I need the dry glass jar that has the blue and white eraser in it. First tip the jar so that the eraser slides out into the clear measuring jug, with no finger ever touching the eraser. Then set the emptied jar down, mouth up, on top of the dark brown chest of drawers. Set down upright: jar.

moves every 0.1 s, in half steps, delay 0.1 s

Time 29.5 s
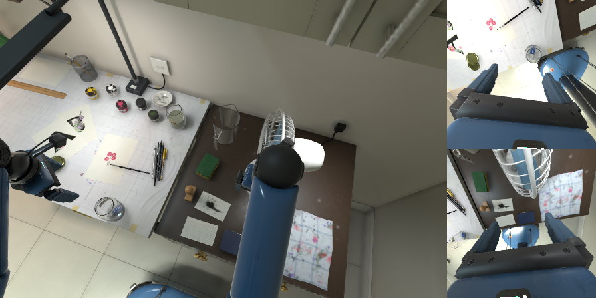C563 R527641299502599511595501468094e511604217 L397648304501599511563508423094e398616222

hold
R500496500502502501500 L500500500504500495500
R501490503506508500500 L497500501508502490500
R505482504511512500500 L495500502512504481500
R510472508513516499500 L493500501517504475500
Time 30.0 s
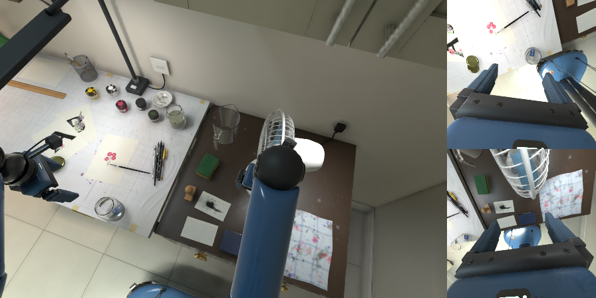C563 R528640299503599514593503464094e511605216 L397649304507599515563508422094e398616220

R516464509517518501500 L492498499521504470500
R524460510521520502500 L490496498524504464500
R536454508522518500500 L489494495524504463500
R549446508522516499500 L489492491522506464500
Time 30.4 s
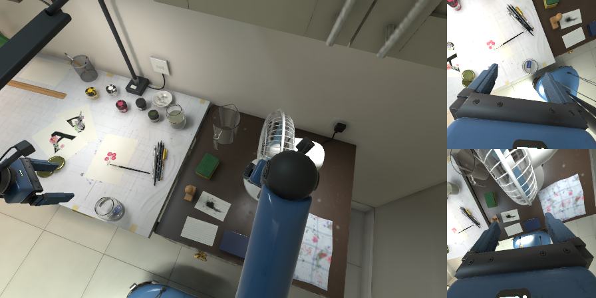C563 R532632301505596527587509452094e512606214 L395648304532590530562504422094e396618213

R557442504522514499500 L487490486522506464500
R561442500520512498500 L487490484522504464500
R560442491519510497500 L490490478522504464500
R560442482516510498500 L493490471524504464500
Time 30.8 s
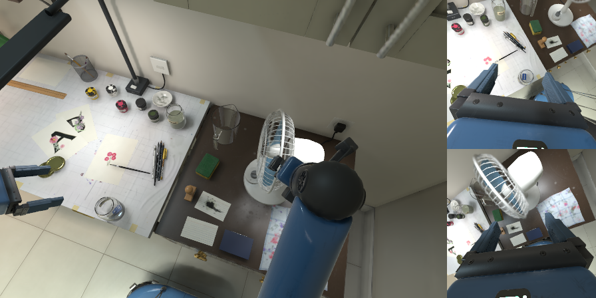C563 R545619301510590542582516446094e516606212 L392646301556571542560500420094e396618207

R557444472516510498500 L498492464523502466500
R553444466516510498500 L506494459521498470500
R551444461514512497500 L511494459518496477500
R549446460512512497500 L513494464513496484500
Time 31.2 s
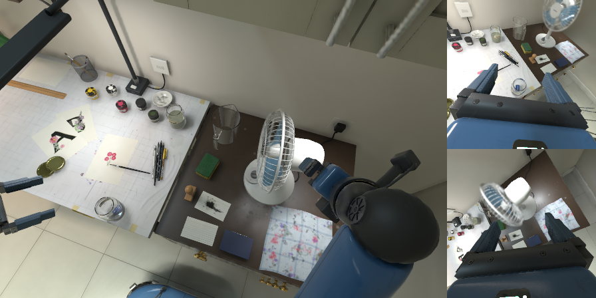C563 R557606295515584552578522441094e520607209 L392644293571547552560499420094e399618201

R547452461510510496500 L509496478508498490500
R543456464510508498500 L504500491
R536464472507506499500 L500502500501500498500
R526474480505504498500
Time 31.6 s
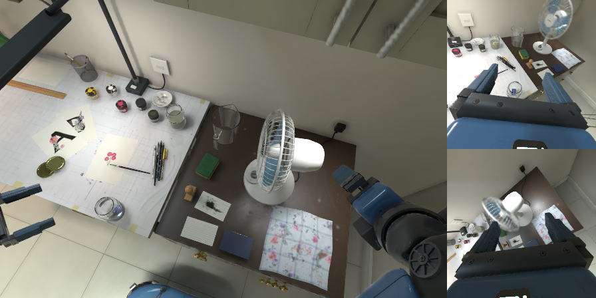C563 R567595286521579558574526438094e525607206 L393644288573540556561500421094e403618196

R515486489 L500500500
R506494496
R503498499500502500500
hold
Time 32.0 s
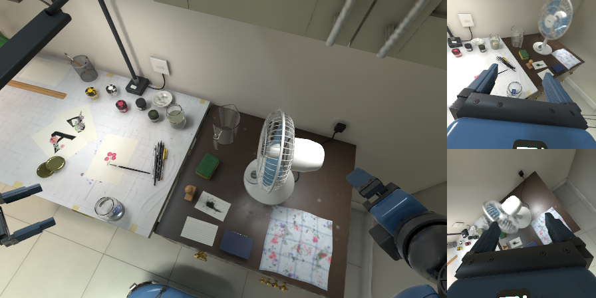C563 R570593284522578558573526437094e527607206 L393644289573539556561500421094e403618196

hold
hold
R498504499 L500498500
R500508500e500510500 Le500508500
R500512500e502514501 Le500516500
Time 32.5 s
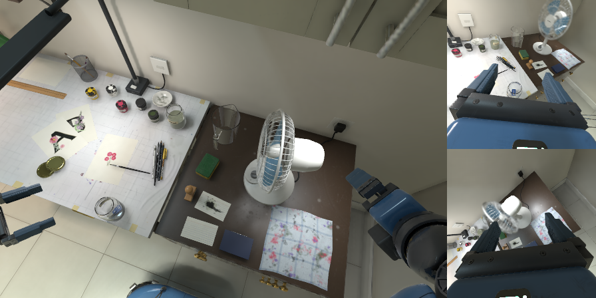C563 R570593284523578558573526437094e527607206 L393644289573540556561500421094e403618196

R500516500e502518501 Le500518500
R500518500e500520500 Le500520500
R500522500e500524500 Le499524502
R500526500e500528500 Le499528502
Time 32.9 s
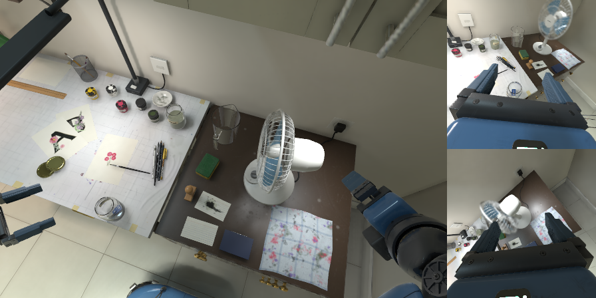C563 R570597284523578558573526437094e527610206 L393644289573540556561500421094e403622196

R500528500e500530500 Le499530502
R500530500e500532500 Le497532503
R500534500e500536500 L500498500e497536503
R500538500e500538500 Le496540505
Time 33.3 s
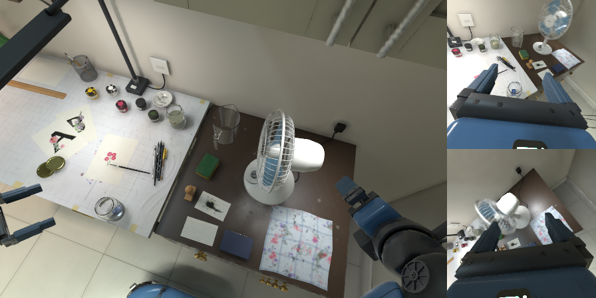C563 R570604284523578558573526437094e527617206 L393644289573540556561500421094e403629196

R500538500e500540500 Le495540507
R500540500e500540500 Le495540507
R499540497e499542497 Le492540508
R499542497e499542497 L500498500500500500500e492540508
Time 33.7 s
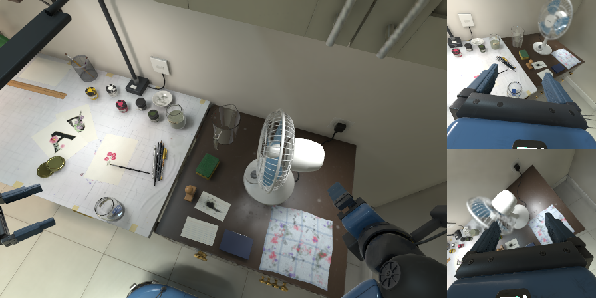C563 R570614284523578558573526437094e527626206 L393644289573540556561500421094e402638197

R500544500e499542497 Le492540510
R500544500e499542497 Le492540510
R500542500e499542497 Le491540511
R500542500e499542497 Le488540512
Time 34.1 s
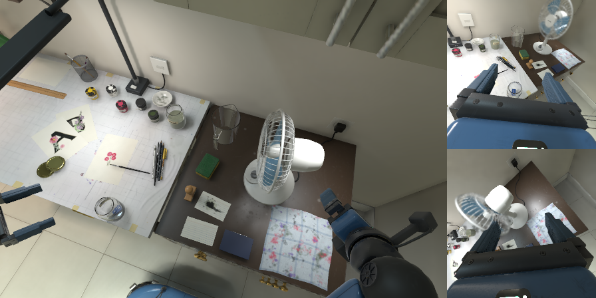C563 R570623284523578558573526437094e526635205 L393643289573540556561500421094e400647199

R500542500e499542497 Le488540512
R500538500e500540500 L498500499e487540514
R500536500e502540501 Le487540514
R500536500e502540501 Le487540516
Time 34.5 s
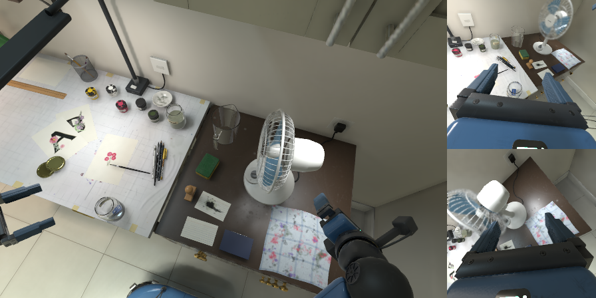C563 R570633284523578558573526437094e526644205 L393644289573540556561500421094e398656202

R500534500e501538503 L502500501e484540517
R500532500e503538503 Le484540517
R500528500e503534503 Le484536517
R500526500e502530501 Le487528516
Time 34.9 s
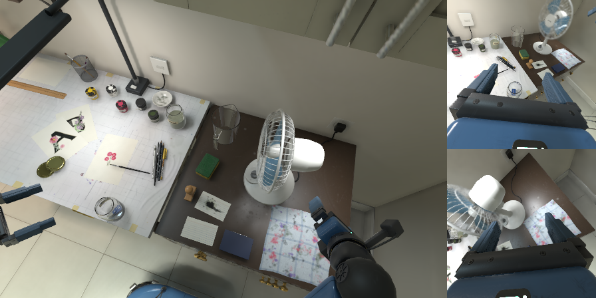C563 R570640284523578558573526437094e526653206 L393644289573540556561500421094e395664206

R501522498e500524500 Le489522511
R499518497e500520500 Le492518510
R498516499e500516500 L499502497
R500512500e500512500
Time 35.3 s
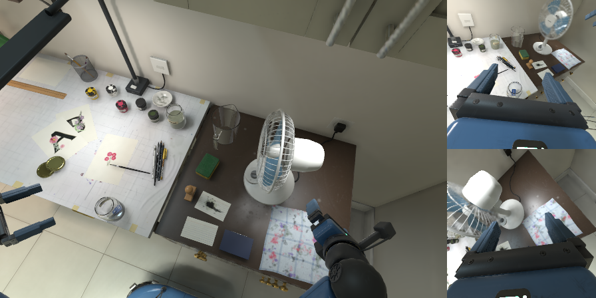C563 R570645284523578558573526437094e527659206 L393644289573540556561500421094e392670209

R500508500e500508500
R500504500
hold
hold
L500502500
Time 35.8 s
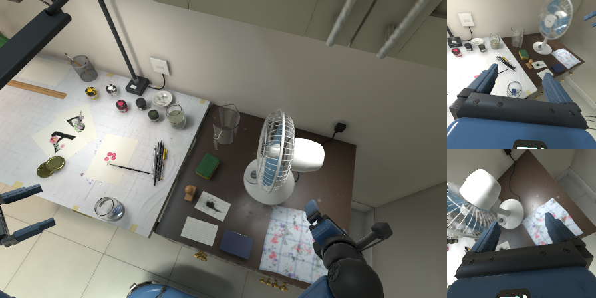C563 R570647284523578558573526437094e527660206 L393644289573540556561500421094e391672210

R500508500e501508498 L500508500e500506500
R500518500e500518500 L500516500e500516500
R500526500e500528500 L500526500e499528502
R500534500e500536500 L500534500e499536502
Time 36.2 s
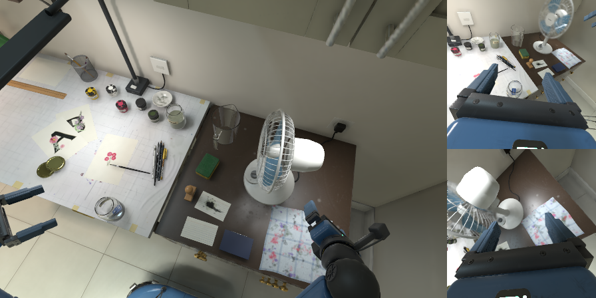C563 R570649284523578558573526437094e527662206 L393646289573540556561500421094e391673210

R500542500e499542497 L500544500e501540498
R500550500e496544494 L500552500e505542493
R500548500e496544494 L500548500e504540495
R501542498e499542497 L500542500e501540498
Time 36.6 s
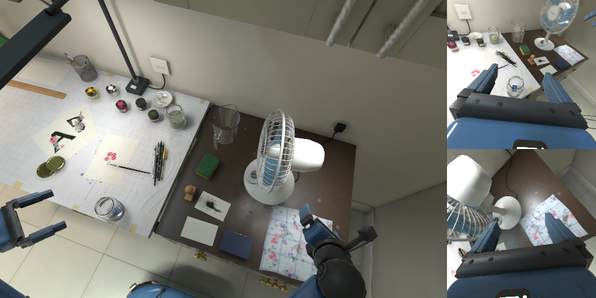C563 R570660284523578558573526437094e526671205 L393657289573540556561500421094e392682209

R501540498e500540500 L500540500e500540500
R500540500e500540500 L500540500e500540500
R500538500e500540500 L500538500e499540502
R500538500e500540500 L501538498e500540500
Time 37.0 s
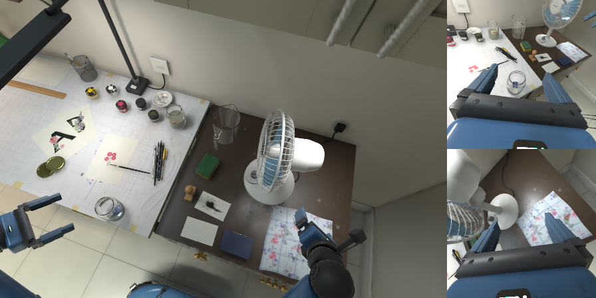C563 R570669284523578558573526437094e526680205 L393666289573540556561500421094e392691209

R500540500e498540499 L501540498e501540498
R500540500e500540500 L500540500e500540500
R500540500e500540500 L500540500e499540502
R500538500e500540500 L500538500e499540502
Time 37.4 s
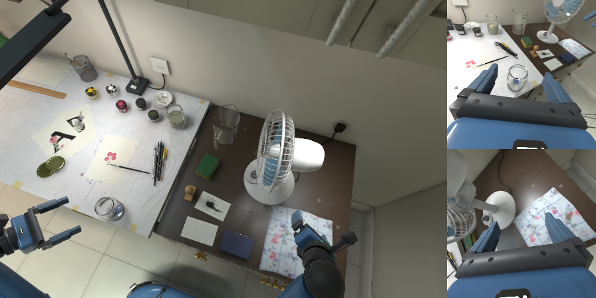C563 R570677284523578558573526437094e526689205 L393674289573540556561500421094e392700209

R498538499e500540500 L500538500e499540502
R498538499e500540500 L500540500e499540502
R500538500e500540500 L500540500e499540502
R500540500e500540500 L500540500e500540500
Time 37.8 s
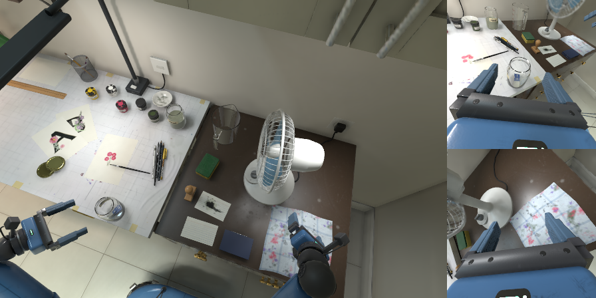C563 R570687284523578558573526437094e526698205 L393684289573540556561500421094e392709209

R500540500e500540500 L498540499e500540500
R500538500e500540500 L498538499e499540502
R500538500e500540500 L501538498e499540502
R501538498e500540500 L501538498e499540502
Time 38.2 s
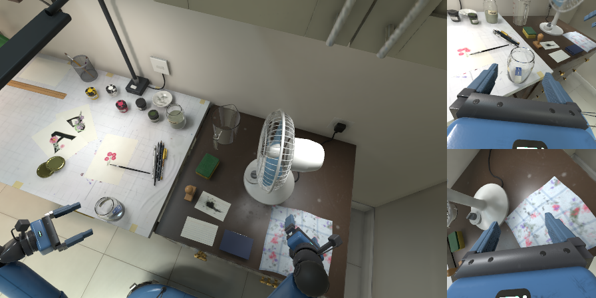C563 R570695284523578558573526437094e526707205 L393692289573540556561500421094e392718209

R501534498e503538503 L500534500e497540503
R500524500e504532506 L500524500e492536508
R500514500e503520503 L500514500e496522505
hold
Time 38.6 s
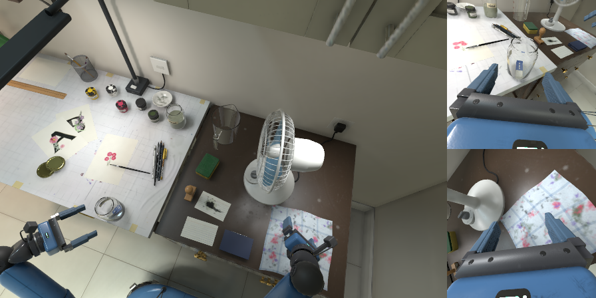C563 R570702284523578558573526437094e527716206 L393699289573540556561500421094e391727210

L500500500
hold
hold
hold
L514508508499492502500
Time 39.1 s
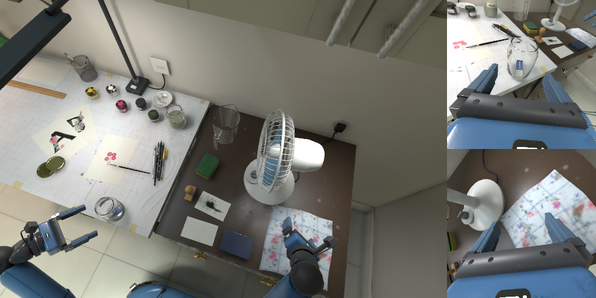C563 R570702284523578558573526437094e527716206 L393700289573540556561500421094e391728210

L527516518497484501500
L538520527497478501500
R500500500 L545522532498476504500
L542524535499484502500
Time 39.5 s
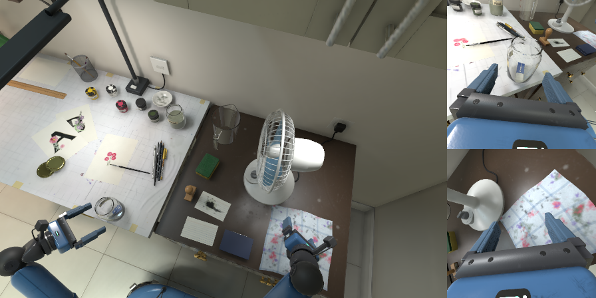C563 R570703284523578558573526437094e527716206 L399703292566541562569499427094e396728205

L535524534
L527520529
L517514520
L509506510
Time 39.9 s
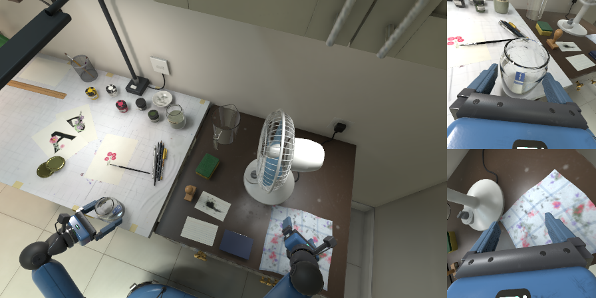C563 R570703284523578558573526437094e527716206 L407708300561542567574500432094e399728201

hold
hold
L500500500500500500460
L500500500500500500460
L500500500500500500460
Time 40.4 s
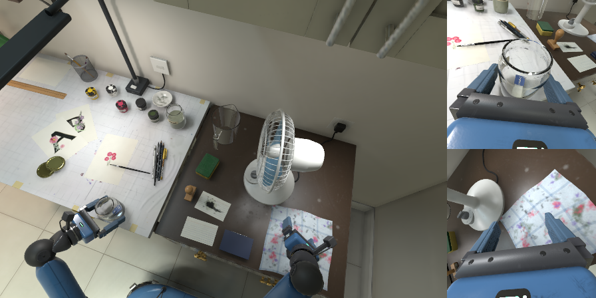C563 R570702284523578558573526437094e527716206 L408709301561542567574500432094e399728201

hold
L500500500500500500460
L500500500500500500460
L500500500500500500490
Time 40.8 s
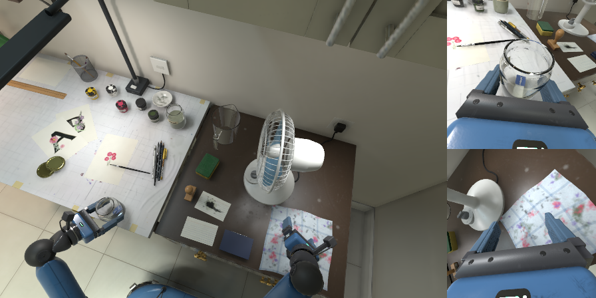C563 R570703284523578558573526437094e527716206 L408709301561542567574500432077e399728201

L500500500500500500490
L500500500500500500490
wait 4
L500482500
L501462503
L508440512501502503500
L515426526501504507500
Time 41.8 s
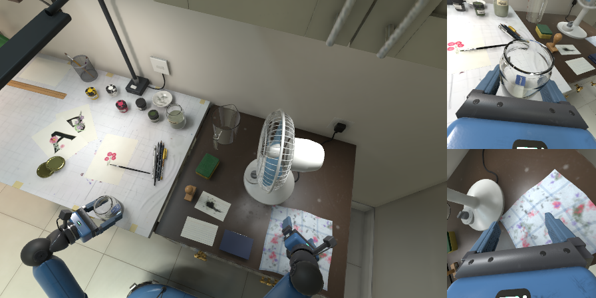C563 R570703284523578558573526437094e527716206 L408703302561543567574500432078e397728204

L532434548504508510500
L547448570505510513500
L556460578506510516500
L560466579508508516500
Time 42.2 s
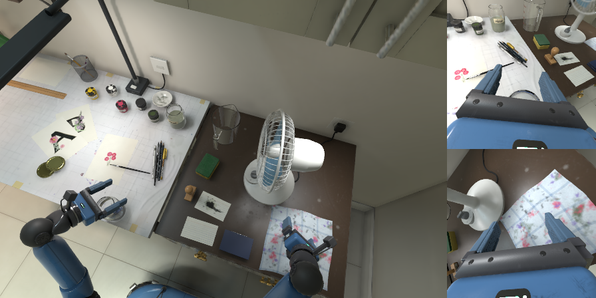C563 R570702284523578558573526437094e527716206 L415691312561545565570507429078e392725224

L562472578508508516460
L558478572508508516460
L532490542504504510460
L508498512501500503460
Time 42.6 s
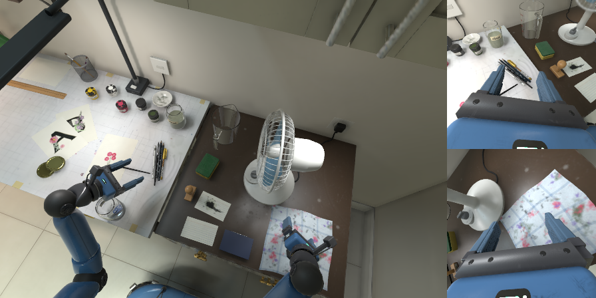C563 R570703284523578558573526437094e527716206 L430684330560550563562521425067e396718243

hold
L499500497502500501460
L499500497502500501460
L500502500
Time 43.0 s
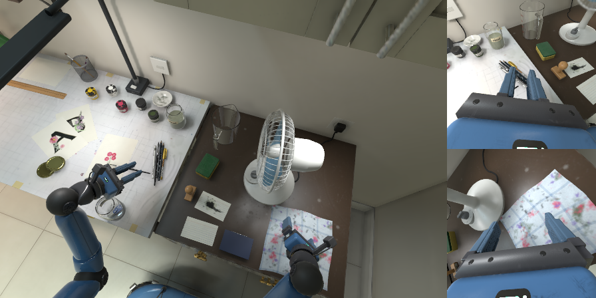C563 R570702284523578558573526437094e527716206 L430684330559550564562522425019e397718244

hold
L499498497500500500540
L487494486499502497540
L473492471498502495540
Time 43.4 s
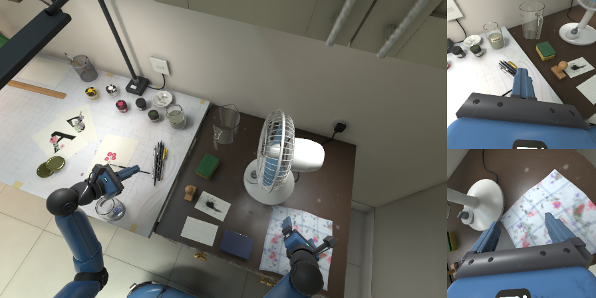C563 R570703284523578558573526437094e527716206 L430684329559549564562522425000e397718243

L459490454495504491540
L447488441494506489540
L440488431495506487540
L436490425496506483540
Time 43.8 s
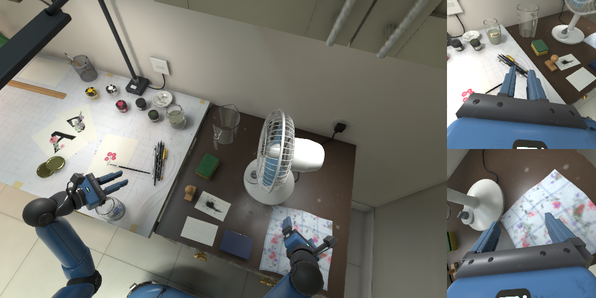C563 R570703284523578558573526437094e527716206 L419681319565547560561514422033e392719240

L435492423497506481540
L436498421497504481539
L439512422499502482500
L444530427500500485500
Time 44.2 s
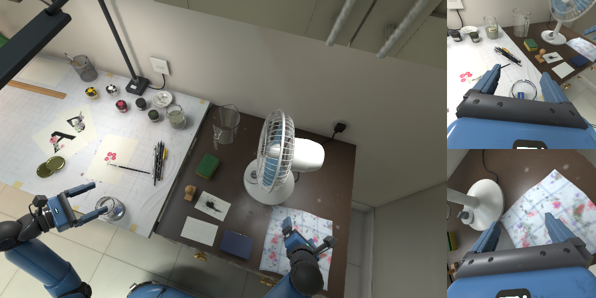C563 R570703284523578558573526437094e527716206 L405681302572539557560504420090e384723230

L455548442497496492500
L467562460493492501500
L479558474492494508500
L485546483492496510500
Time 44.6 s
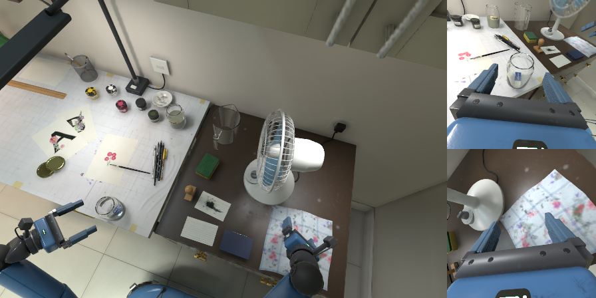C563 R570702284523578558573526437094e527716206 L396690291572537559563500422093e388727214

L490526492
hold
hold
hold
L515514511500492500500
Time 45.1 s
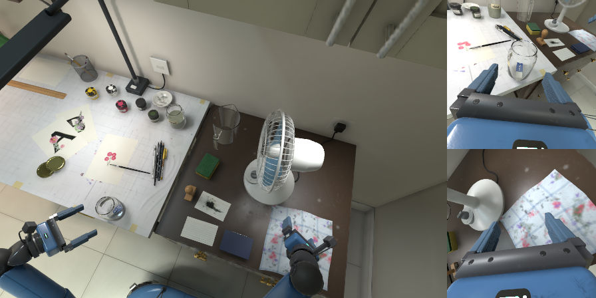C563 R570703284523578558573526437094e527716206 L394697289569542559564500424093e391727211

L530528521499484502500
L538534529499484502500
L540536534500486500500
L537534535500490500500
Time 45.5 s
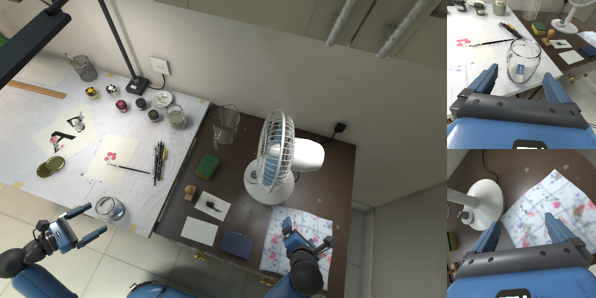C563 R570703284523578558573526437094e527716206 L398701292565543563570500429093e396728205

L531526535
L523516527
L516510520
L509506510
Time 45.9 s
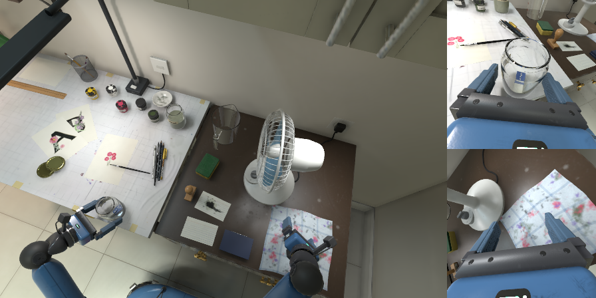C563 R570703284523578558573526437094e527716206 L407708300561543567574500432093e399728201

hold
hold
L498498499500500500460
L500498500500500500460
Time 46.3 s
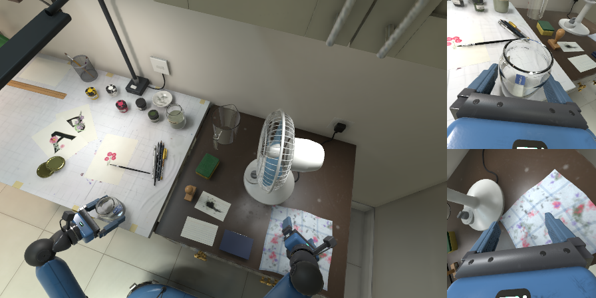C563 R570703284523578558573526437094e527716206 L408709301561543567574500433093e399728201

L500500500500500500460
L500500500500500500460
L500500500500500500460
L500500500500500500490
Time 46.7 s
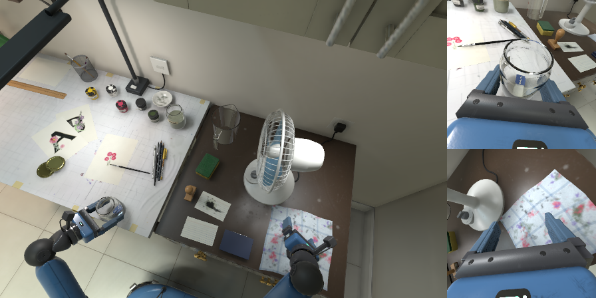C563 R570703284523578558573526437094e527716206 L408708301561543567574500433077e398728201

L500500500500500500490
L500500500500500500490
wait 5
L498484499
L500464500
L503442508502502501500
L509428519503504503500
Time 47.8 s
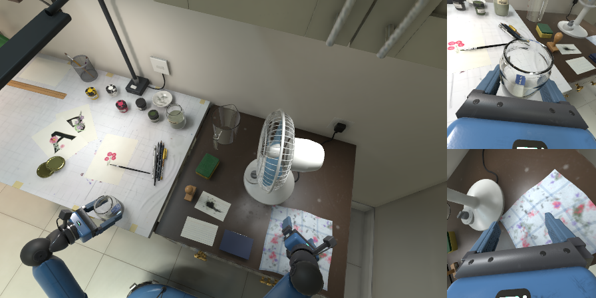C563 R570703284523578558573526437094e527716206 L408703301561543567574500432076e397728204

L522432540504506510500
L535442560508508516500
L544454571510508517500
L547462574509508519500
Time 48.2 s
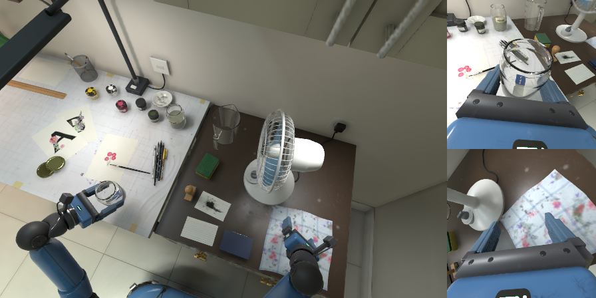C563 R570703284523578558573526437094e527716206 L414689312560546565570510429076e392726223

L551468576509510519500
L553474575511508520500
L555478575510508522500
L555480575510508524500
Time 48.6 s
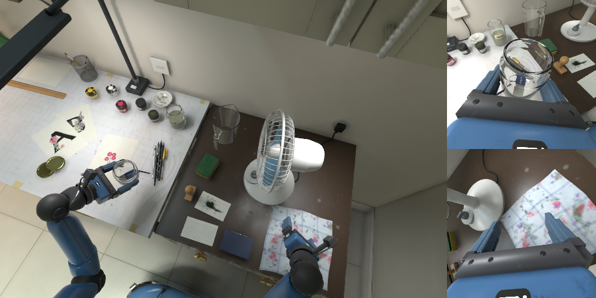C563 R570703284523578558573526437094e527716206 L426683329557550565562525426076e395719241

L555480575511506524500
L557482576512506523500
L558484574512508523500
L558484574511506524500
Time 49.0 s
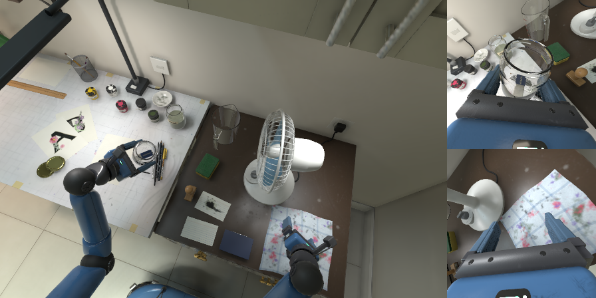C563 R570703284523578558573526437094e527716206 L439679346552555566552541425076e403710255

L558484574511506524500
L560484573513506525500
L558484572514506528500
L558484572514506528500
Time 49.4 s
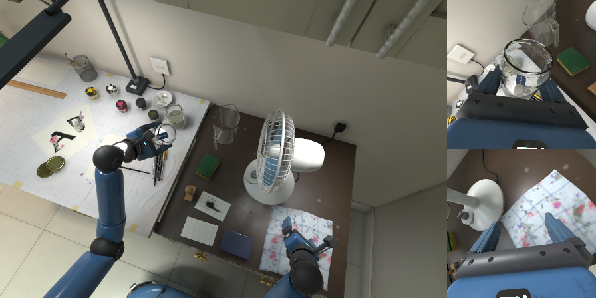C563 R570703284523578558573526437094e527716206 L453676362544558569539557427076e413700266

L558482572514506528500
L557482572516506529500
L550484562514506528500
L541488552513506525500
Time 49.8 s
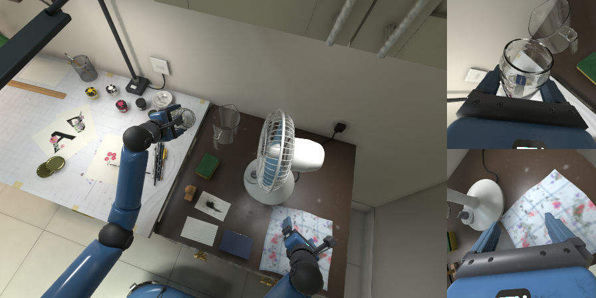C563 R570703284523578558573526437094e527716206 L466672378535559573521571433076e423687274

L529490538512504518500
L518492525510504513500
L507496514
L501500503501500503500
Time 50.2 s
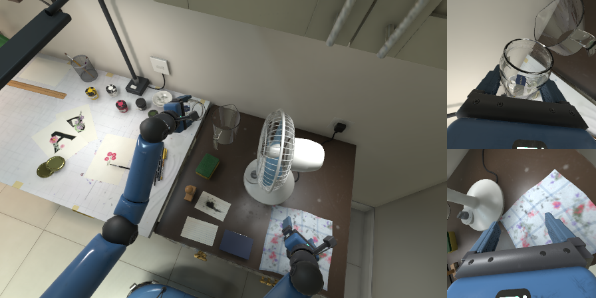C563 R570703284523578558573526437094e527716206 L472670386530557576510578438076e429678277

hold
L498500499
L501498503
L511494515505502509500
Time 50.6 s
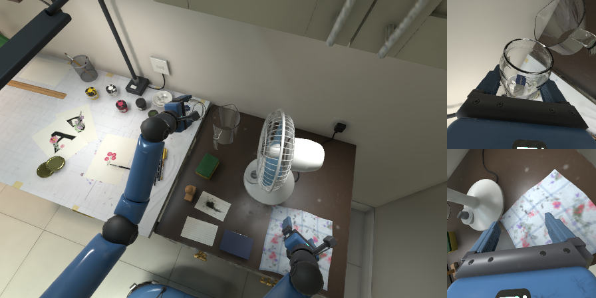C563 R570703284523578558573526437094e527716206 L472670386530557576509578438076e429677277

L523490527511504515500
L533486536513506521500
L537484542515508526500
L537482542519508527500
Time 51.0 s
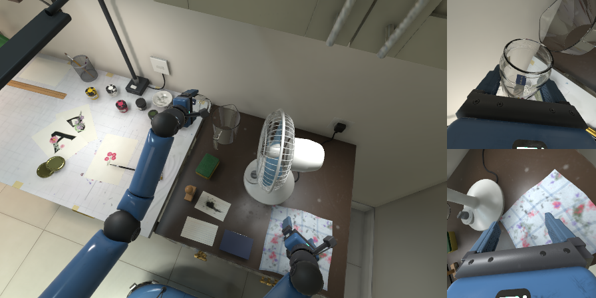C563 R570703284523578558573526437094e527716206 L477669391526555579499582443076e433671279

L535484534519510527500
L530484528519512527500
L527484524521512528500
L525486519518512529500
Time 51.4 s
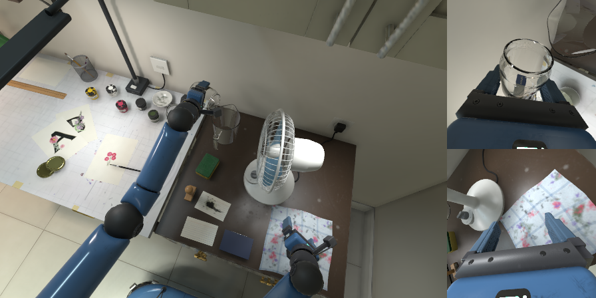C563 R570703284523578558573526437094e527716206 L485665400521548585475587458076e438658281

L521486513518512529500
L518486508516514529500
L518490503514514530500
L517490501513512531500
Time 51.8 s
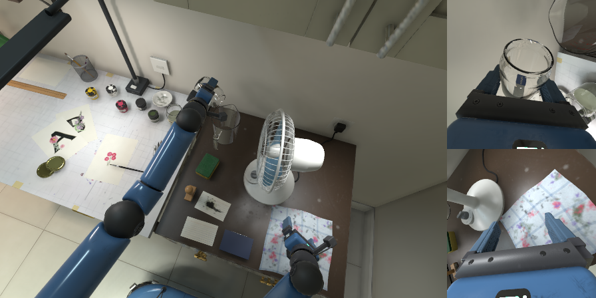C563 R570703284523578558573526437094e527716206 L490664403520542589454584471076e441651281

L516494498511512531500
L515494495509512530500
L514498493508512532500
L515498491508512532500
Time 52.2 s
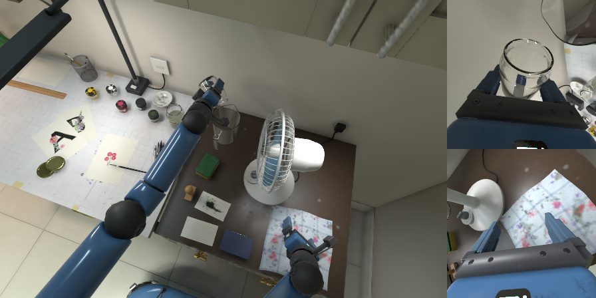C563 R570703284523578558573526437094e527716206 L494662403519538591431570485076e443647280

L515498491508512532500
L514498493508512532500
L514498493509510530500
L513498495509510525500
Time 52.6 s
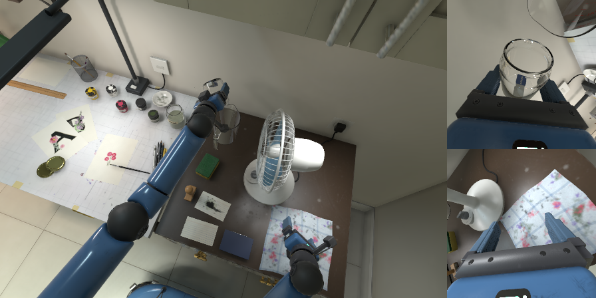C563 R570703284523578558573526437094e527716206 L497663401518537591416554495076e445647279

L510500496509510521500
L510498498510508517500
L512498498510508517500
L512498498511508515500
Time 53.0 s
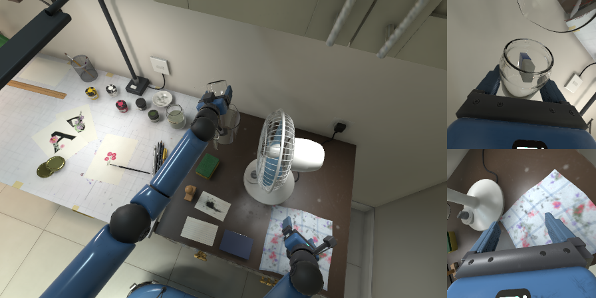C563 R570703284523578558573526437094e527716206 L499663400519533593407537506076e446648278

L512498498510508513500
L512500498511510511500
L512498498512510512500
L513500501513510510500
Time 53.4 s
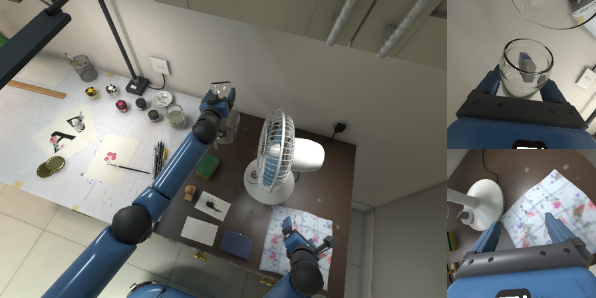C563 R570703284523578558573526437094e527716206 L502663400522527594405527515076e447650278

L515498500513510510500
L513498499514510508500
L513502499514510508500
L511502500513510505500
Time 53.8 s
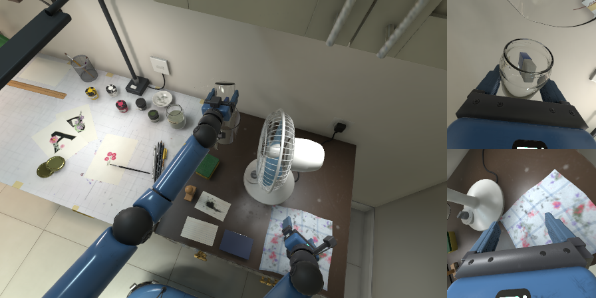C563 R570703284523578558573526437094e527716206 L506663400528519594405518525076e446653277

L511502500511512505500
L509502499511510505500
L507500499509508504500
L503500497
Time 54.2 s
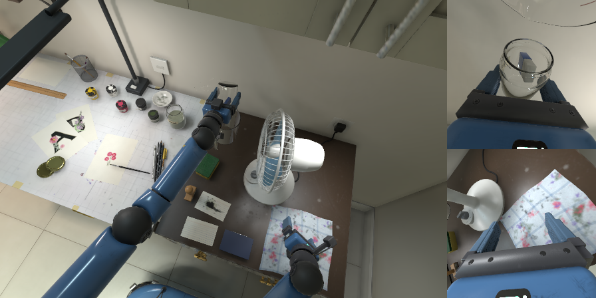C563 R570703284523578558573526437094e527716206 L508664400534513593406512533076e446654277

hold
hold
hold
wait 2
L501494498
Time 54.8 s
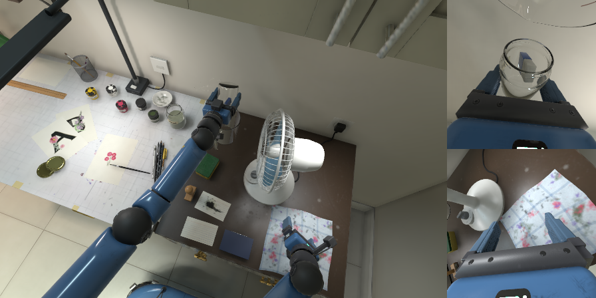C563 R570703284523578558573526437094e527716206 L508664400536511593407511535076e445655277

hold
hold
hold
L497502497496496498500
L494508493490492493500
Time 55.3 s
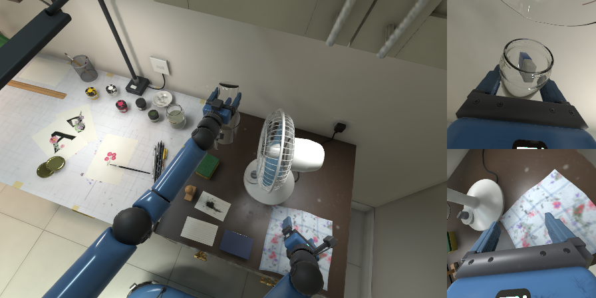C563 R570703284523578558573526437094e527716206 L508664400536511593407511535076e445655277

L492510492485490489500
L490508493481490483500
L487504499479492478500
L485500505480494476500
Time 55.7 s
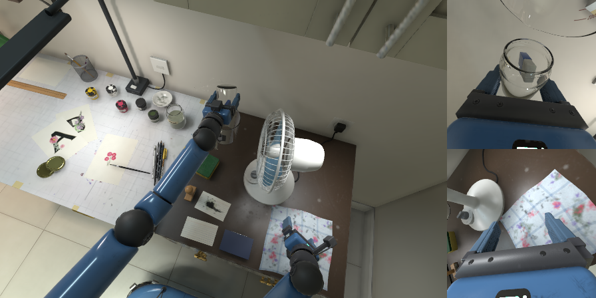C563 R570703284523578558573526437094e527716206 L507666399531519593406522526076e446657276

L482494507481492473500
L484496508482492471500
L484498508486492470500
L484502508488490471500
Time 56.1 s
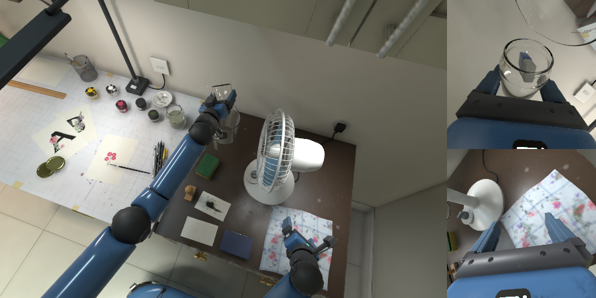C563 R570703284523578558573526437094e527716206 L503666400530527591412544516076e445654278

L484506508489490469500
L484504506490490467500
L485506505492490468500
L487506505494490467500
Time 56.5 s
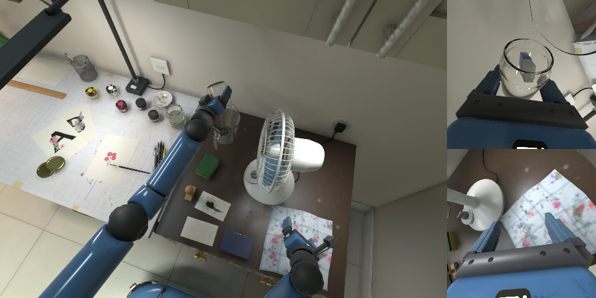C563 R570703284523578558573526437094e527716206 L500667402530529591424565504076e443653279

L486506507497492466500
L486504507497492466500
L485504505496492468500
L486502503496494468500
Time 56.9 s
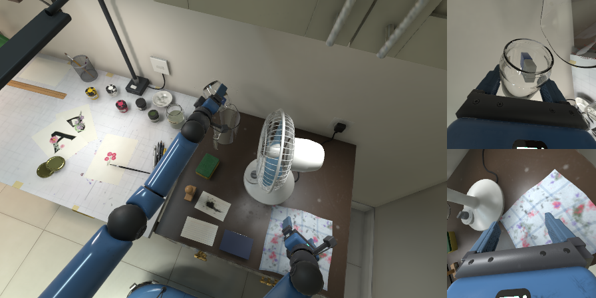C563 R570703284523578558573526437094e527716206 L497669404530525592443582496076e441657280

L488502503494494467500
L488500503492494466500
L490496502490494467500
L490496502487494469500
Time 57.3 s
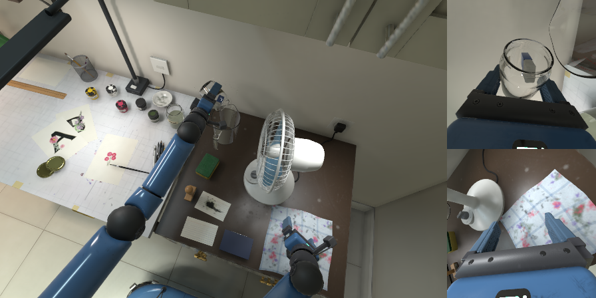C563 R570703284523578558573526437094e527716206 L494670405532522592466593490076e439660280

L492496503487496469500
L495496502487496469500
L496494500487496469500
L497494501488498467500
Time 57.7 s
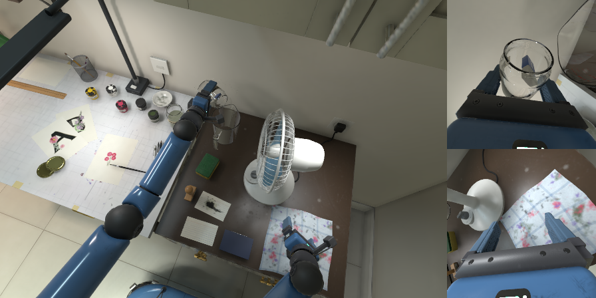C563 R570703284523578558573526437094e527716206 L492670406534524591490597479076e437660280

L498498499488498467500
L498498499489496469500
L498498499490498472500
L500496500489498474500
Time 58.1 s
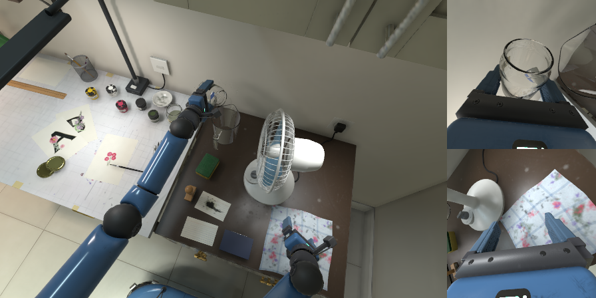C563 R570703284523578558573526437094e527716206 L492670406537524590512595470076e436661281

L500498500491498481500
L501498498495500487500
L499498497499500493500
hold
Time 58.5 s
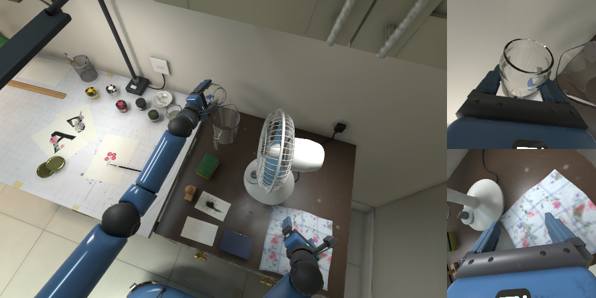C563 R570703284523578558573526437094e527716206 L492670406540524589529588463076e435660281

L500498500500500500500
hold
hold
L501496498504500506500
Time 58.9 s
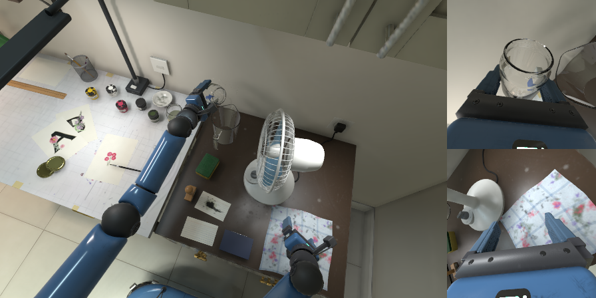C563 R570703284523578558573526437094e527716206 L492670406540524588531588463076e435660281

L501496498508498512500
L501496498512498518500
L500496500513498525500
L500496500514498528500
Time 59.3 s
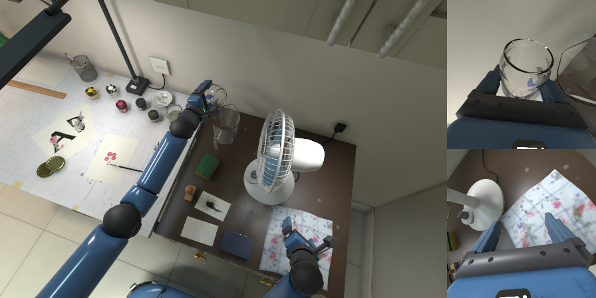C563 R570703284523578558573526437094e527716206 L492670406538523590525591467076e436661281

L501496498515500530500
L502498496517500531500
L503498497517500531500
L504500495517500531500
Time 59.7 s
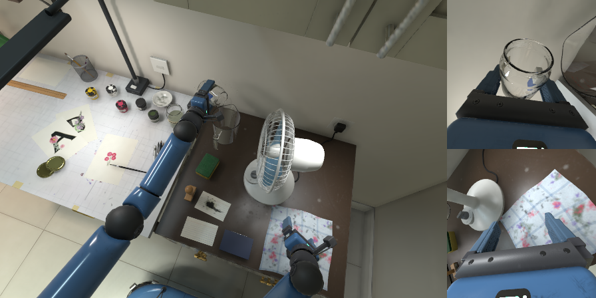C563 R570703284523578558573526437094e527716206 L492669406532519593501598480076e438662280

L505500493515500530500
L508500492515500530500
L511494494515500532500
L511494494515502532500
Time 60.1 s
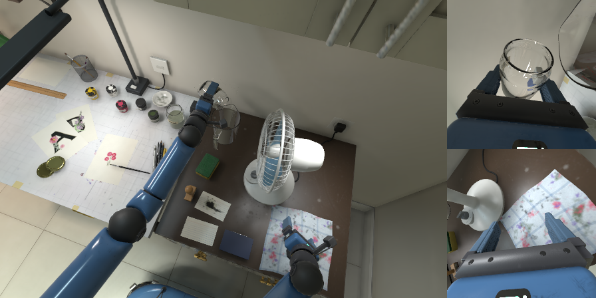C563 R570703284523578558573526437094e527716206 L493669405528514595477597492076e439663278

L512492492515502532500
L512494492512502533500
L513492490512500533500
L513490490513500531500
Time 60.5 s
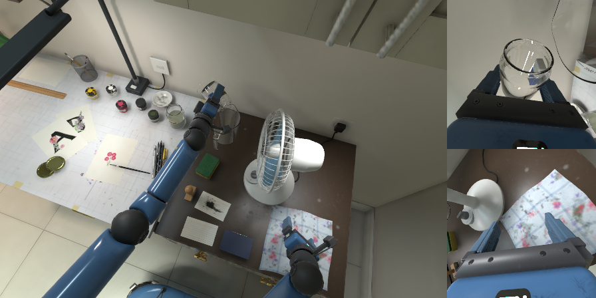C563 R570703284523578558573526437094e527716206 L496669404527511596453588503076e441663277

L515490489513500531500
L515488489515500532500
L516488487515500532500
L515488485515500530500
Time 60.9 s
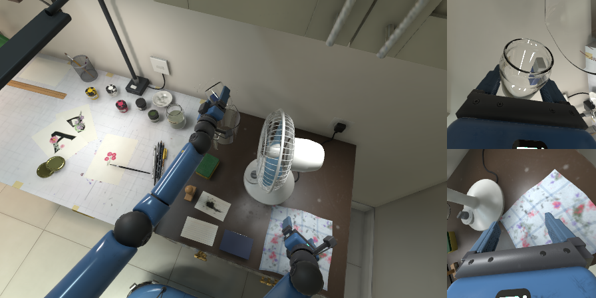C563 R570703284523578558573526437094e527716206 L500667401524507597433573512076e444663276

L515486485518498529500
L513486484519498527500
L513484486516500524500
L509486489513500516500
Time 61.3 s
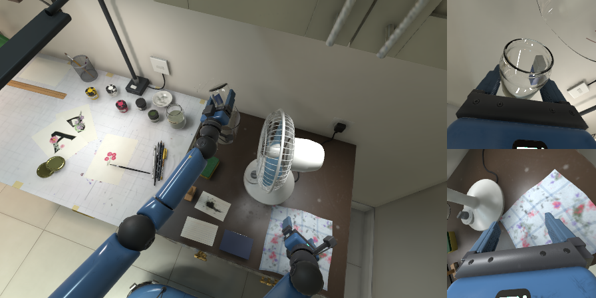C563 R570703284523578558573526437094e527716206 L503664398523499597418553520076e446665274

L507486490511500511500
hold
L501496498501500503500
hold
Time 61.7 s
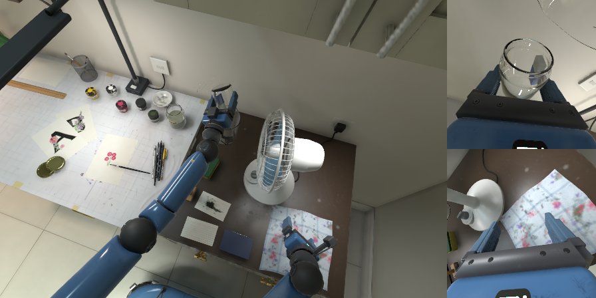C563 R570703284523578558573526437094e527716206 L505662396523495597413544523076e446667273

hold
hold
hold
L500500496503494503500
L500498494507490509500
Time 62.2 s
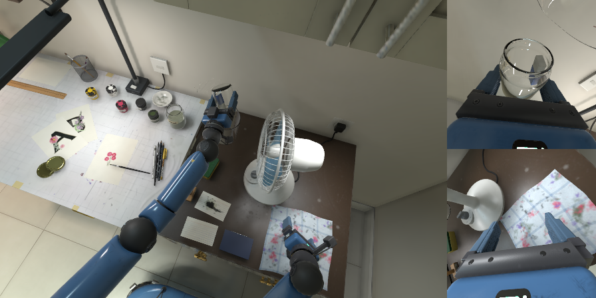C563 R570703284523578558573526437094e527716206 L504662396522495597413543523076e447667273

L505492487511490515500
L509486484513490521500
L510488481517490522500
L509484480517492520500
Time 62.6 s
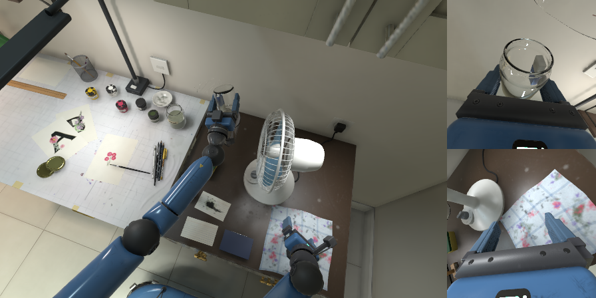C563 R570703284523578558573526437094e527716206 L506661394516488598406529519076e449665272

L507486483515494515500
L504484491513496510500
L500488494
L499494497
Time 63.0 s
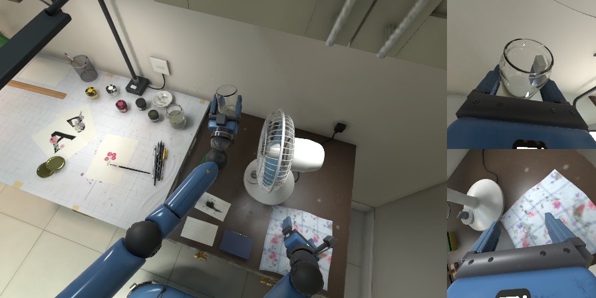C563 R570703284523578558573526437094e527716206 L507658391513479597403517517076e451665270

hold
hold
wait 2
L497502503496500500500
L495508507489500500500
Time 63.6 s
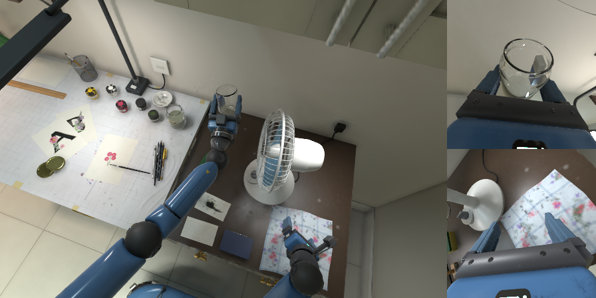C563 R570703284523578558573526437094e527716206 L507658391514479597403517517076e451665270

L495512511485500500500
L495512513480502500500
L496512514480502502500
L499512513480504507500
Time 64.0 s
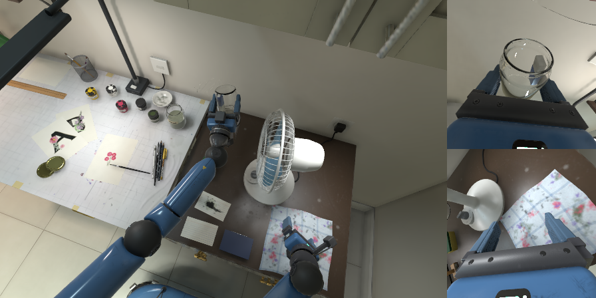C563 R570703284523578558573526437094e527716206 L506660393514488598403519516076e450665271

L501506509485506515500
L504500506491508522500
L506496502495508528500
L506494500500506530500
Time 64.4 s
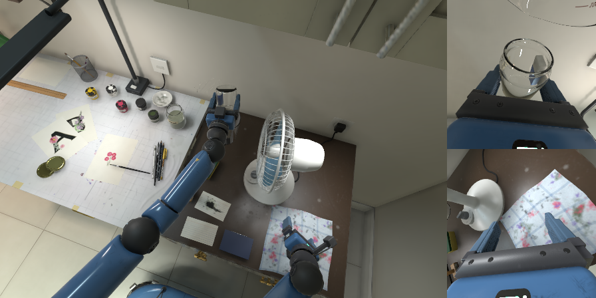C563 R570703284523578558573526437094e527716206 L506663395518503598402512517076e449662273

L505494498505504528500
L505494498509504525500
L505494498507502518500
L503494497505502513500
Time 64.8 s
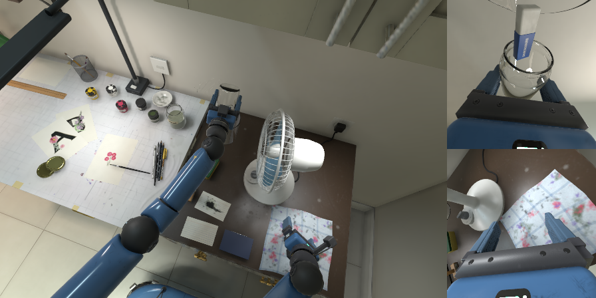C563 R570703284523578558573526437094e527716206 L508662396521506598403491521076e449662273

L502494496503502508500
hold
hold
hold
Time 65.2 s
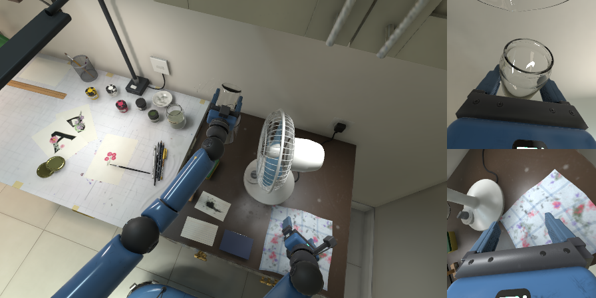C563 R570703284523578558573526437094e527716206 L508661395522504598404482522076e449662273

hold
hold
L500502496498498495500
L500506489492494488500
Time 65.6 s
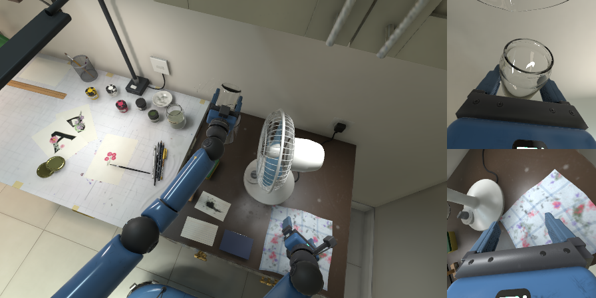C563 R570703284523578558573526437094e527716206 L508661395522504598404482522076e449662273

L503510484488492482500
L505512478485492479500
L503514473482492475500
L502516470479492472500
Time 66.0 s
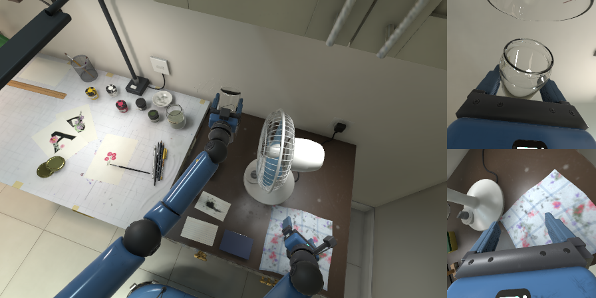C563 R570703284523578558573526437094e527716206 L509664392518510598402496518076e451665271

L502514470478492471500
L502514470479492472500
L501514468479492474500
L500516465477492473500
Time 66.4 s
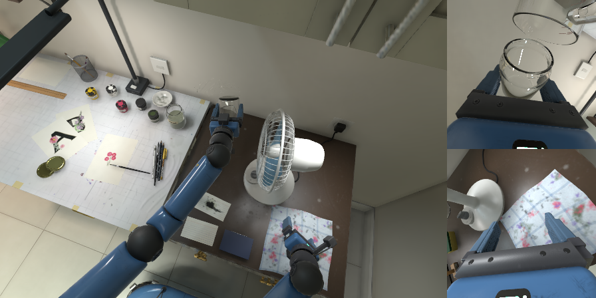C563 R570703284523578558573526437094e527716206 L509667386515522596402517512076e452670268

L500514465477494473500
L500514465477494473500
L500514465479494474500
L498514462479494474500
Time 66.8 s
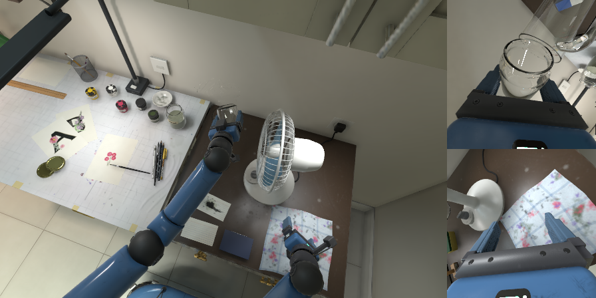C563 R570703284523578558573526437094e527716206 L509671379516536592408538501076e451675265

L499516461477494473500
L499514461477494473500
L500516459477496473500
L502516460477496473500
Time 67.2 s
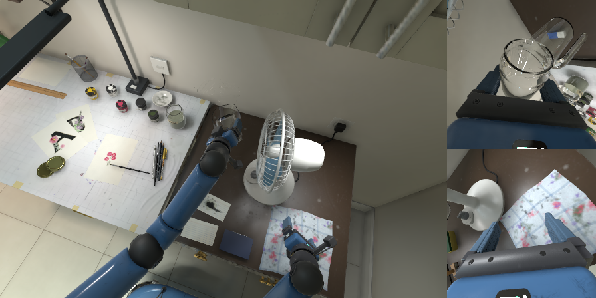C563 R570703284523578558573526437094e527716206 L509675369521549584419557487076e450679263

L502518460476494475500
L504518458474494474500
L505520457474496474500
L505520457476496475500
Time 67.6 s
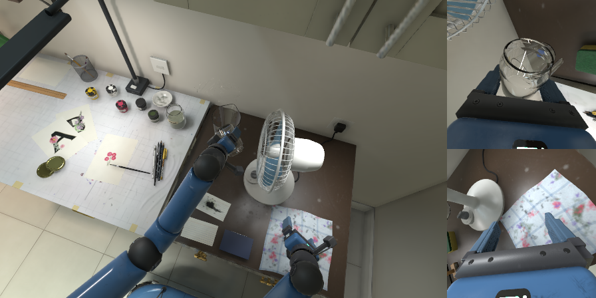C563 R570703284523578558573526437094e527716206 L510679360529559575433569472076e448684262

L506522455476494475500
L506522455476494475500
L508522456476494475500
L508524456474496474500
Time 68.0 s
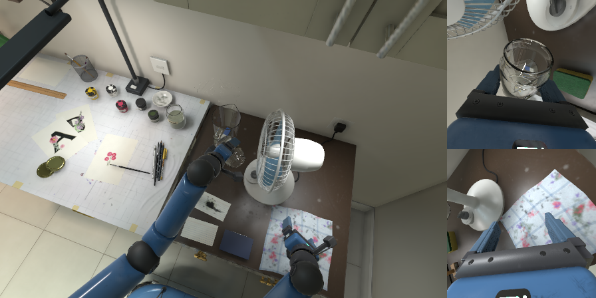C563 R570703284523578558573526437094e527716206 L511684350539566564449573455076e446689260

L508524456474496474500
L508522456474494474500
L511524455475494477500
L512522455475496477500
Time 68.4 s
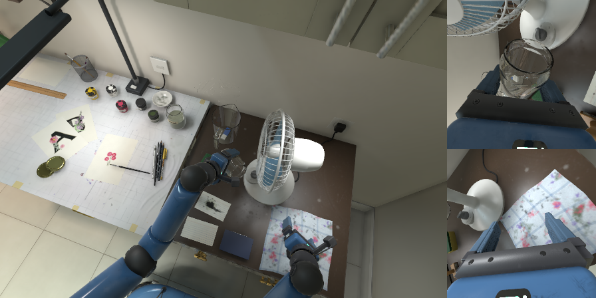C563 R570703284523578558573526437094e527716206 L513690340550569552466571439076e442694257

L513520453473496476500
L512520455473494476500
L514520456473494476500
L517518455473494476500
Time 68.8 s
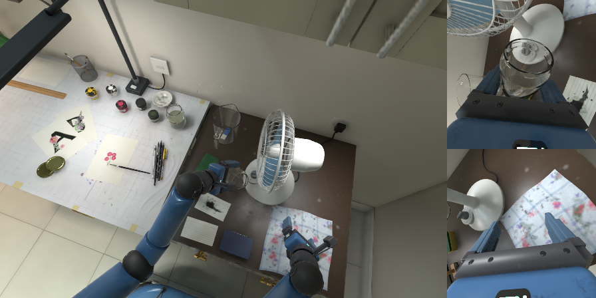C563 R570703284523578558573526437094e527716206 L515695330561568541481562424076e439700253

L518516453473494476500
L519516454473496476500
L523514455473496476500
L523514455473494476500
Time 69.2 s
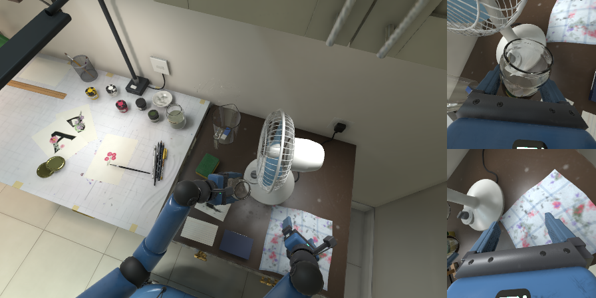C563 R570703284523578558573526437094e527716206 L519699319571564530495547412076e436705249

L525512456473494478500
L525512456473496478500
L525512456475496477500
L526516459473494476500
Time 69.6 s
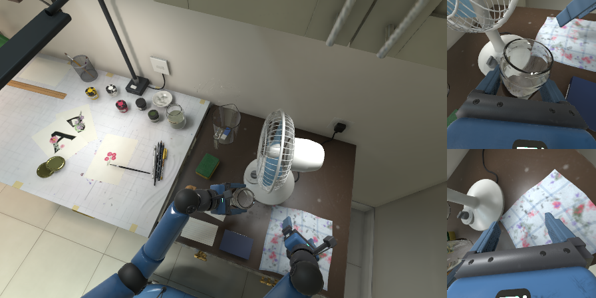C563 R570703284523578558573526437094e527716206 L525702310581555520506526404076e433710244

L525522461473494478500
L522530464474496478500
L515542476484498487500
L505546489492498494500
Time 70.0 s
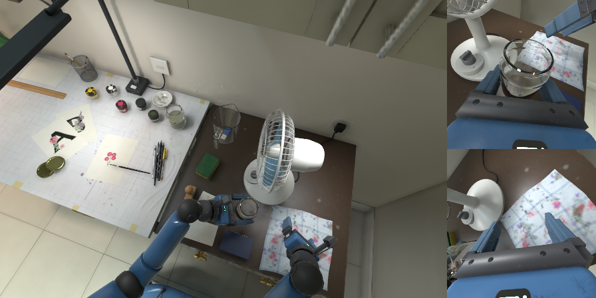C563 R570703284523578558573526437094e527716206 L530708301589544513512504401076e430714238

L500536496
L498526499
L500512500
hold
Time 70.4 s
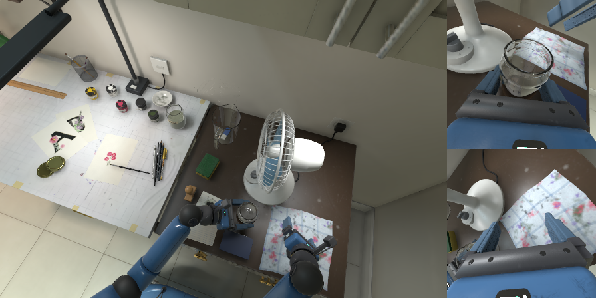C563 R570703284523578558573526437094e527716206 L531716299590542512513500401076e428716235

hold
hold
L498504499500500500518
hold
hold
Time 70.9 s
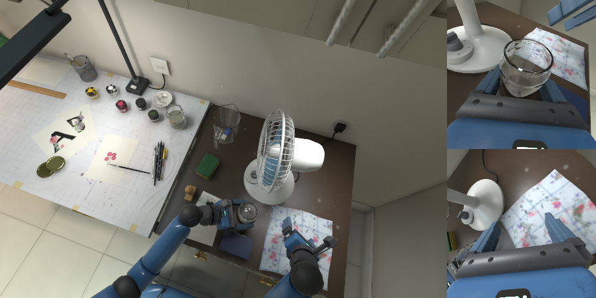C563 R570703284523578558573526437094e527716206 L531716299590541512514500401076e428716235

hold
L500504500
L500500500
L490494498
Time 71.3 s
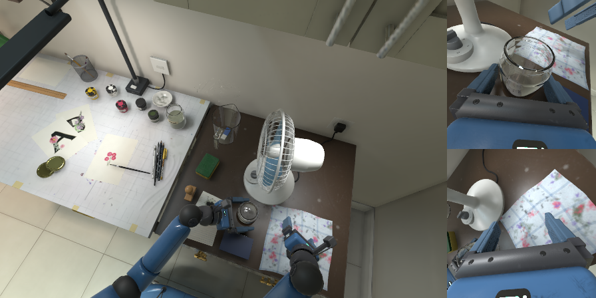C563 R570703284523578558573526437094e527716206 L531717299590542512514500401094e428717235

L472484495
L454476491
L441464490500502500500
L433458489
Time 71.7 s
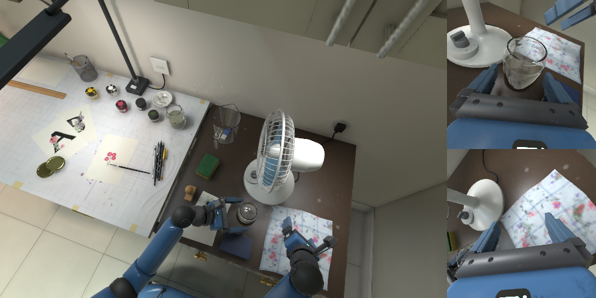C563 R570703284523578558573526437094e527716206 L524713298590542512513500401094e425718234

L431454488
L439454490499500502500
L449458492
L466472494
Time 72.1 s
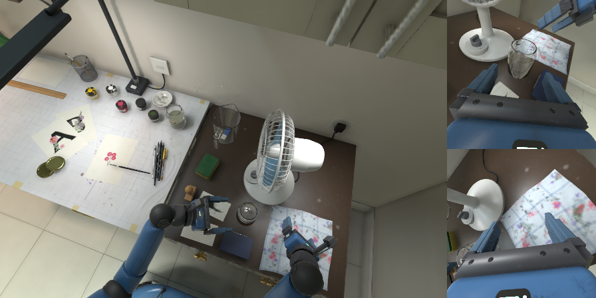C563 R570703284523578558573526437094e527716206 L509703296590542512513500401094e420720232

L486488498500502500500
hold
L500498500
hold
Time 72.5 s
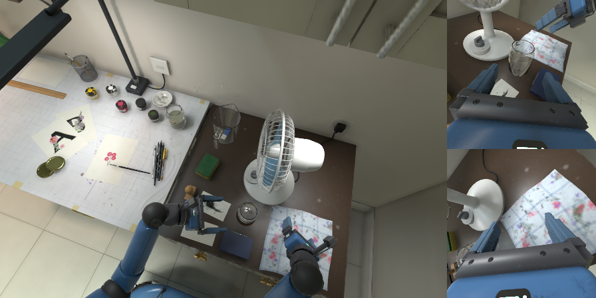C563 R570703284523578558573526437094e527716206 L506700296590543511512500401094e418720233

hold
L500500500
hold
hold
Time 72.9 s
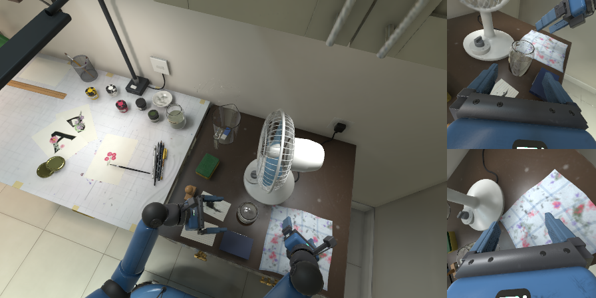C563 R570703284523578558573526437094e527716206 L506700296590542511512500401094e418720233

hold
hold
hold
hold
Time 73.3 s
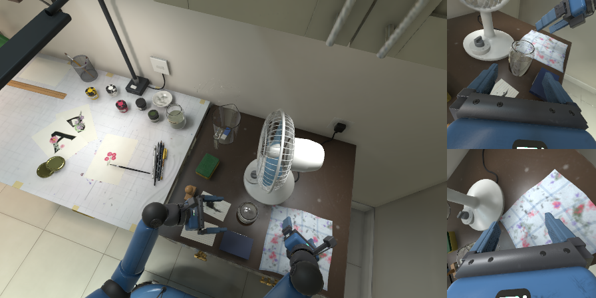C563 R570703284523578558573526437094e527716206 L506700296590542511512500401094e418720233

done
